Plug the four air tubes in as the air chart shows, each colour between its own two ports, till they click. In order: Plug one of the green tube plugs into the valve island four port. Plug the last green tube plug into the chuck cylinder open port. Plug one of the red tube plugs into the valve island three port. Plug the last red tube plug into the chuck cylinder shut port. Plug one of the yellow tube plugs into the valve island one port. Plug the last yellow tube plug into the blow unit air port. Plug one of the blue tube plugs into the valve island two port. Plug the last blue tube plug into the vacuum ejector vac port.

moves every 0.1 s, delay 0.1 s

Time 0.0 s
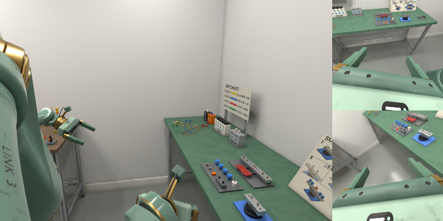C515 R505590360516553583597508476110e491529249 L405589475589545500489521403110e320565412

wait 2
L502499499503502500500
L504499499507504501500
L507498498510507502500
L509497498514511502500
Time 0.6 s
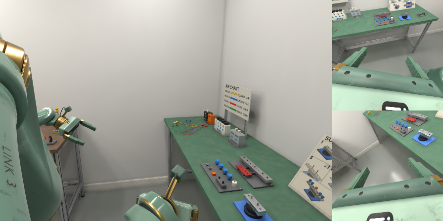C515 R505590360516553583597508476110e491529249 L406589474589546499485527405110e321565412

L511496498519513502500e503499509
L513496497523516502500e503499510
L515495496527519502500e505499512
L516494496531522503500e506498513
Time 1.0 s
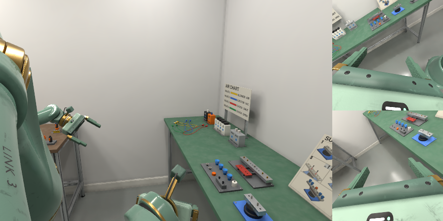C515 R505590360516553583597508476110e491529249 L412587473586550495465554423110e323565416

L517493496534524503500e507498514
L516493496536526503500e508497516
L516492497539529503500e508496517
L516491497542532503500e509496518
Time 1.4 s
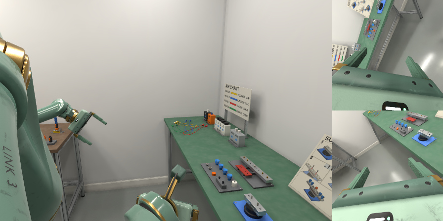C515 R505590360516553583597508476110e491529249 L419584471581558492442578479110e326564422

L516491498543534503500e509495519
L516490499545536504500e509494519
L514489501546537504500e509492519
L513488502547538505500
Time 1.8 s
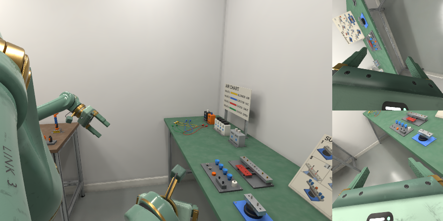C515 R505590360516553583597508476110e491529249 L426581471573568495448561560110e330562431

L512487503547539506500
L510487504547540507500
L509485505547540508500
L508484506546540510500
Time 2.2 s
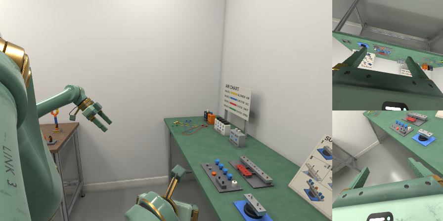C515 R505590360516553583597508476110e491529249 L431575472566575505497496600110e333558439

L507484508545539512500
L506483508544538513500e507488516
L505482508541537513500e506489513
L503482508540535514500e505489512
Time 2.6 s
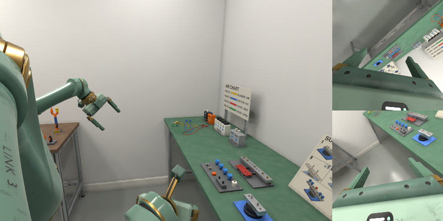C515 R505590360516553583597508476110e491529249 L434568476559578522554442561110e336553446

L502482508538532515500e504488512
L502482508535530516500e504488512
L502482508533528516500e503488510
L501483507531525515500e502490508
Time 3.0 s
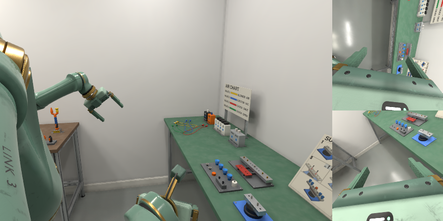C515 R505590360516553583597508476110e491529249 L435561479555575537582444492110e338547452

L500484506528522514500e501490507
L500485505524519513500e501491507
L500486504521516512500e502492506
L500489504518513511500e501493505
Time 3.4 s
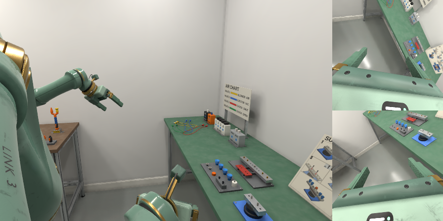C515 R505590360516553583597508476110e491529249 L436554482553569549581474448110e339543455

L500491503515510509500e501494504
L500492502511508507500e501496502
L499494501508506505500
L499497501504503503500
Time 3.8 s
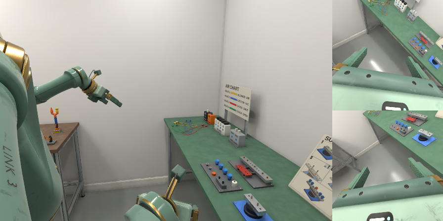C515 R505590360516553584597508476110e491529249 L436550483552565555574497433110e339541457

L500499500501501501500
hold
L500500500
hold
hold
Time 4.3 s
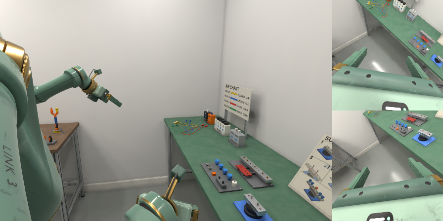C515 R505590360516553584597508476110e491529249 L436550483552564556573500432110e339540457

Re504496501
Re508493503
Re510491504
Re510491504
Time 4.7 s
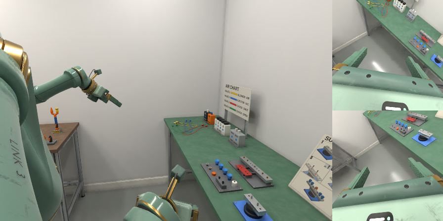C515 R505590360516553583597508476110e493528249 L435550483552565556573500432110e339540457

Re509491503
Re509491504
Re509491504
Re509491505
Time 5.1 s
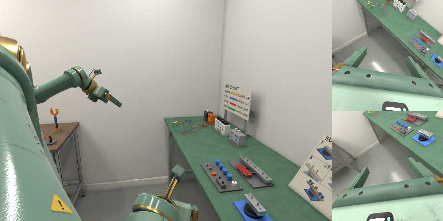C515 R505590360516553584597508476110e497524251 L435550483552564556573500432110e339540457

Re508492504
R500499499e508492505
Re507493505
R496499495
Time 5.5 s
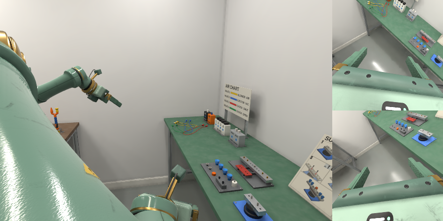C515 R505589360516553584597508476110e500520253 L435550483552565556573500432110e339540457

R487500488
R477501479
R470500472
R465500468
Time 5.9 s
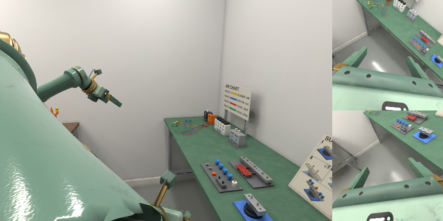C515 R498590353516553583597508476110e500516252 L436550483552564556573500432110e339540457

R464499468
R464499467
R464500467
R465500468
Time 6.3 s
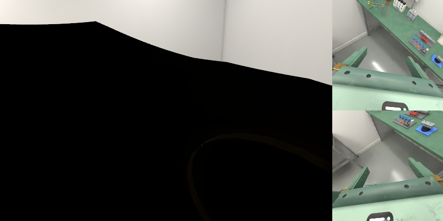C515 R483589338516553583597508476110e500508251 L435550483552564556573500432110e339540457

R469500471
R475501477
R482501484
R490501491
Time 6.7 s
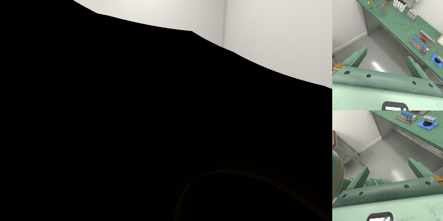C515 R471589327516553584597508476110e500507250 L435550483552564556573500432110e339540457

R496500496
R499500499
hold
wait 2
B502502499
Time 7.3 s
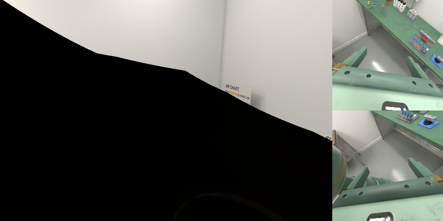C515 R469589325516553584597508476110e499507249 L435550483552564556573500432110e339540457

B505505497
B507507495
B509509494
B512512493
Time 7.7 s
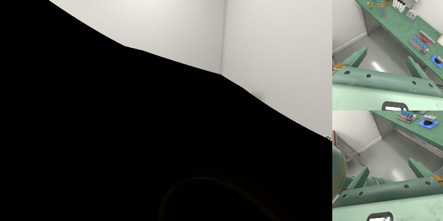C515 R469589328517553583597508475110e498507251 L437550486553564555572500431110e340540460

B514514492
B516516490
B518519488
B520521487
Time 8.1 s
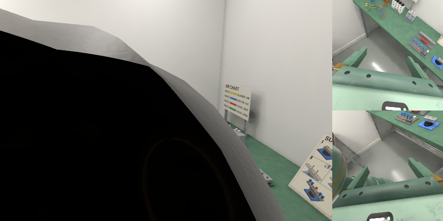C515 R468590335519553583596508473110e496507257 L441550494554564554570500429110e344540470

B523523486
B525525485
B526526484
B528528483
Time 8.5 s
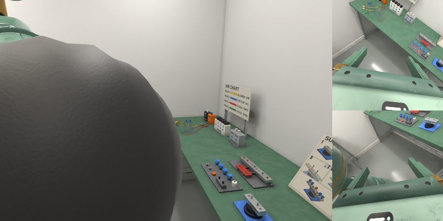C515 R468590346523553582595508468110e493507267 L448550506557564551567500426110e349540486

B530530482
B531531480
B533533479
B534534479
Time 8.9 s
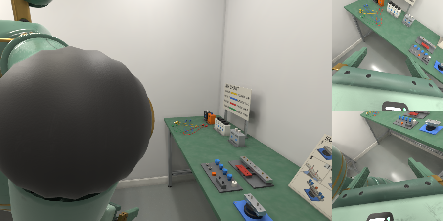C515 R469589361527553580593508463110e489507280 L458550522560564548563500422110e358540507

B535535479
B536536478
B537537477
B538537477
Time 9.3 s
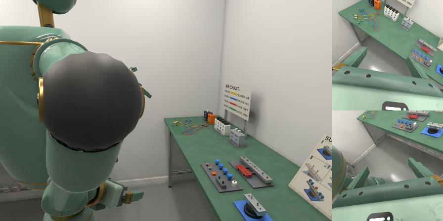C515 R471589378533553579590508457110e485507296 L470550540563564544558500418110e369540531

B539538476
B538538476
B539538476
B539538476
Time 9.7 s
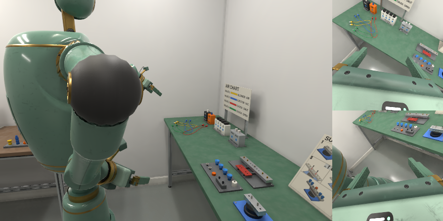C515 R474589396538553576587508451110e482507313 L485550558566565539551500414110e384540556

B539539476
B538538476
B538538477
B537537477
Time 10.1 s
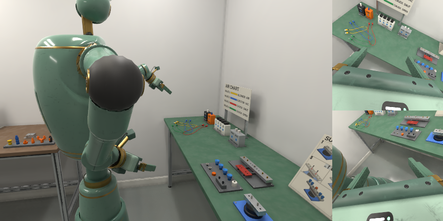C515 R479589415544553573583508444110e481507331 L502550575568565534545500411110e401540581

B537537477
B536536478
B535535478
B534534479
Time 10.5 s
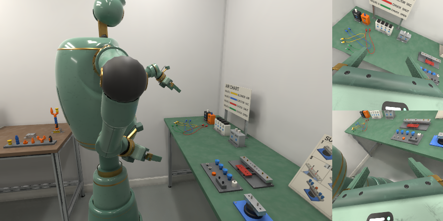C515 R484589432549553570579508439110e480507348 L518550590570565530539500408110e418540603

B533532480
B532531481
B530530482
B528528482
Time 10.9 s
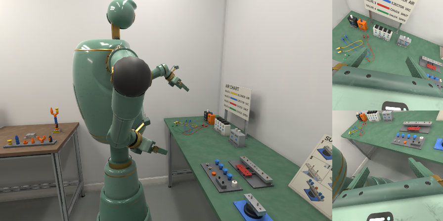C515 R490590446553553567575508434110e481507363 L534550602572565525533500406110e435540621

B526526483
B524525485
B523523486
B521520487
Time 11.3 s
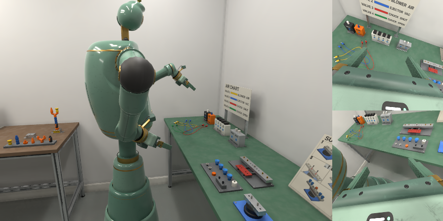C515 R495589458556553564571508431110e483507375 L547550611573565522528500404110e449540636

B518518489
B516517490
B514514491
B511512493
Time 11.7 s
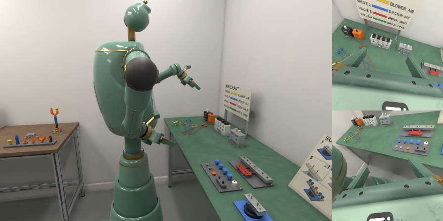C515 R499590465558553562569508428110e484507384 L556550617574565519525500403110e460540645

B509510495
B507507496
B505504497
B502502498
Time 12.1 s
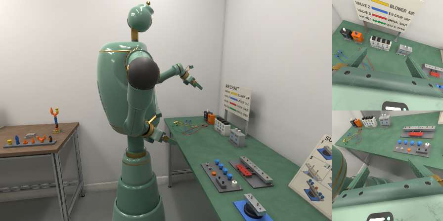C515 R502589469559553561568508427110e485507389 L560550620574565518524500403110e465540650

hold
hold
hold
hold
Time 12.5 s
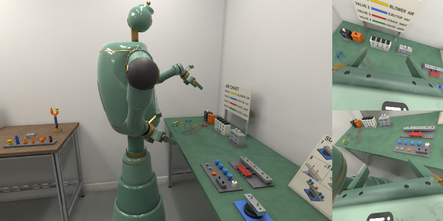C515 R501589469559553561568508427110e485507389 L560550619574564518523500403110e466540651

hold
R500502500 L500502500
R499506500e501507500 L500506500e500498505
R500512500e502513500 L500513500e501499508
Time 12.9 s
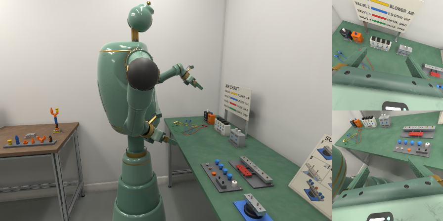C515 R502590469559553561568508427110e485507389 L561551619574564518523500403110e466540651

R500518500e502518500 L500518500e501505508
R500523500e501522500 L500522500e500510506
R500526500e500525500 L500526500e500513505
R500524500e501524500 L500524500e500515504
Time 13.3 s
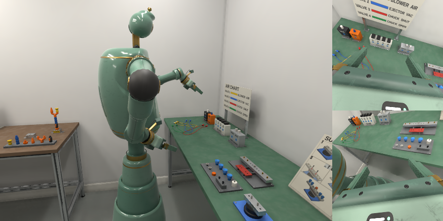C515 R502599469559553561568508427110e485515389 L561560619574565518524500403110e466542654

R500521500e502521500 L500521500e501516503
R500520500e503520500 L500520500e501515503
R500520500e503521500 L500520500e501515503
R499519500e504520501 L500519500e502516503
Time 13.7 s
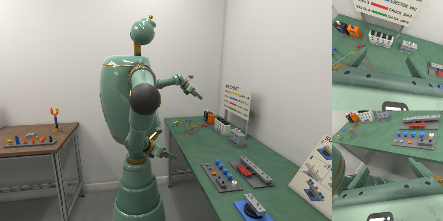C515 R502609469559553561568508427110e486525389 L561570619574565518524500403110e467549655

R499521500e503521501 L500521500e502517503
R500521500e503521501 L500522500e501517503
R500520500e503521501 L500521500e501517503
R500519500e504520501 L499519500e502516503
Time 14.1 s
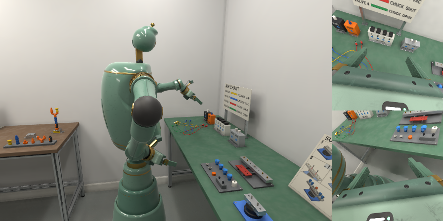C515 R502618469559553561568508427110e487535390 L561579619574565518523500403110e467556657

R500520500e504520501 L499519500e502516503
R500521500e504521501 L500520500e502517503
R500520500e504521501 L500520500e502517503
R500519500e505520501 L500519500e502516503
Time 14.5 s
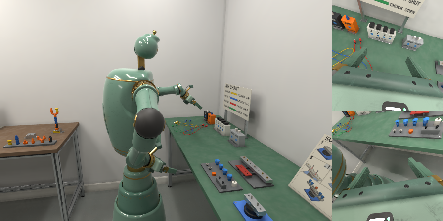C515 R502627469559553561568508427110e488544390 L561588619574565518524500403110e468564658

R499515500e507517501 L500514500e503514504
R500510500e506512501 L499509500e503509503
L499503500
hold
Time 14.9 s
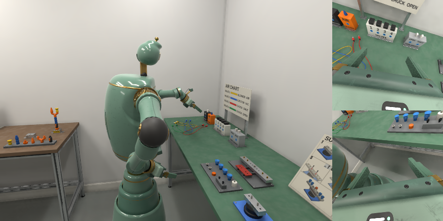C515 R502633469559553561568508427110e491551390 L561594619574565518524500403110e469569660

hold
hold
hold
L495505506500495500460
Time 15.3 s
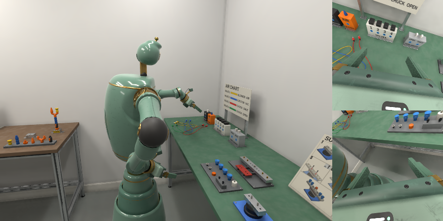C515 R502633469559553561568508427110e491551390 L561593619574565518523500403110e469569660

R499500500 L489509513500490500460
L484513518500486501460
L482515521499483502461
L481516521499482502500
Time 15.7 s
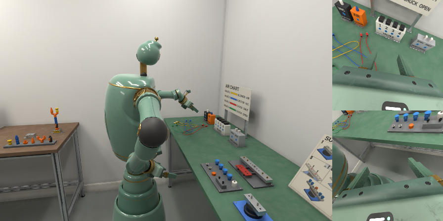C515 R501633469559553561568508427110e491552390 L555598625570565529539500408043e467569660

L480517521500482501500
L479517522500482501500
L480516522499481501500
L480516522499481502500
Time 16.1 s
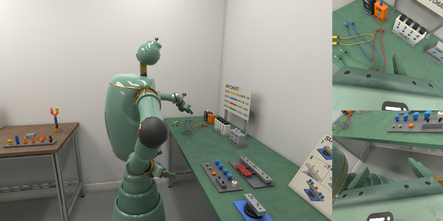C515 R501633469559553561568508427110e491552390 L547605635558567546562500422031e464570660

L480517521499482502500
L479517521499482501500
L479516521499482501500
L479516521499482501500
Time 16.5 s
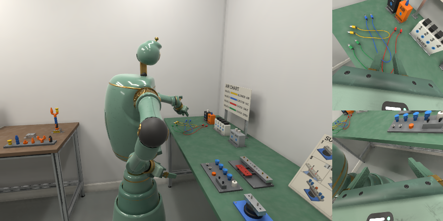C515 R501633469559553561568508427110e491552390 L538612644543569558581499441031e461571660

L479517520499481501500
L479516520499481501500
L479516520498482501500
L479516520498482501500
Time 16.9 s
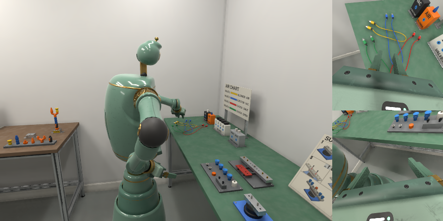C515 R501633469559553561568508427110e491552390 L529619653524571566594500466031e459571660

L479518520499482501500
L481523519499484500500
L484527517499487500500
L491524512499493500500
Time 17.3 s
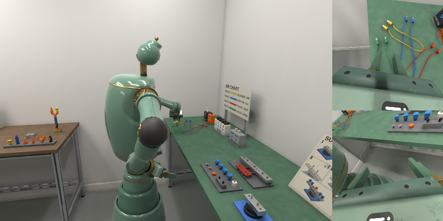C515 R501633469559553561568508427110e491552390 L520629661507572569600500491031e457571660

L497518506
L499510503500499500500
hold
hold
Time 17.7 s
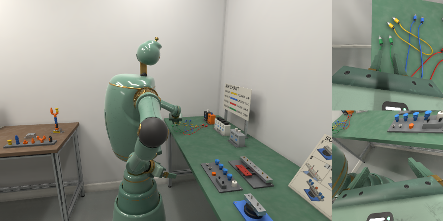C515 R501633469559553561568508427110e491552390 L518635664503573569600500496031e456573659

L500499499
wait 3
L502505512500501500500
L504510524500502500500
L505512532500502501500
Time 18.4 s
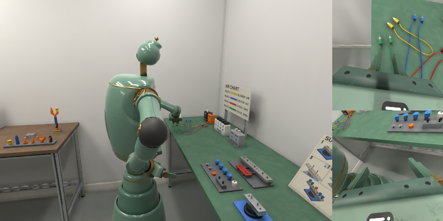C515 R501633469559553561568508427110e491552390 L519636666503573569600500495031e456573659

L506514536500502500500
L506516532500502500500
L504516526500502500500
L502515515
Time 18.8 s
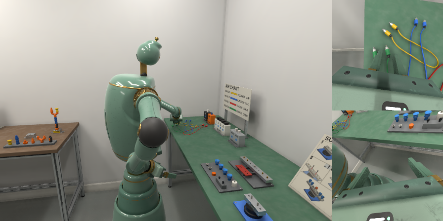C515 R501633469559553561568508427110e491552390 L521643680505573569600500493031e456572660

L501513505
L500507500
hold
L499502499499501500470
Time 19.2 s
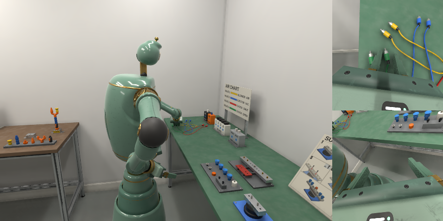C515 R501633469559553561568508427110e491552390 L522647684506572569600500492031e456574659

hold
L500502500
hold
hold
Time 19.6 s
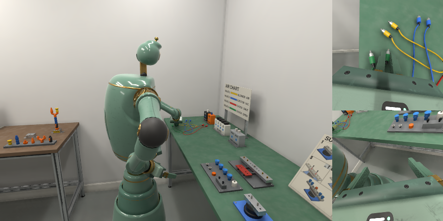C515 R501633469559553561568508427110e491552390 L522647683506573568600500491013e456574659

hold
L500488500
L502474499
L510466493500504500500
L518467484501510500500
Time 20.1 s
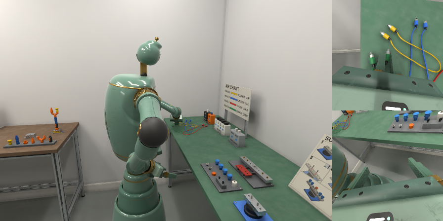C515 R502633469559553561568508427110e491552390 L522642683506573568600500491013e455570660

L527479475501514500500
L533492470501517500500
L536498468501519500500
L535500467500519500500
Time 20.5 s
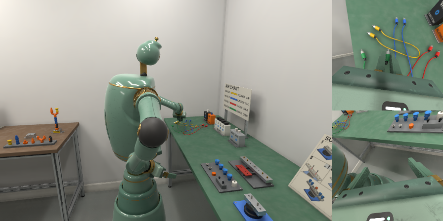C515 R501633469559553561568508427110e491552390 L533633673520572566596500471013e458571660

L534500467500519499500
L534499467500519499500
L534499467500519499500
L534499466500519499500
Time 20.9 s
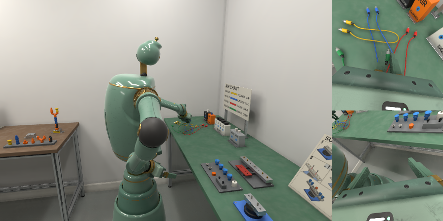C515 R501633469559553561568508427110e491552390 L549633659538572558584500445013e464578657

L534499466501520499500
L534500466501520500500
L533500466500519500500
L533499466499519499500
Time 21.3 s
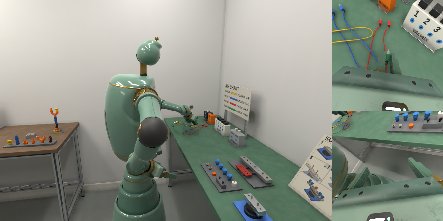C515 R501633469559553561568508427110e491552390 L564632645553571546565501424013e471583653

L533499466500519499500
L533500465500519499500
L533500466500519499500
L534501468500518499500
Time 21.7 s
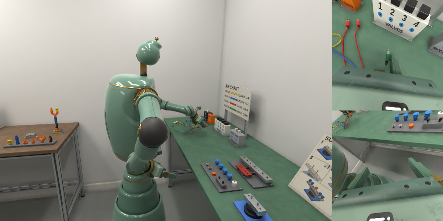C515 R501633469559553561568508427110e491552390 L579632630565570529540501409013e480586649

L536505476499515500500
L537508486499510500500
L530509496
L520508502500501500500
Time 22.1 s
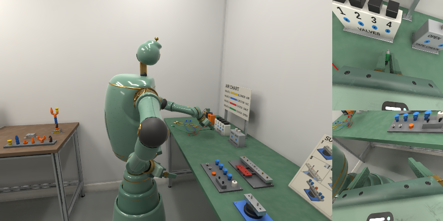C515 R501633469559553561568508427110e491552390 L595634619570570514520500402013e492587643

L509504503
L502501501
hold
hold
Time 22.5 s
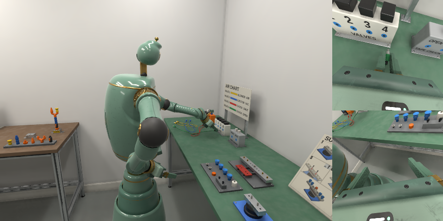C515 R501633469559553561568508427110e491552390 L600636620570570514519500402013e496587640

hold
L505502508
L511503514
L512503514
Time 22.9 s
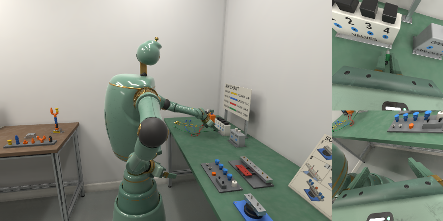C515 R501633469559553561568508427110e491552390 L602637622570570514519500402013e496587640

L510502511
L505501507
hold
hold
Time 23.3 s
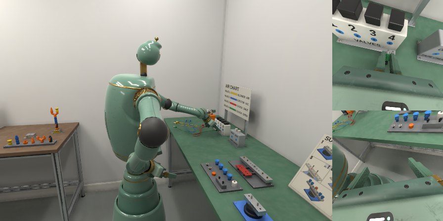C515 R502633469559553561568508427110e491552390 L605638626570570514519500402013e499586638

L500499500
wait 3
L505499500
L510498501
L511498501
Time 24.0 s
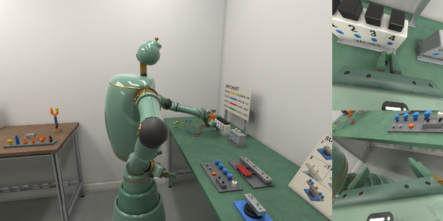C515 R501633469559553561568508427110e491552390 L606638626570570514519500402013e499585638

L509499501
L507499502
L506499501
L505500501
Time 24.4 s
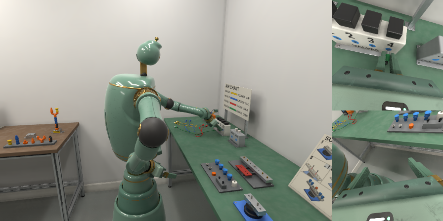C515 R501633469559553561568508427110e491552390 L610637627570570514519500402013e503585636

hold
hold
hold
L507500501
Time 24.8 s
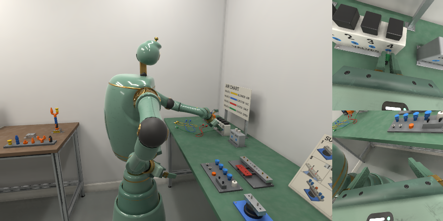C515 R501633469559553561568508427110e491552390 L611637627570570514519500402013e503584635

L511500502
L510500502
L506499501
L502499500
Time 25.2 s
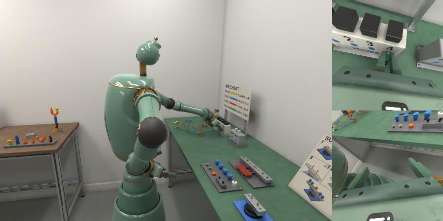C515 R501633469559553561568508427110e491552390 L612638627569571514519500402013e505584634

L499499500
L498499499
hold
hold
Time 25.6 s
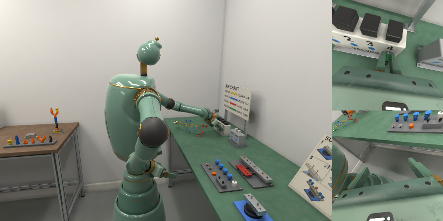C515 R502633469559553561568508427110e491552390 L612638627570570514519500402013e504584635

hold
L499499499500501500515
L499499499500501500514
hold
hold
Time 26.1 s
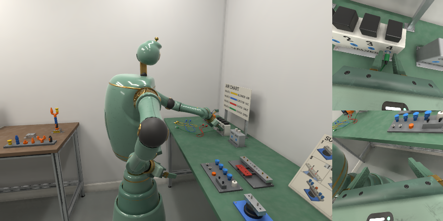C515 R501633469559553561568508427110e491552390 L612637627570570513518500402027e504584635

L495495500
L486485498
L477477499500497500503
L469474502500491500500
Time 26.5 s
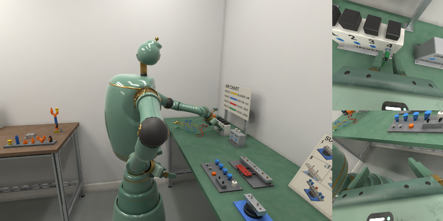C515 R502633469559553561568508427110e491552390 L608633627570570514519500402027e502584638

L467479506499486500500
L471488509499484500500
L475496511500482501500
L478499513500481500500
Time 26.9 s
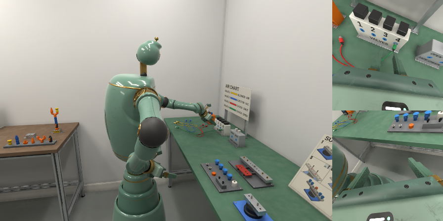C515 R501633469559553561568508427110e491552390 L595626629566570527538500408030e493583644

L479500513500481500500
L478501513500481501500
L478501512500481501500
L478501512500481500500
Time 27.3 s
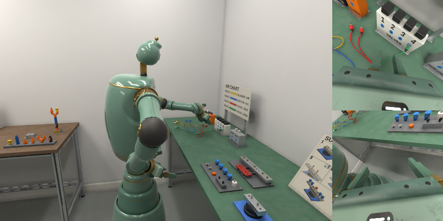C515 R501633469559553561568508427110e491552390 L585626635555571544562500422030e491586644

L478501511500481500500
L478501511500481501500
L478501511500481501500
L477501511500481500500
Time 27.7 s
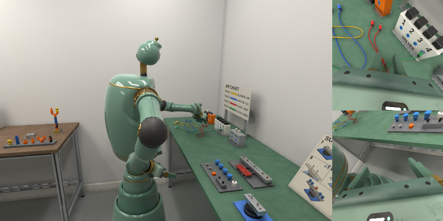C515 R501633469559553561568508427110e491552390 L576627639541571557581500442030e489590642

L477501511500481500500
L477501511500481501500
L477502511500480501500
L477502510500480500500
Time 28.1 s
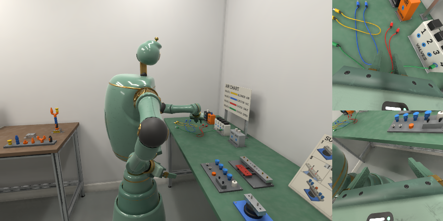C515 R501633469559553561568508427110e491552390 L566627644524572565594500466030e488594639

L476502510500481500500e497513489
L476501510500481501500e497514488
L477501509500481501500
L478501508500481500500
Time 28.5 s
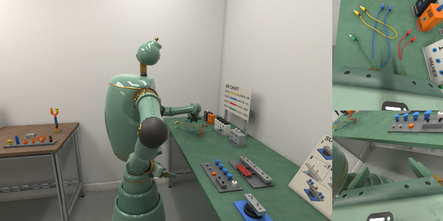C515 R501633469559553561568508427110e491552390 L556628648504572569600500494030e486600634

L478500508500481500500e498527460
L476501509500481500500e500529449
L474503508500481501500e503522453
L474503508500481501500e506514461
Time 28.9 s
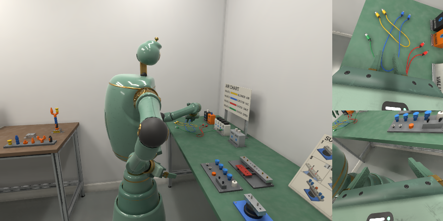C515 R501633469559553561568508427110e491552390 L546628652486573567598499522030e486610619

L476503507500481501500e507508469
L476503507500481501500e508504475
L477506507500482501500e506502481
L477513508500483501500e503502488
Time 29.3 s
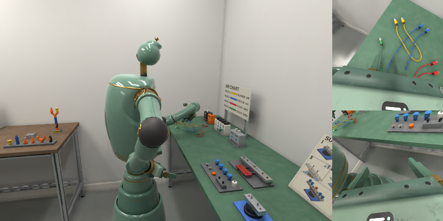C515 R501633469559553561568508427110e491552390 L536629656468574560588500548030e488614606

L482517508500487500500e499502494
L490518505500494500500e496502498
L495513503e496502500
hold
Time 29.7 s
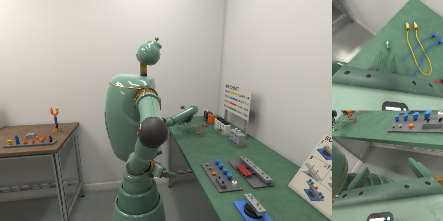C515 R501633469559553561568508427110e491552390 L530636659459574554580500561030e488615602

hold
L500500500500500500500
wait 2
L493506510500502500500
L487513520500505500500e479504516
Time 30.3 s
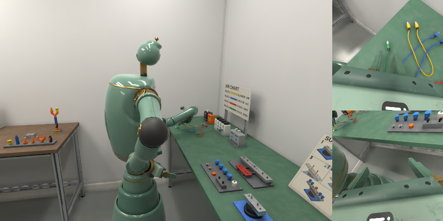C515 R502633469559553561568508427110e491552390 L529637659459574554580500560030e488615602

L484518524500506500500
L485520522500505500500
L491518513500504500500
L497514504
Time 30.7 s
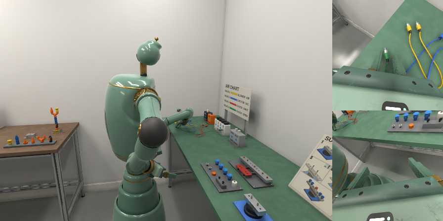C515 R501633469559553561568508427110e491552390 L523645669463573557584500554030e478617611

L499508500
hold
L500504500499500500470
hold
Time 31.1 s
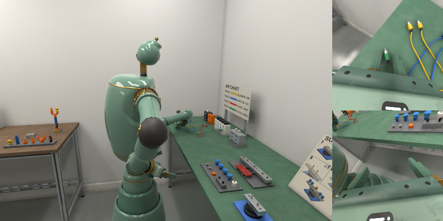C515 R501633469559553561568508427110e491552390 L523647669464573558585500553030e475616613

hold
hold
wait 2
L498491500
L499477499
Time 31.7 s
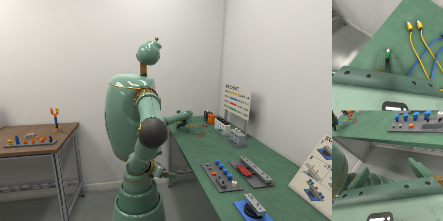C515 R501633469559553561568508427110e491552390 L523647669464573558585500553013e475616613

L506467494500504500500
L513467487500509501500
L519477481501513500500
L524490478501516500500
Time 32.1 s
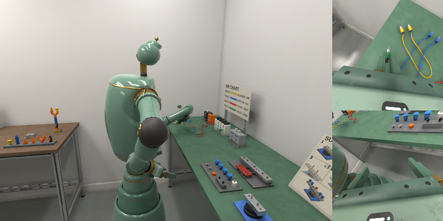C515 R501633469559553561568508427110e491552390 L526634665470574561589500545013e478617609

L525498476500518501500
L525499476500518500500
L526500475500518499500e496499507
L526500475500518500500
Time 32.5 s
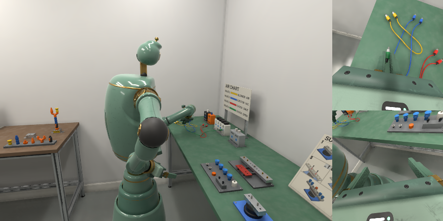C515 R501633469559553561568508427110e491552390 L538633655487573567598500520013e478617608

L525500475499519500500
L526500475499519500500
L526500475500518500500
L526500474500518499500
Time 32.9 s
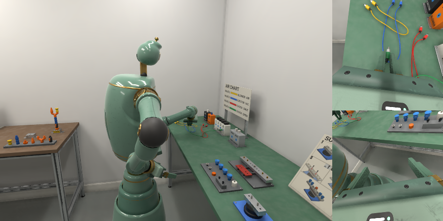C515 R501633469559553561568508427110e491552390 L549633644505573568600501492013e478616611

L525500474500518499500
L525499474500518500500
L526499474499519500500
L526500474499519500500
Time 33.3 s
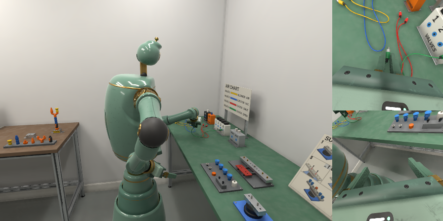C515 R501633469559553561568508427110e491552390 L560633632523572565594501465013e480614614

L525500473500518499500
L525499473500518499500
L526500473499519500500
L526500473499519500500
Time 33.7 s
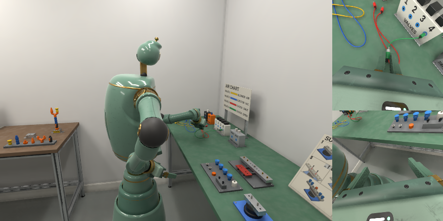C515 R501633469559553561568508427110e491552390 L572633620541572556581501441013e485611618

L525499473500518499500
L525499472500518499500
L525499472499519500500
L525499472499519500500
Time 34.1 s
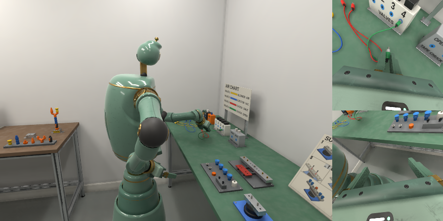C515 R501633469559553561568508427110e491552390 L583633608554572543561501421013e491607620

L524499472499518500500
L524499472500518499500
L526500472500519499500
L528501473499518500500
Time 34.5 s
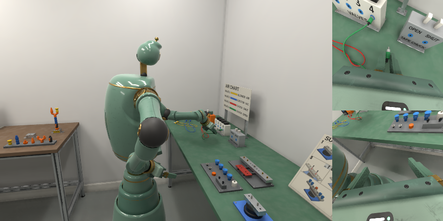C515 R501633469559553561568508427110e491552390 L593633596564572527538501407013e498603621

L532505480499515500500
L534508488499510500500
L528508496499505499500
L520506501500502499500
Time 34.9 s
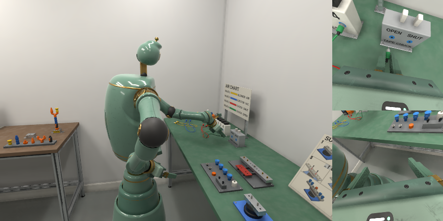C515 R502633469559553561568508427110e491552390 L607636588567573514520500402013e506597617

L510502502
hold
L500499501
L500500501
hold
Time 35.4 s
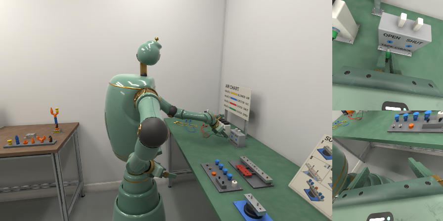C515 R501633469559553561568508427110e491552390 L611637589568572513519500402013e510595615

hold
hold
L506500501
L513500502
L514499502
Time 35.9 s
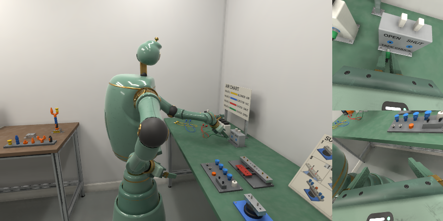C515 R501633469559553561568508427110e491552390 L612638589568572513519500402013e510595615

L510499502
L505499501
hold
hold
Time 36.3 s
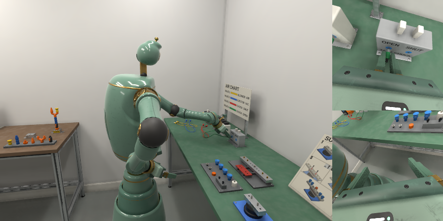C515 R501633469559553561568508427110e491552390 L616638590568573513519500402013e513593612

L507499502
L511499502
L510499502
L506499501
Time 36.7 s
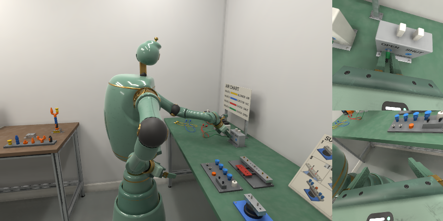C515 R501633469559553561568508427110e491552390 L618638590567573513519501402013e515592611

L502499501
L498499500
hold
L498498499
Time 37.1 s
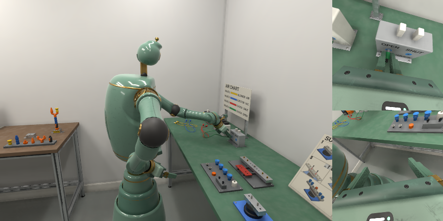C515 R502633469559553561568508427110e491552390 L618638590568572513519500402013e514592612

hold
hold
L498498499500500500515
L498498499500500500514
hold
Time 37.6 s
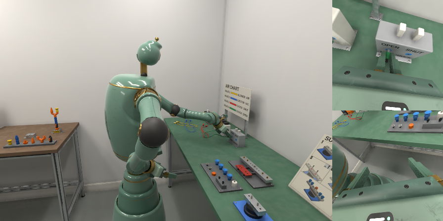C515 R502633469559553561568508427110e491552390 L617638590568572513519500402017e514592612

L499500501
L495495500
L487485498
L478477503500499500503
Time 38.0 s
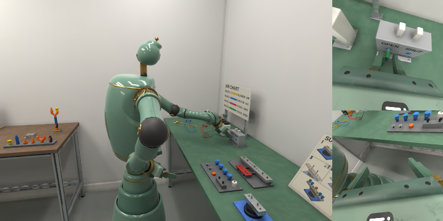C515 R502633469559553561568508427110e491552390 L616637590568572513519500402027e513593613

L471473513500497500500
L472478528500494499500
L479491543500492499500
L483500552500491500500
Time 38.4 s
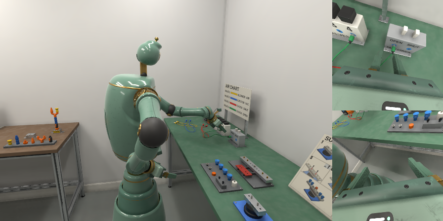C515 R501633469559553561568508427110e491552390 L605626595568571517523500403030e506594622

L485501555500490500500
L485502554500490499500
L485502554500490499500
L485502554500490500500
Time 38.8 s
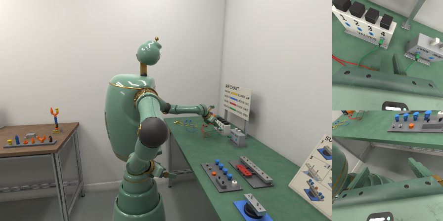C515 R502633469559553561568508427110e491552390 L598627618566571526537500407030e497593634

L485502554501490500500
L484502553501491499500
L484501554501491499500
L484501554500490499500
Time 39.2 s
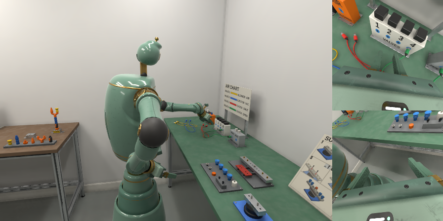C515 R502633469559553561568508427110e491552390 L591628641562570535550500413030e488590643

L485502553500490499500
L487506549501491500500
L490513543501492500500
L494518531501495500500
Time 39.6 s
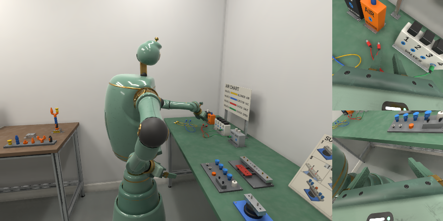C515 R501633469559553561568508427110e491552390 L585629664557569544562500421030e482586648

L499518515
L502513504
L501506500
hold
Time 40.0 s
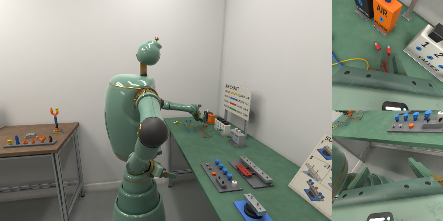C515 R501633469559553561568508427110e491552390 L584637673555569547565500424030e482587647

hold
hold
hold
L509506505
L517513509
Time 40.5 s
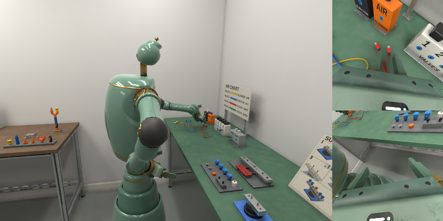C515 R501633469559553561568508427110e491552390 L584637673555569547565500424030e482587647

L519518510
L515520509
L509517505
L502512501
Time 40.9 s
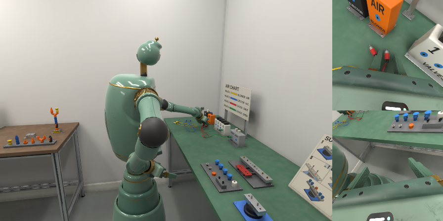C515 R502633469559553561568508427110e491552390 L591644677555569547565500424030e492588642

L499506500
L499503500
hold
L499503500499500501470
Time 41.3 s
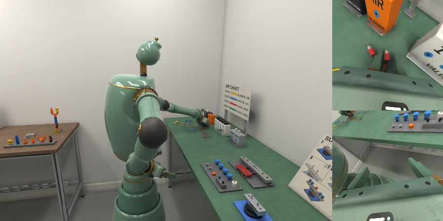C515 R501633469559553561568508427110e491552390 L592647678555568548565500424030e493589640

hold
hold
hold
hold
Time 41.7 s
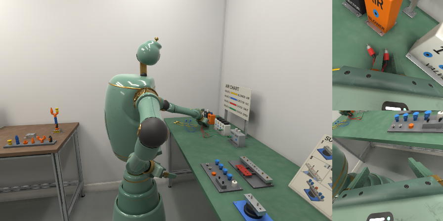C515 R501633469559553561568508427110e491552390 L592647677556569547565499424013e493589640

hold
hold
hold
L492491501
L486479498
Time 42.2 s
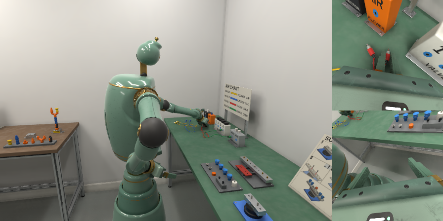C515 R501633469559553561568508427110e491552390 L592647677555569547565499424013e493589640

L483469492500502500500
L484467483500505500500e474494518
L493476469500511500500
L503488457500516500500
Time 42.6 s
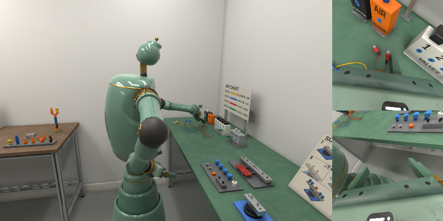C515 R501633469559553561568508427110e491552390 L586636673557569545562500422013e483587647

L509496452500518500500
L511499450500519500500
L511500450499519500500
L513502452499518500500
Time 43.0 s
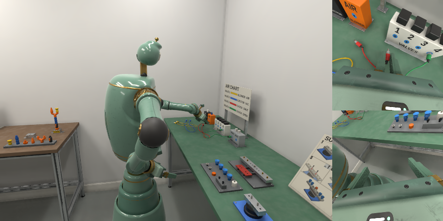C515 R501633469559553561568508427110e491552390 L589633654566569530541501409013e481587648

L520506464500515500500
L527510477500510500500
L525509490500505500500
L519507499
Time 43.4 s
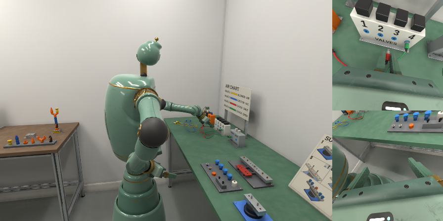C515 R501633469559553561568508427110e491552390 L597635638571569515520500402013e488588644

L509503502
L502501501
hold
hold
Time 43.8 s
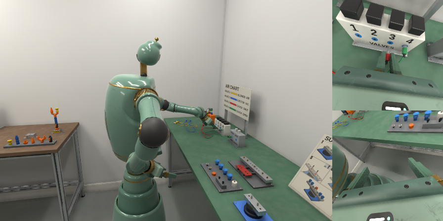C515 R501633469559553561568508427110e491552390 L603638638571569514519500402013e493588641

hold
L506499501
L511499501
L511500501
L509500501
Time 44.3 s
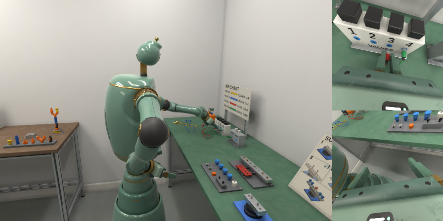C515 R502633469559553561568508427110e491552390 L606638638571569514519500402013e495588640

L508499502500500500500
L506499502
L504500501
L503500501
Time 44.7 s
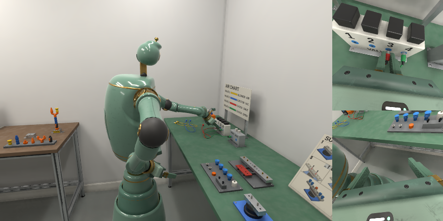C515 R501633469559553561568508427110e491552390 L608637638571569513519500402013e498587638

hold
hold
L507500502
L511499502
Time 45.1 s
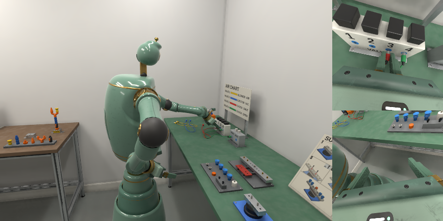C515 R501633469559553561568508427110e491552390 L609637639571569514519500402013e499587638

L510499502
hold
L502499501
L499499500
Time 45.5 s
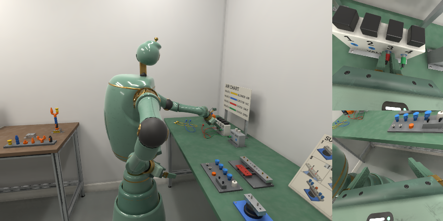C515 R501633469559553561568508427110e491552390 L610637639570570514519500402013e501587636

L498499500
hold
hold
hold
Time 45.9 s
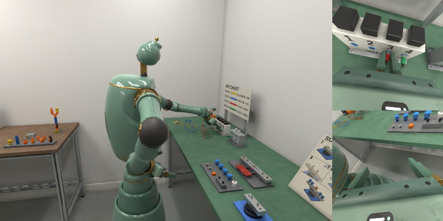C515 R502633469559553561568508427110e491552390 L610637639571569514519500402012e500587637

L499499499500500500515
hold
hold
hold
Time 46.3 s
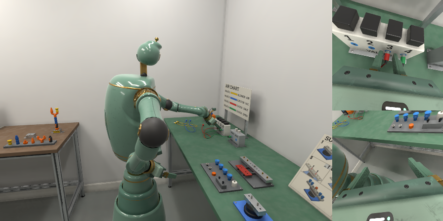C515 R501633469559553561568508427110e491552390 L610637639571569514519500402027e500587637

L498499500
L492491499
L484482499500499500503
L475476504500496500500
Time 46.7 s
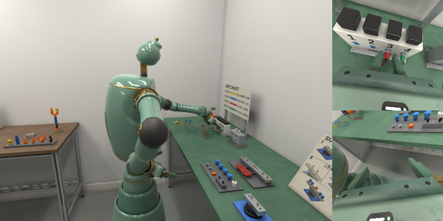C515 R502633469559553561568508427110e491552390 L607635638571569514519500402027e498587638

L471474510500492500500
L475483518500487500500
L481493525500484500500
L484499528500483500500e491504501
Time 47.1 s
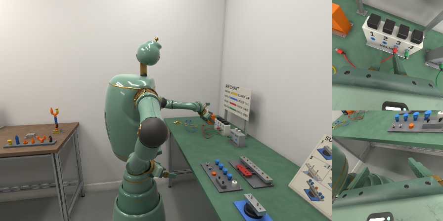C515 R501633469559553561568508427110e491552390 L596626644568569524533500406030e489585646

L485501529500482500500
L486502529500482500500
L486502528500483500500
L485502527500483500500
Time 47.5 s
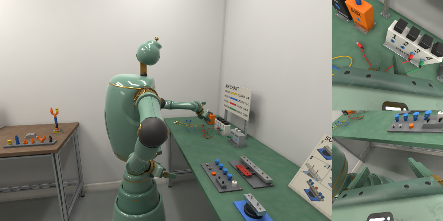C515 R501633469559553561568508427110e491552390 L590627656560569541556500417030e486586646

L485502527501482500500
L485502528501482500500
L486504527500483500500
L488511526500485500500
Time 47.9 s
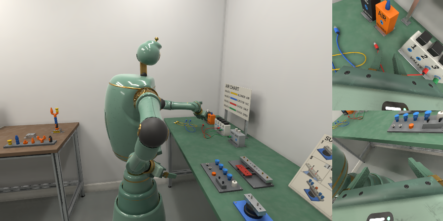C515 R501633469559553561568508427110e491552390 L583628668547569555576500435030e485587646

L491517523501488500500
L495518515501492500500
L499515507
L501508502
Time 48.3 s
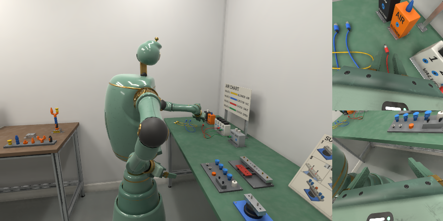C515 R502633469559553561568508427110e491552390 L580635677538569562585500447030e487589643

hold
hold
hold
hold
L505506509500497500500
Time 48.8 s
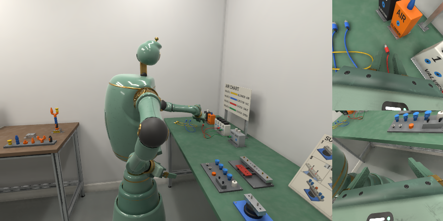C515 R501633469559553561568508427110e491552390 L580637677538569562585500447030e488590643

L510513517500494500500
L512518518500494500500
L510519516500495500500
L505516509500497500500
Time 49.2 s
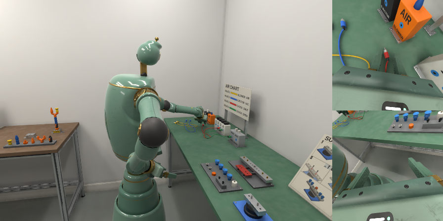C515 R502633469559553561568508427110e491552390 L584643684533569564589500454030e495589638

L501512503
L499507500
hold
hold
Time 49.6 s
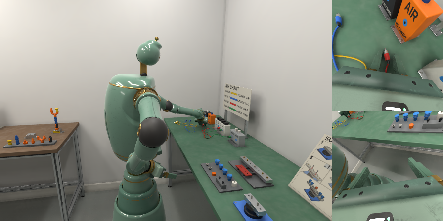C515 R501633469559553561568508427110e491552390 L585647685532569565590500456030e500589635

L500501500500500500470
hold
hold
hold
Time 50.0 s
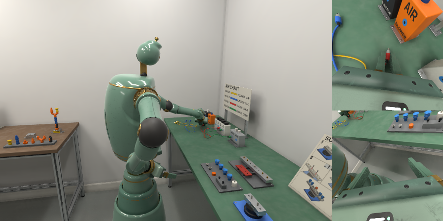C515 R501633469559553561568508427110e491552390 L585647685532569565590500456013e500589635

hold
hold
L496488500
L492475499
L490464499
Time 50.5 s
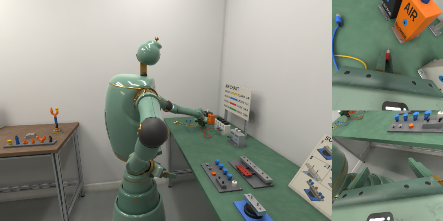C515 R502633469559553561568508427110e491552390 L585646685532569565590500456012e498589636

L490461495
L495464482500503500500
L500472468500507500500
L506483457500510500500
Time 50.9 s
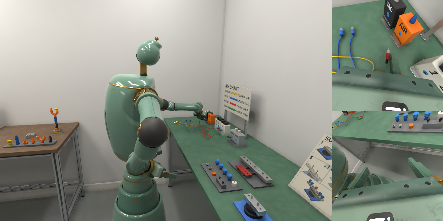C515 R501633469559553561568508427110e491552390 L581630681534569564589500454012e491588642

L510494450500512500500
L513498446500513500500
L513499446500513500500
L512499445500513500500
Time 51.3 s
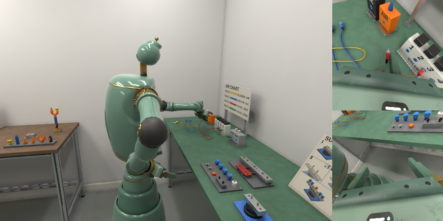C515 R502633469559553561568508427110e491552390 L585626660544568558579500439012e490591641

L511499446500513500500
L511499447499513500500
L512499446499513500500
L512499446500513500500
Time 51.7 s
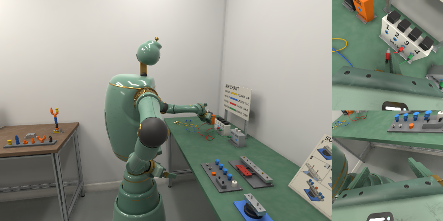C515 R501633469559553561568508427110e491552390 L590626637555569548566500425013e493594635

L511499446500513500500
L511499446500513500500
L511499446500513500500
L510499446500513500500
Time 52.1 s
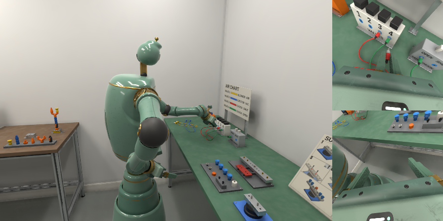C515 R501633469559553561568508427110e491552390 L596626613563569537550500414013e499596628

L510499446499513500500
L510498446499513500500
L511500448500513500500
L514505454500512500500
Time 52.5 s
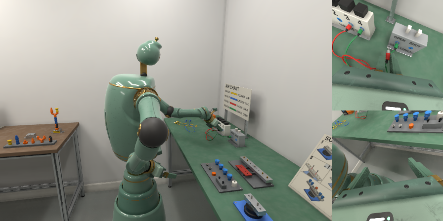C515 R501633469559553561568508427110e491552390 L601625589568569524532500405013e505597619

L518512462500509500500
L521519479499506500500
L521524495
L517521502
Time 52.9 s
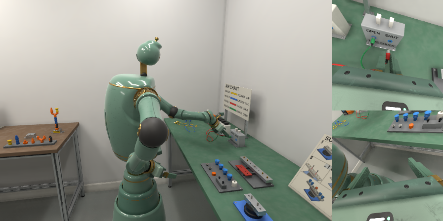C515 R502633469559553561568508427110e491552390 L609630573571569514519501402013e512595609

L512515504
L506508503
hold
hold
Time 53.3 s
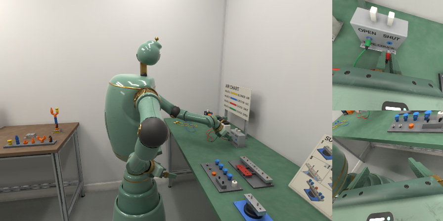C515 R502633469559553561568508427110e491552390 L614637574571569513519500402013e515594606

hold
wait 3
L506500502
L512500503
L513499502
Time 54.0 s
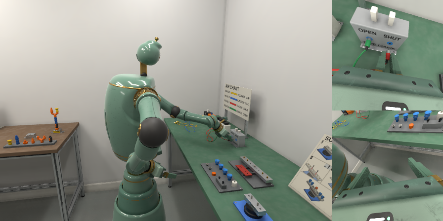C515 R501633469559553561568508427110e491552390 L615638575571569513519500402013e515593606

L510498502
L505499501
L503499501
hold
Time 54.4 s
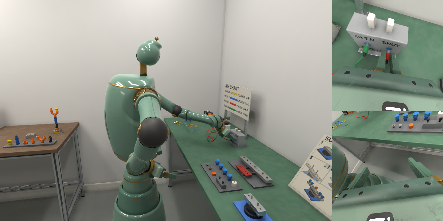C515 R501633469559553561568508427110e491552390 L619638575571569513519500402013e518591603

hold
L507499502
L511499502
hold
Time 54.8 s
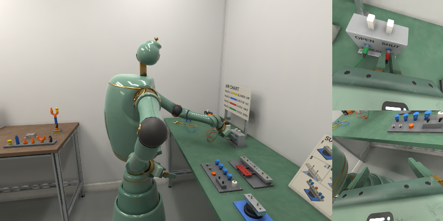C515 R501633469559553561568508427110e491552390 L620638575571570513519500402013e518591603

hold
L501499501
L498499500
L497499500
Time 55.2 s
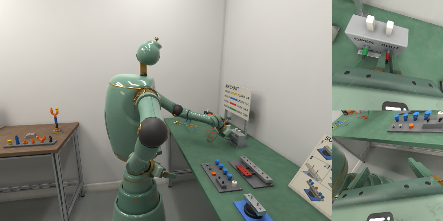C515 R502633469559553561568508427110e491552390 L621638575571569513519500402013e519590602

hold
hold
hold
L498499500500500500515
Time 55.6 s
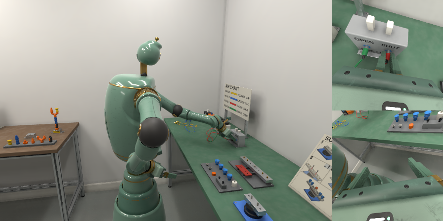C515 R502633469559553561568508427110e491552390 L621638575571569513519500402013e519591603

hold
L498499500
hold
L498498500
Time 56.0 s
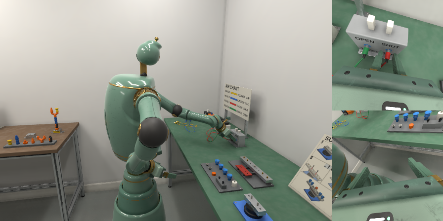C515 R501633469559553561568508427110e491552390 L620638575571569513519500402028e518591603

L491489499
L482479498500499500503
L472474506500495500500
L467475517500490500500
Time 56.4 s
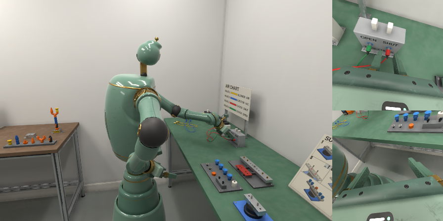C515 R502633469559553561568508427110e491552390 L615631575571569514520500402031e516592606

L470484529500486500500
L475494537500483500500
L478499541501481500500
L479501541501480501500
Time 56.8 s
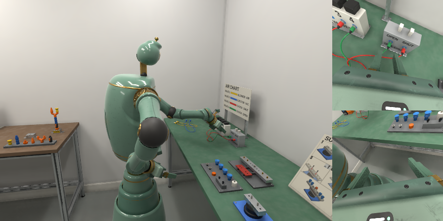C515 R501633469559553561568508427110e491552390 L602626588567569529540499409031e508597614

L478501541500480501500
L478501541500480500500
L478501541501480500500
L477501541501480500500
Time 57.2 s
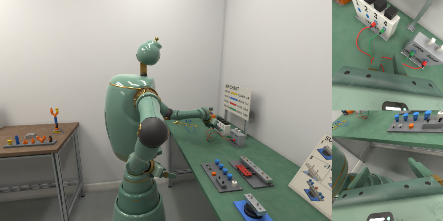C515 R501633469559553561568508427110e491552390 L593626606555569547565499424031e502601616

L477501540500481500500
L476501540500481501500
L477501540500480501500
L477501539500480500500
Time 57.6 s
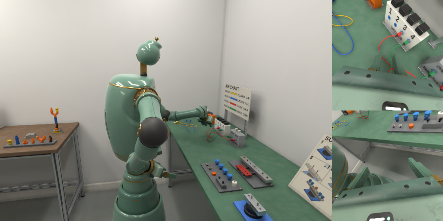C515 R501633469559553561568508427110e491552390 L583627623540570560584500445031e497604618

L476502539501480500500
L476501539501481500500
L476501539500481501500
L476501539500480501500
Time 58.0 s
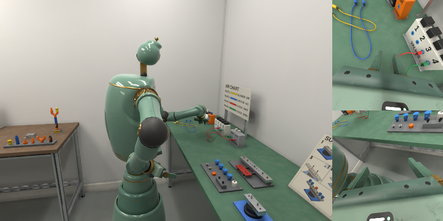C515 R501633469559553561568508427110e491552390 L573627640521570569596499471031e493607618

L476501537500480500500
L476501537500481500500
L476501537500481500500
L476501538501481500500
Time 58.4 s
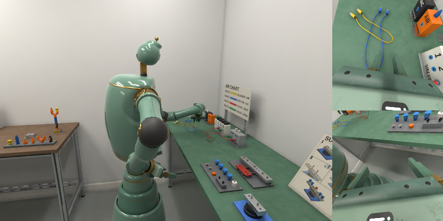C515 R501633469559553561568508427110e491552390 L562628656501570571600500500031e492607619

L477500537501481501500
L477500536500481501500
L477500535500481500500
L477500535500481500500e505489513
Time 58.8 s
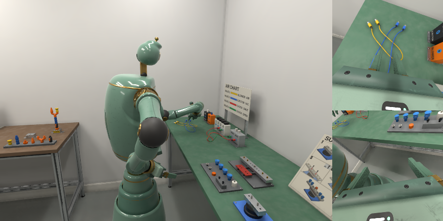C515 R502633469559553561568508427110e491552390 L552628672480570568596500528031e493605621

L477500535500481500500
L477500536500481499500
L478501534500482499500
L478502534500482500500
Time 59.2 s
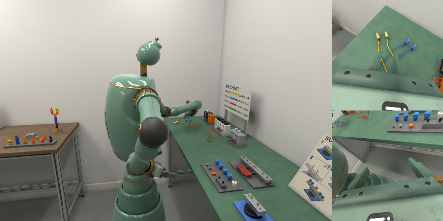C515 R502633469559553561568508427110e491552390 L542629688461571559584500555031e496599627

L479508532500484500500
L481514529500487500500
L487517519500492500500
L493516509
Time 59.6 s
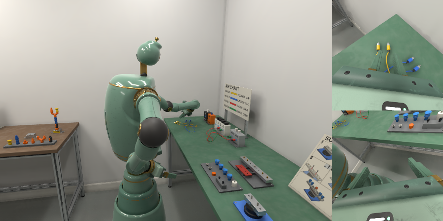C515 R501633469559553561568508427110e491552390 L533633701448570548569501572031e501589634

L498510502
hold
hold
L500500500
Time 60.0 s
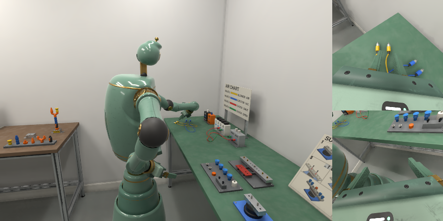C515 R501633469559553561568508427110e491552390 L532637702448571548568501573031e501587635

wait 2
L494506508500505500500
L488513516500510500500
L485517519500513500500
L486519518500513499500
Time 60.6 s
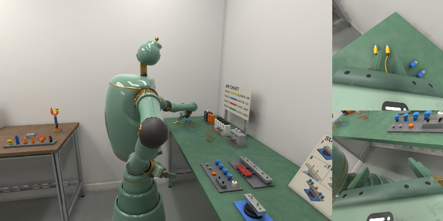C515 R502633469559553561568508427110e491552390 L529640705452570552574501568031e497590637

L491518511500508499500
L497514504
L500508500
hold
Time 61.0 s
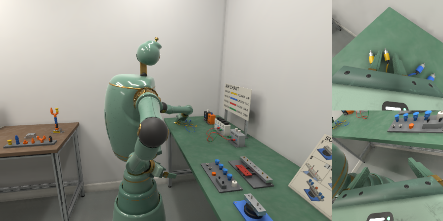C515 R501633469559553561568508427110e491552390 L525647710459571558581500558030e490593639

hold
L500503500499500500470
hold
hold
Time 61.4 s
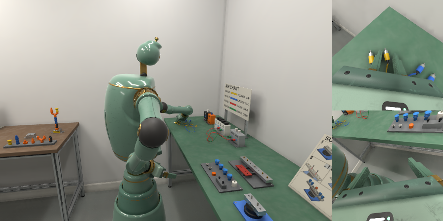C515 R501633469559553561568508427110e491552390 L526647710459570558581499558018e490593639

hold
hold
hold
L499490499
L500476498499500500500
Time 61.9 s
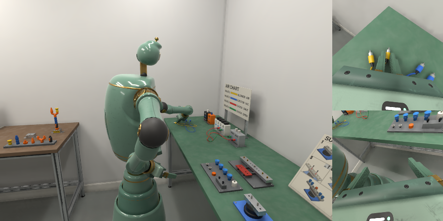C515 R501633469559553561568508427110e491552390 L526647710459571558582500558013e490593639

L505467496500505500500
L511468492501511500500
L516479489500515501500
L518490487500517501500
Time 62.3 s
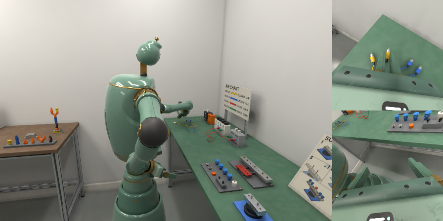C515 R501633469559553561568508427110e491552390 L529634708466571562588499548013e484595640

L520497486500518500500
L520499486500518500500
L519499485500518500500
L519500485499518500500
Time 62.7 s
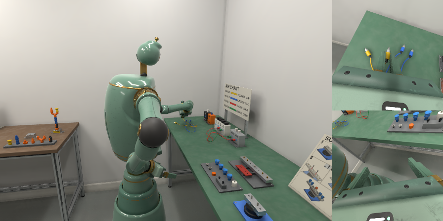C515 R501633469559553561568508427110e491552390 L538633702484570569597500523013e479598640

L520500485499518500500
L520500485500518499500
L520500484500519499500
L519500484500519500500
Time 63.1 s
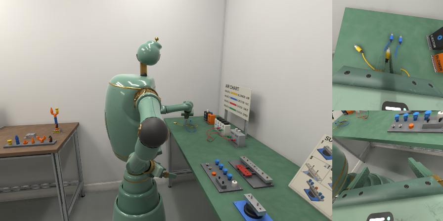C515 R502633469559553561568508427110e491552390 L547633695503570571600500495013e475598641

L519500484500518500500
L520500484499518500500
L520499484499518500500
L520500484500519500500
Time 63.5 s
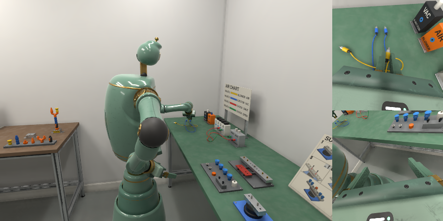C515 R501633469559553561568508427110e491552390 L555633688522571567595500468013e471596644

L519500484500519500500
L519500483499518499500
L519499483499518499500
L520499482500519500500
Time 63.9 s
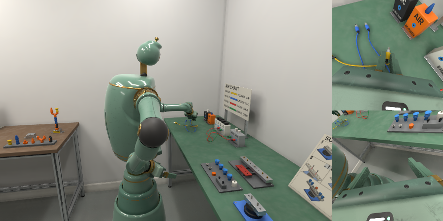C515 R501633469559553561568508427110e491552390 L564633680540571558582500443013e470593647

L520499482500519500500
L519500482499518500500
L518500482499518500500
L518499482500519500500
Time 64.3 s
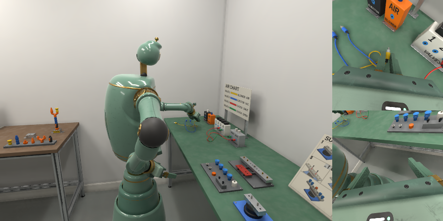C515 R501633469559553561568508427110e491552390 L573633672555571545563500423013e470591648

L518500482500519500500
L518500482499518500500
L520501481499518500500
L523502482500518500500
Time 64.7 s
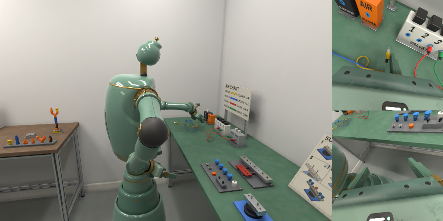C515 R501633469559553561568508427110e491552390 L581633665565571528540500408013e473588650

L528505486500516500500
L531508492499512500500
L527509497499507500500
L519507500
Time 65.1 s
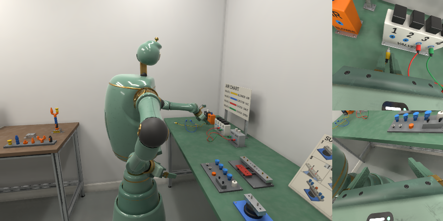C515 R502633469559553561568508427110e491552390 L593636660569571513519500402013e482587647

L509504501
hold
hold
hold
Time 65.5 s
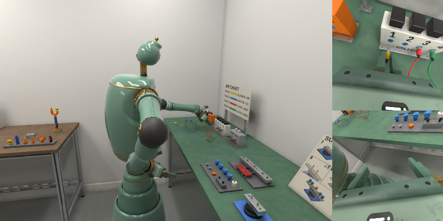C515 R501633469559553561568508427110e491552390 L597637660569571513519500402013e488588644

hold
L506499501
L512499502
L513499501
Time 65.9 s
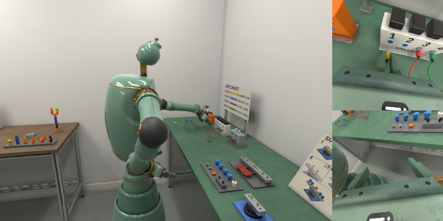C515 R501633469559553561568508427110e491552390 L599637660569571513519500402013e489588644

L511499501
L508499501
L507499501
hold
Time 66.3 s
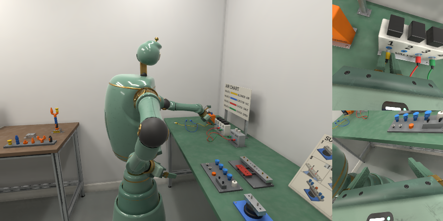C515 R501633469559553561568508427110e491552390 L603637661569571513519500402013e495587641

hold
hold
L507500502
L511499502
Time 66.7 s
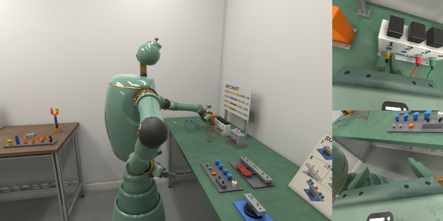C515 R501633469559553561568508427110e491552390 L604637661569571513519500402013e496586640

L510499502
hold
L502499501
L498499500
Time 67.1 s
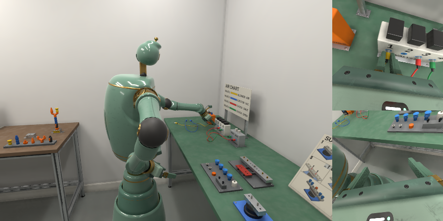C515 R501633469559553561568508427110e491552390 L605637661568572513519500402013e498586639

hold
hold
L499499499
hold
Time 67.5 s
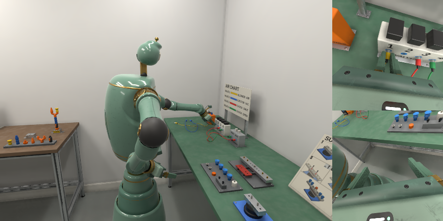C515 R502633469559553561568508427110e491552390 L605637661569571513519500402013e497586640

L499499499500500500514
hold
hold
L499500501
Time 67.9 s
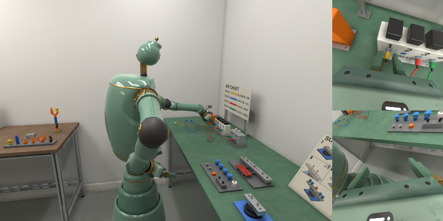C515 R501633469559553561568508427110e491552390 L605637661569571513519500402027e497586640

L498498500
L491490499
L483480497500500499503
L477471490
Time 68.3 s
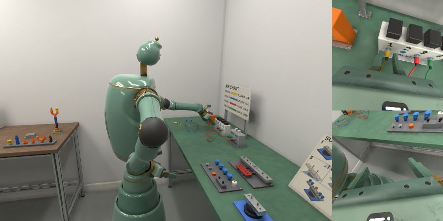C515 R502633469559553561568508427110e491552390 L602634661569571514519500402028e494586642

L474468481500500499500
L478470469500500498500
L484475459500501498500
L488478454500501498500e493506499
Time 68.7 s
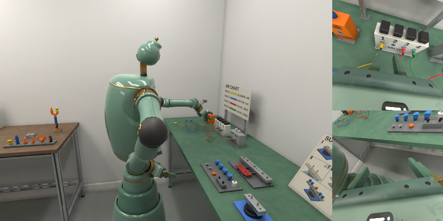C515 R501633469559553561568508427110e491552390 L592622650571569514519500402030e482584649

L489480453501500498500
L490480453501500497500
L490480453
L490481455500500498500
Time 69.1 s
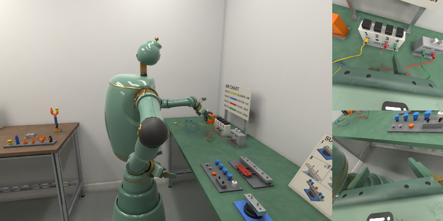C515 R501633469559553561568508427110e491552390 L587613630574566514518501402030e480587648

L492483460500500498500
L494487470500501498500
L496491480
L498496490
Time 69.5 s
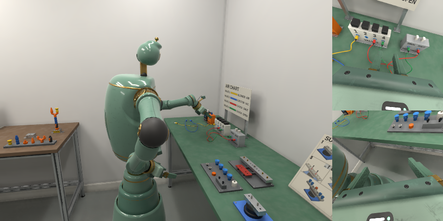C515 R502633469559553561568508427110e491552390 L584607615575564514518500402030e483590645

hold
hold
hold
L499499500 B500503500
B500510500
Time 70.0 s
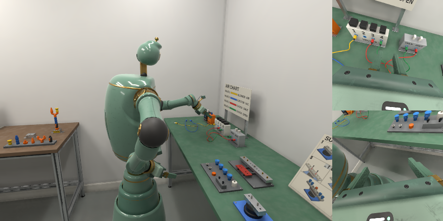C515 R501633469559553561568508427110e491552390 L584606613575564514518500402030e484590644

B500520500
B500530501
B501538501
B501544501
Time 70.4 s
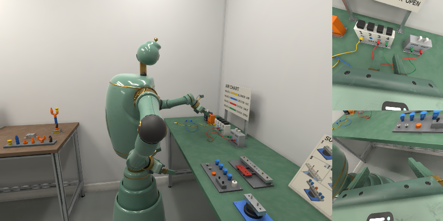C515 R500633479559553561568508427110e490552398 L582606624575564514518500402030e483590652

B500550501
B500553502
B501554502
B501552501
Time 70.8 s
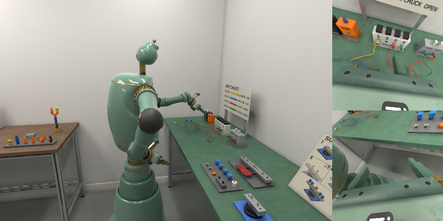C515 R496633501559553561568508427110e487552419 L578606646575564514518500402030e479590673

B500547501
B500541501
B500532501
B500523501
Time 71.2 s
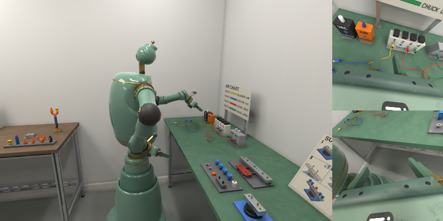C515 R493633521559553561568508428110e484552440 L574606666575564514518500402030e475590693

B500513500
hold
hold
hold
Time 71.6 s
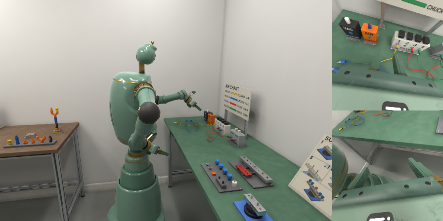C515 R492633525559553561568508428110e482552446 L573606670575564514518500402030e473590700

hold
L500500501
hold
hold
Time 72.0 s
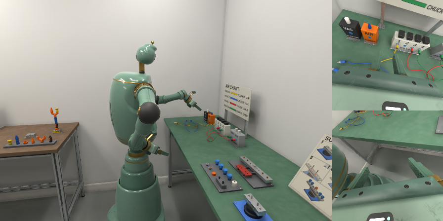C515 R492633525559553562568508428110e482552446 L573606670575564514519500402030e473590700

L496502503500495500500
L492504506500489501500
L488505507500485501500
L487506508500483501500
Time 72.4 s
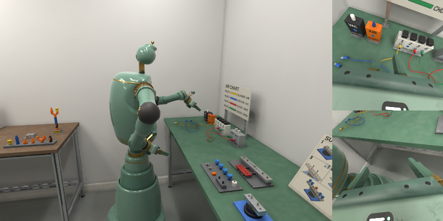C515 R492633525559553562568508428110e482552446 L571607672573565522529500404030e473592698

L486507508499482501500
L485507509499481501500
L485507509500480501500
L485508509500481501500
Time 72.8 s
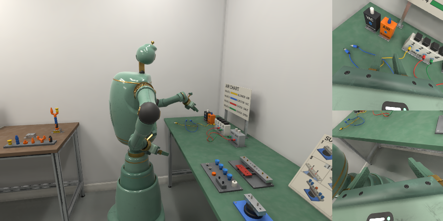C515 R492633525559553562568508428110e482552446 L565610675563566540554500416030e474597693

L485508508500481501500
L484508508499481501500
L484507508499481501500
L484507508500481501500
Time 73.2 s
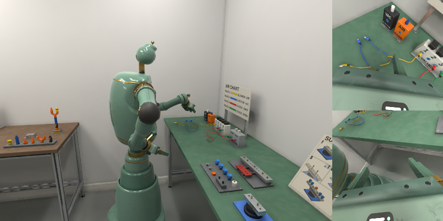C515 R492633525559553562568508428110e482552446 L558614679549568555575499434030e475604684

L484508507500481501500
L484508507499481501500
L484508507499481501500
L484507507499481501500
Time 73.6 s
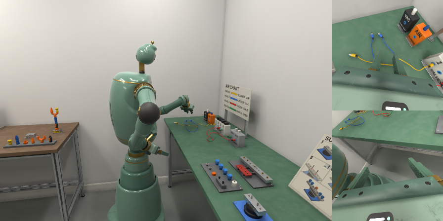C515 R492633525559553561568508428110e482552446 L551617682531569565590500457030e475611673

L483507506499481501500e502511465
L483507506499481501500e502510461
L483508505499481501500e502507462
L484508505499481500500e504504465
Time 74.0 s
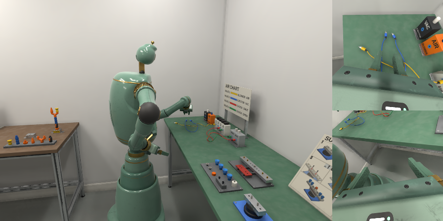C515 R492633525559553561568508428110e482552446 L544621685511571569599500484030e476616658

L484507505500482500500e505502468
L484507505499482500500e506500469
L484507505499481500500e507497473
L484508505499481500500
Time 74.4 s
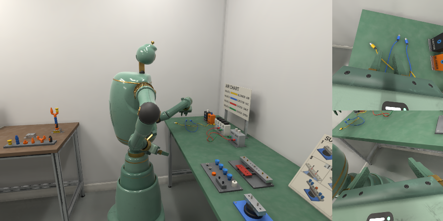C515 R492633525559553562568508428110e483552446 L537624688492573568599500512030e478617644

L484509505499482500500
L484510505499482500500
L485515505499482500500
L486519506500484500500
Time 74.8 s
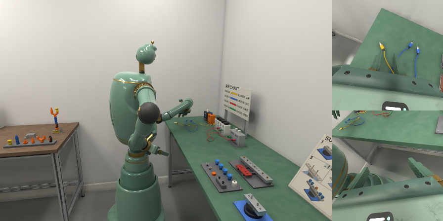C515 R492633525559553562568508428110e482552446 L530628690473574562592500539030e481615637

L490519506500490500500
L494517505
L497511502
hold
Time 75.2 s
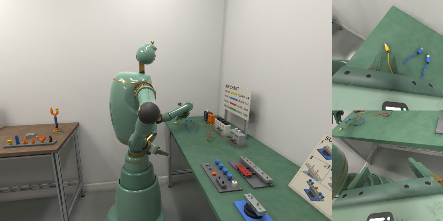C515 R492633525559553562568508428110e482552446 L526636692465574558586501551030e481615636

hold
hold
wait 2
L496502508500496500500
L491506515500492500500
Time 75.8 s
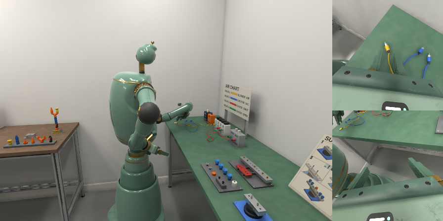C515 R492633525559553562568508428110e482552446 L526637692465574558586500551030e480616637

L488510519500490500500
L488513520500490499500
L492516513500494499500
L497517505500498500500
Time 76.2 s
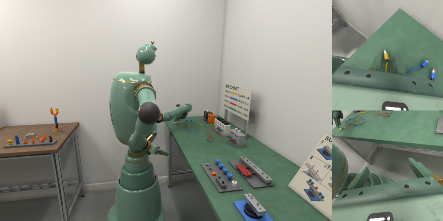C515 R492633525559553562568508428110e482552446 L522642700458574552578500563030e481615640

L499515501
L500511500
hold
L499501500
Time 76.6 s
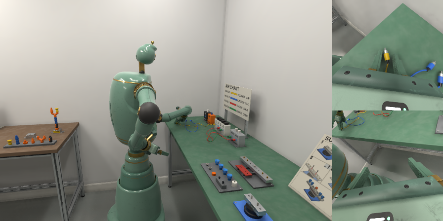C515 R492633525559553562568508428110e482552446 L521647701457574552577500563030e480616642

L499501500500500500470
hold
hold
hold
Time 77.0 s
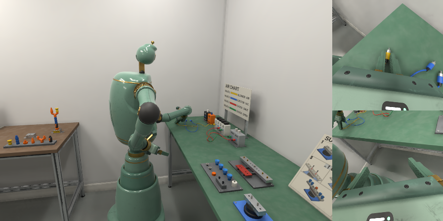C515 R492633525559553562568508428110e482552446 L521647701457573553577500563013e479616643

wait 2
L500488500
L501474500499501500500
L506469500499506500500
L512472501500512500500
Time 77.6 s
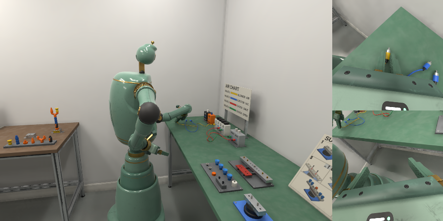C515 R492633525559553562568508428110e482552446 L522642701458574552578500563013e481615641

L516481502501516500500
L517490502500518500500e492504516
L517496501500519500500
L518499502500519500500
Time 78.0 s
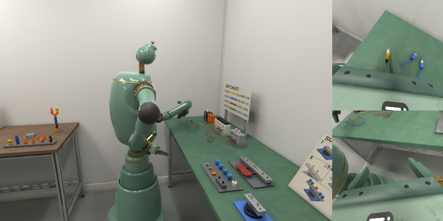C515 R492633525559553562568508428110e482552446 L528634701470574560590500544013e480616645

L518501501500518500500
L518501501500518500500
L518501501499519500500
L518501500499519500500
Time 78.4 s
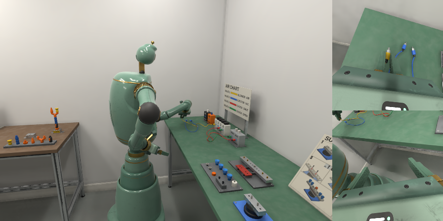C515 R492633525559553562568508428110e483552446 L536633702488574567599501517013e476617652

L518501500500519499500
L518501500500519499500
L518500500499519500500
L518500500499518500500
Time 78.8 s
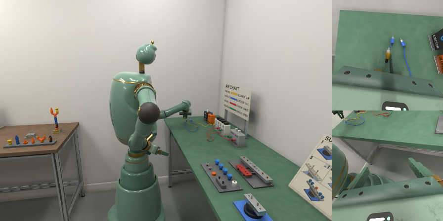C515 R492633525559553562568508428110e483552446 L544634702508574567599500488013e472617662

L519501500500518499500
L519501499500519499500
L518500499499519500500
L518500499499519500500
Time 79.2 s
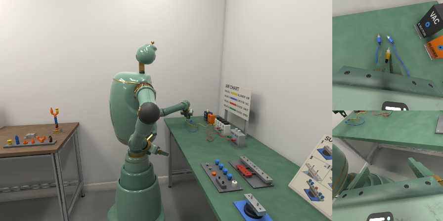C515 R492633525559553562568508428110e483552446 L552634701526574563592501461013e469614672

L518500498500519499500
L518500498500519499500
L518500498499519500500
L518501499499519500500
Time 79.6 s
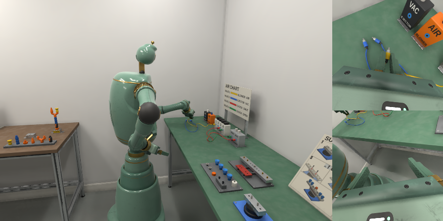C515 R492633525559553562568508428110e482552446 L560635700542574553578501437013e467609682

L518500498499518499500
L517500497499518499500
L517500498500519500500
L518500498500519500500
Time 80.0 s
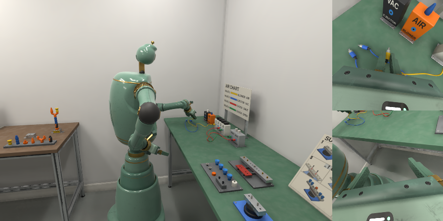C515 R492633525559553562568508428110e482552446 L568635699555574539558500418013e467603690

L519500498499519500500
L522500498499519500500
L528501499499517499500
L532503501500514499500
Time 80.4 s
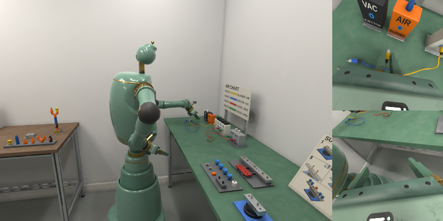C515 R492633525559553562568508428110e482552446 L576636698563575522532501405013e470598695

L528502502500509500500
L520501502
L511500502
L504499500
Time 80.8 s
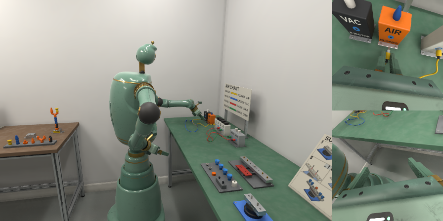C515 R492633525559553562568508428110e483552446 L588637699566574513518500402013e479594693

hold
hold
hold
L507500501
L513500502
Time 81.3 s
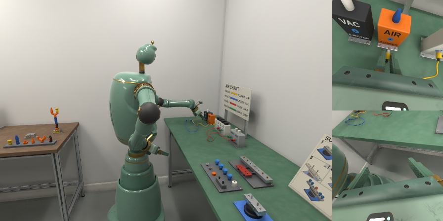C515 R492633525559553562568508428110e482552446 L589637699566574513519500402013e480594693

L514499503
L512499502
L510499501
L508499501
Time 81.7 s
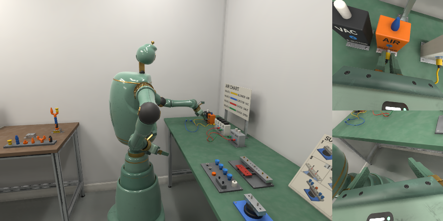C515 R492633525559553562568508428110e483552446 L595637700566574513519500402013e486592690

L505499501
hold
hold
L507500501
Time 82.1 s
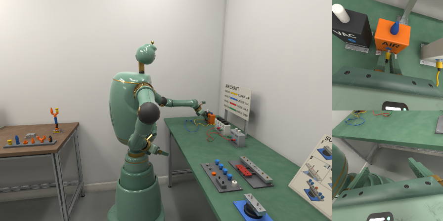C515 R492633525559553562568508428110e483552446 L596637701565575513519500402013e488591689

L511499502
L510499502
L506499501
L502499501
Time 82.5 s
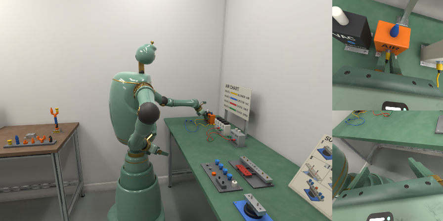C515 R492633525559553562569508428110e483552446 L598637701565575513519500402013e491590688

L499499500
L498499500
hold
L499499499
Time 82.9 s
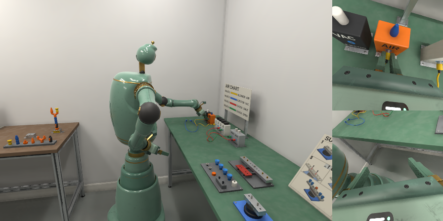C515 R492633525559553561568508428110e482552446 L598637701566574513519500402013e489591689

hold
L499499499500500500514
hold
hold
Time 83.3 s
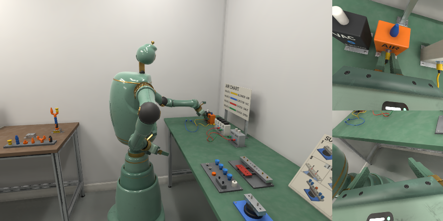C515 R492633525559553562568508428110e483552446 L598637701566574513519500402027e489591688

hold
L498498500
L491489499
L481480498500499499503e480504512
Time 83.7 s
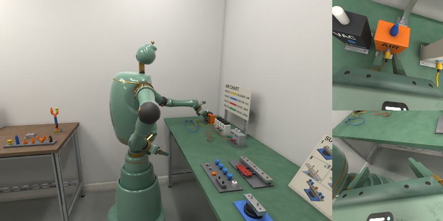C515 R492633525559553562568508428110e482552446 L597637701566574513519500402027e489591689

L470474499500495499500e471506516
L462476501500489500500
L463485505500485500500
L467494507500482499500
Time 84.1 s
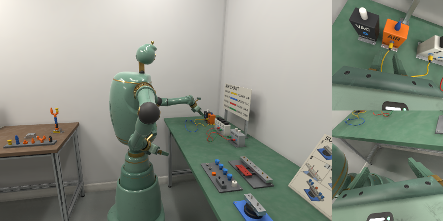C515 R492633525559553562568508428110e482552446 L583627700565574520529500404030e477593695

L469500508500481499500
L470502508501481500500
L471502508501480500500
L470502508501480499500e488514491
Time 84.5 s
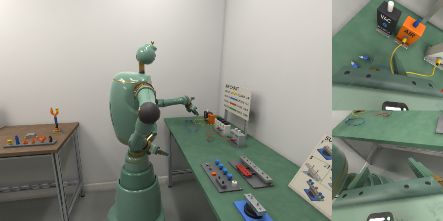C515 R492633525559553562568508428110e482552446 L570627703557573537554500416030e469597696

L470503507501481499500
L470503507501481500500
L470502508501480500500
L470504508501480500500
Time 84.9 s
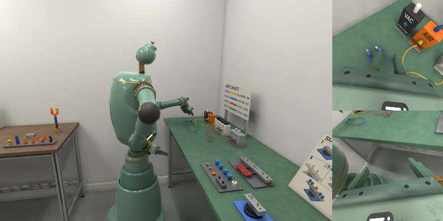C515 R492633525559553562568508428110e483552446 L557628706545572552576500435030e463602693

L471510508501481500500
L475516509501484500500
L485519507501490500500
L495518505
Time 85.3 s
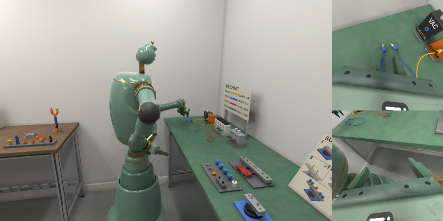C515 R492633525559553562568508428110e483552446 L545633710531572562589500455030e459607687

L500511503
L500503501500499500500
hold
hold
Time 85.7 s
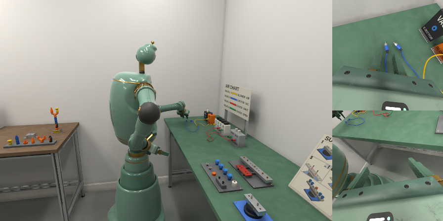C515 R492633525559553562568508428110e483552446 L545637711530571563591500458030e458608687

hold
L504506510
L508513520
L509517524
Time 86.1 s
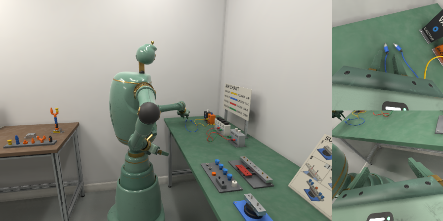C515 R492633525559553562568508428110e483552446 L546639713530571564591500458030e459607688

L508519521500501500500
L505517513
L501513505
L499507500
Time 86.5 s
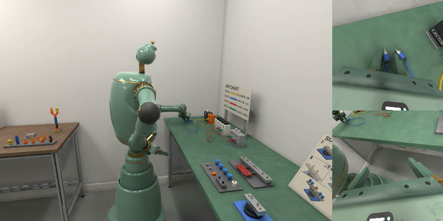C515 R492633525559553562568508428110e483552446 L549646721530571563590500457030e461605691

L499503499
L499502499499500501470
L499502499499500501500
hold
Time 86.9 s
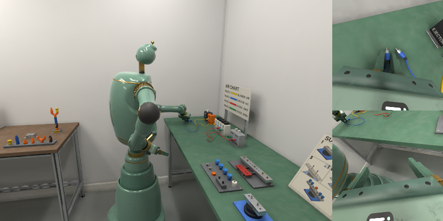C515 R492633525559553562568508428110e482552446 L549647720530571563590500457013e461605690

L499502501
hold
hold
L499489501
L499475501
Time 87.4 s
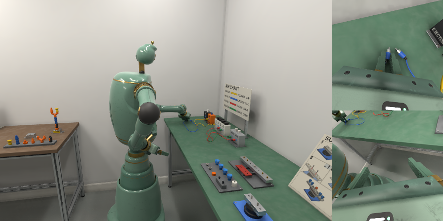C515 R492633525559553562568508428110e482552446 L549647720530571563590500457013e461605690

L501463498500501500500
L504460493500502500500
L512468480500507500500
L520480465500513501500
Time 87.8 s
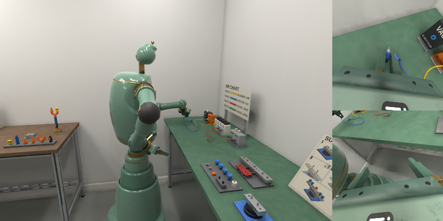C515 R492633525559553562568508428110e483552446 L550633719531572562590500455013e461603692

L525490456500516500500
L526496452500517500500
L527499451499518500500
L527499451499518500500
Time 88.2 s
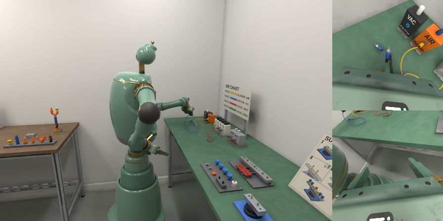C515 R492633525559553562568508428110e483552446 L560628702544572554578501437013e468604689

L526500451499518500500
L526500451499518500500
L526499450499519500500e519500486
L526499450499519500500
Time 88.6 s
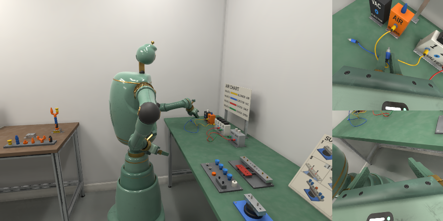C515 R492633525559553562568508428110e483552446 L572628680556572540558500419013e476604684

L526499450500518500500
L526500451500518500500
L527503454499517500500
L528507462499515501500
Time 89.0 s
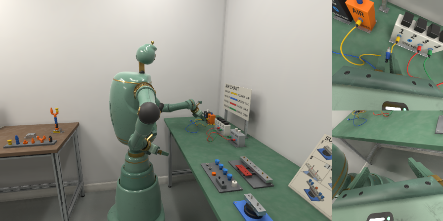C515 R492633525559553561568508428110e482552446 L584628659565573524534501406013e485603677

L528515477499510500500
L527520491499505500500
L521518500
L514514503
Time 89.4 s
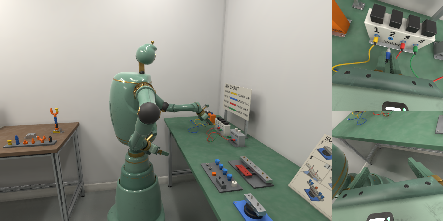C515 R492633525559553561568508428110e482552446 L596634648567573513519500402013e494599671

L506508502500500499500
hold
hold
L500500501
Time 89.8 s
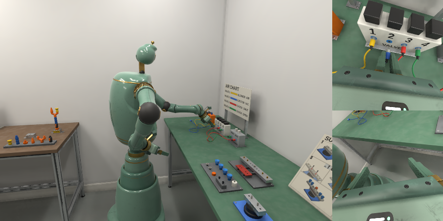C515 R492633525559553562568508428110e482552446 L600637648567573513519500402013e496599670

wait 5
L500499501
hold
hold
hold
L506499502
L512499504
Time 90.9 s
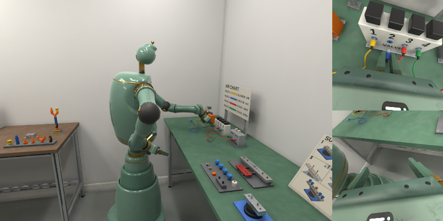C515 R492633525559553562568508428110e482552446 L600637649567573513519500402013e497598670

L513499503
L510499501
L505499500
hold
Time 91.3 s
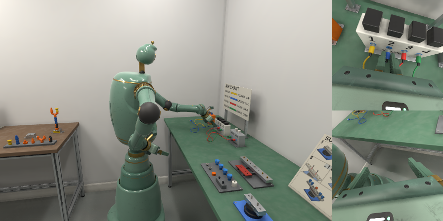C515 R492633525559553562568508428110e482552446 L605637650567573513519500402013e500596668

hold
L506499502
L510499503
L509499503
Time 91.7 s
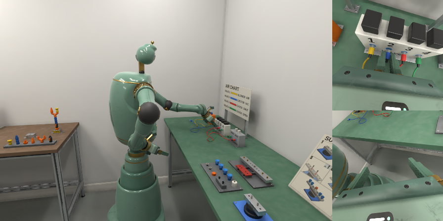C515 R492633525559553562568508428110e482552446 L606637650567574513519500402013e501595667

hold
L501498501
L498498501
L497498500
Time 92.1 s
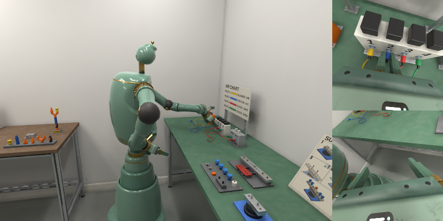C515 R492633525559553562568508428110e482552446 L607637650567573513519500402013e502594667

hold
hold
hold
L497498500500500500515
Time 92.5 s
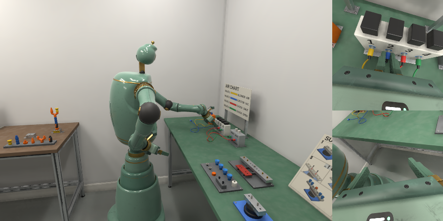C515 R492633525559553562568508428110e483552446 L607637650567573513519500402013e501595667

L497498500500500500514
hold
hold
L499499500
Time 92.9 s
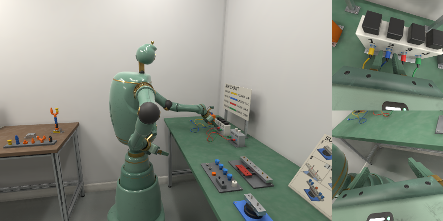C515 R492633525559553562568508428110e482552446 L606637650567573513519500402027e501595668

L491490499
L483481499500499500503
L475475504500495500500
L470475511500490500500e483512508
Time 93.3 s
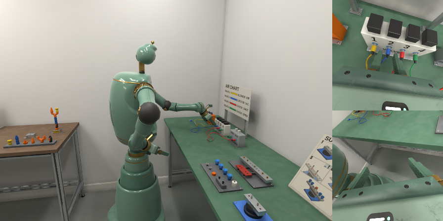C515 R492633525559553562568508428110e482552446 L601632650567573514520500402030e499596670

L474484518500485500500
L480493525501482500500
L484499527501482500500
L485500527500482499500
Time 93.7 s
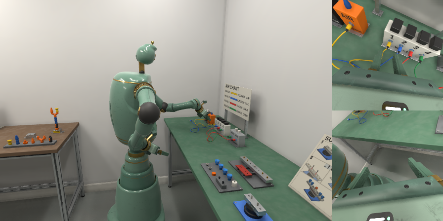C515 R492633525559553562568508428110e482552446 L590626658563573528541500409030e492601672

L484501527500481499500
L485501527501481500500
L485502526501481500500
L485501526501481500500
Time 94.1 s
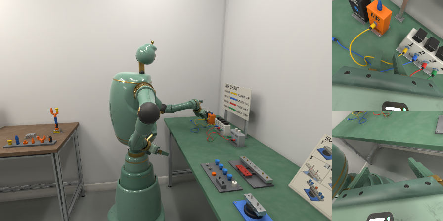C515 R492633525559553562568508428110e482552446 L584626670553572544564500423030e489604671

L484501526501481500500
L484501526501482500500
L484501526501482500500
L483502526501482500500
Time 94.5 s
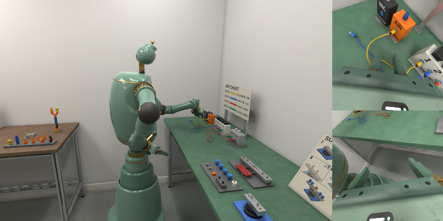C515 R492633525559553562568508428110e482552446 L577627681540572557582500443030e488606668

L483502525501481500500
L484501525500481500500
L484500524501482500500
L483501524501482500500
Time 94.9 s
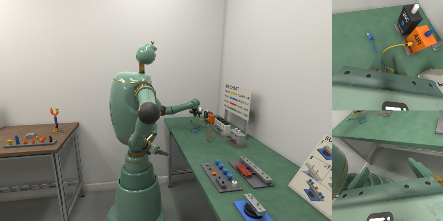C515 R492633525559553562568508428110e482552446 L570628692522572566595500468030e488607666

L484501524501482500500
L484503524501482500500
L485509524501484500500
L487515522500486500500
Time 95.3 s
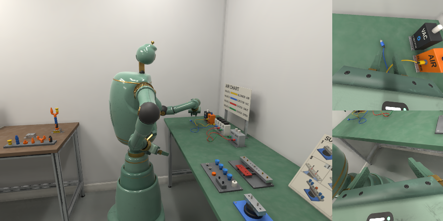C515 R492633525559553562568508428110e482552446 L563629703504571570600500495030e490606664

L492517516500492500500
L497516508501497500500
L499509503
hold
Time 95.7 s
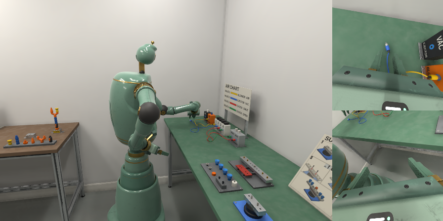C515 R492633525559553562568508428110e482552446 L560636709496570571600501505030e491606665

hold
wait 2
L499507511499498500500
L499514522500496500500
L500518526500496500500
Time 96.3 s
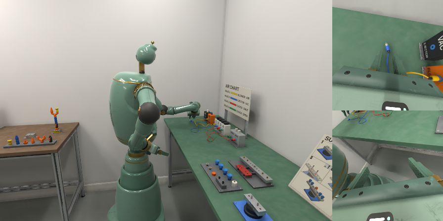C515 R492633525559553562568508428110e482552446 L560638710495571571600501506030e491605666

L500519524500497499500
L499517514500498499500
L499514505
L500508500
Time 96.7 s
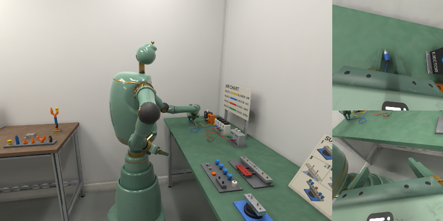C515 R492633525559553562568508428110e482552446 L559646720491570571599500512030e493601671

hold
hold
L500501500499500500470
hold
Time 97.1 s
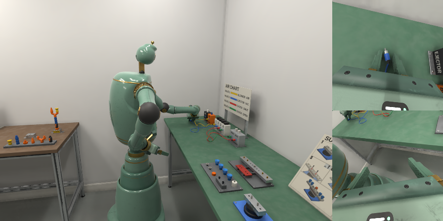C515 R492633525559553562568508428110e482552446 L560647720492570571599500512029e493601671

hold
hold
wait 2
L499489499
L500476500500501501500
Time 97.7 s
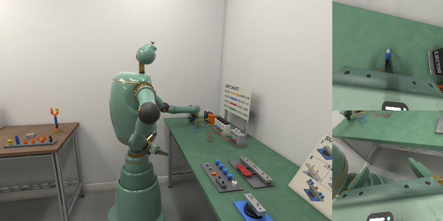C515 R492633525559553562568508428110e482552446 L560647720492571570599500512013e493601671

L503471502500507500500
L506475503500513500500
L507484503500516500500
L508491503500517500500
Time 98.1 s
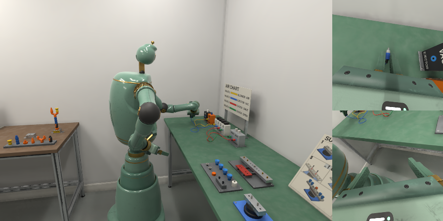C515 R492633525559553562568508428110e482552446 L561637720499571571600500501013e490602673

L508495503500518500500
L508497503500518500500
L508498503500518500500
L508499503500518500500
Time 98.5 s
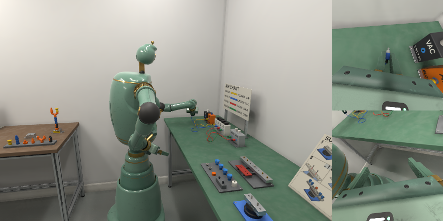C515 R492633525559553562568508428110e482552446 L565634721518571569597500475013e483603680

L508499502500519500500
L507500501499518500500
L507501501499518500500
L508501502500518500500
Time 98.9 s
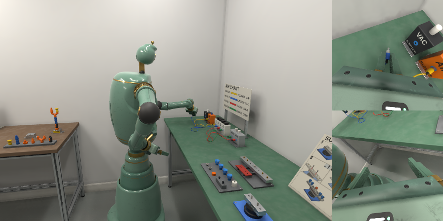C515 R492633525559553562568508428110e482552446 L568634722535571561586501450013e477600688

L507501502500518500500
L507501501499519500500
L508501501499519500500
L508501501499518500500
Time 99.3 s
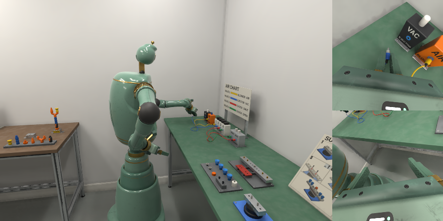C515 R492633525559553562568508428110e482552446 L572634723551571549569501428013e471596696

L508502501499518500500
L509502500499518500500
L510501501500518500500
L510501501500518500500
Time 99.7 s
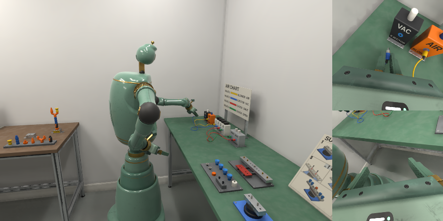C515 R492633525559553562568508428110e482552446 L575635723562571533547500412013e469591701

L512502501499518500500
L514502502499516500500
L516502503500510499500
L516502502500504499500
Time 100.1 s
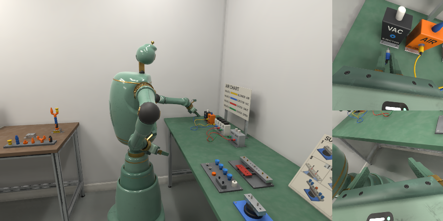C515 R492633525559553562568508428110e482552446 L581636724569571516523500403013e473586703

L510501501500501500500
hold
hold
hold
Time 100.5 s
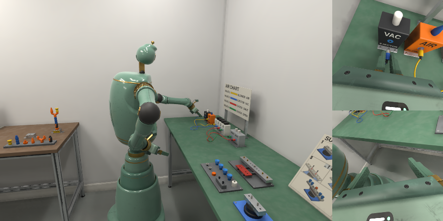C515 R492633525559553562568508428110e482552446 L585637724570571514519500402013e478586701

hold
L506500501
L512500501
L513500501
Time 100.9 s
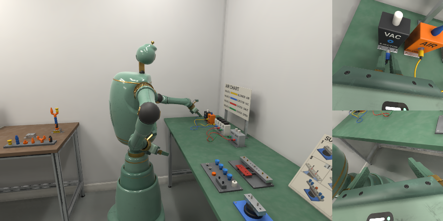C515 R492633525559553562568508428110e482552446 L586637724570571514519500402013e479586700

L511500501500500500500
L508499502
L507499501
L504499501
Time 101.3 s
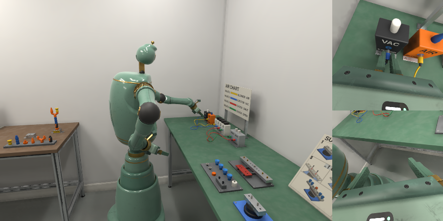C515 R492633525559553562568508428110e482552446 L591637725569571513519500402013e485585697

hold
hold
L509500497500501499500e510487502
L512499501500500499500e516476504
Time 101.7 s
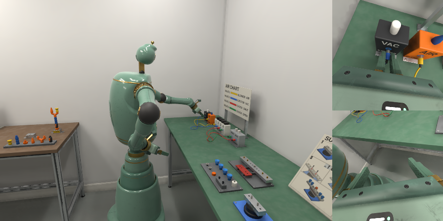C515 R492633525559553562568508428110e482552446 L592637725569571513519500402013e486585696

L509499503e512482502
hold
L501498501
L498498500
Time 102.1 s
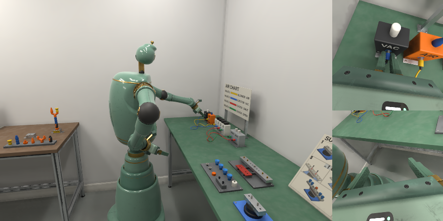C515 R492633525559553562569508428110e482552446 L593637726569572513519500402013e489578698

L498498499
hold
hold
hold
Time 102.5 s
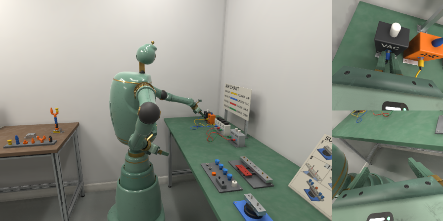C515 R492633525559553561568508428110e482552446 L593637726569571513519500402013e488578699

L498498499500500500515
L498498499500500500514
hold
hold
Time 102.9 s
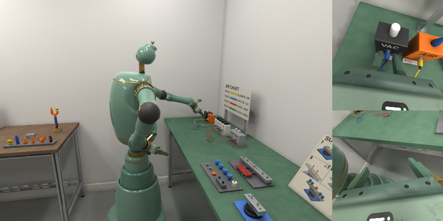C515 R492633525559553562568508428110e482552446 L593637725569571514519500402027e488578700

L496496500
L489487499
L480477498500500499503
L473468496
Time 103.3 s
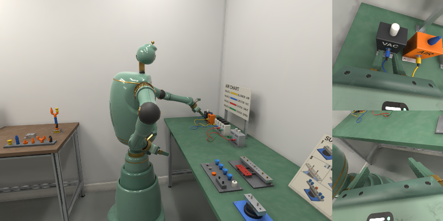C515 R492633525559553562568508428110e482552446 L590633725569571514519500402029e484577703

L470464495500500498500
L470463494501500497500
L471464494501500496500
L474466495500500496500
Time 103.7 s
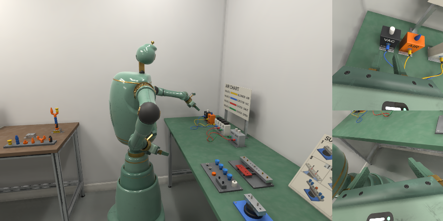C515 R492633525559553562568508428110e482552446 L577618722572568515519501402030e468570713

L479473496500501497500
L485480498500501497500
L491489499
L497496499
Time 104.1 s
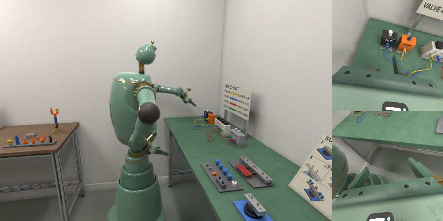C515 R492633525559553562568508428110e482552446 L568608721575564515519500402030e456562717

hold
hold
hold
hold
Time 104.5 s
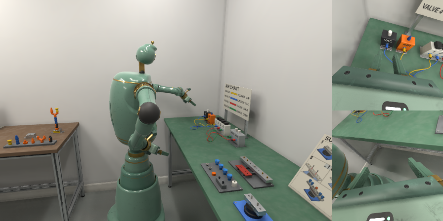C515 R492633525559553562568508428110e482552446 L568607721575564514519500402030e455561718

hold
hold
hold
hold
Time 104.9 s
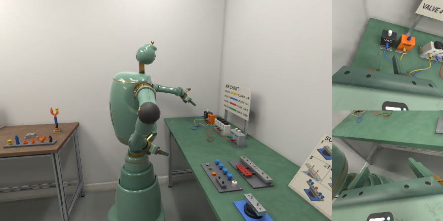C515 R492633525559553562568508428110e482552446 L568607721575564514519500402030e455561718

hold
hold
hold
hold
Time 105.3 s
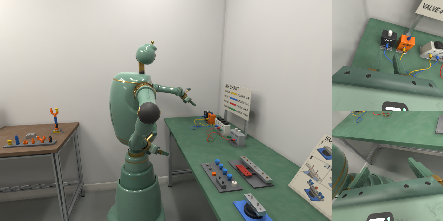C515 R492633525559553562568508428110e482552446 L568607721575564514519500402030e455561718

done
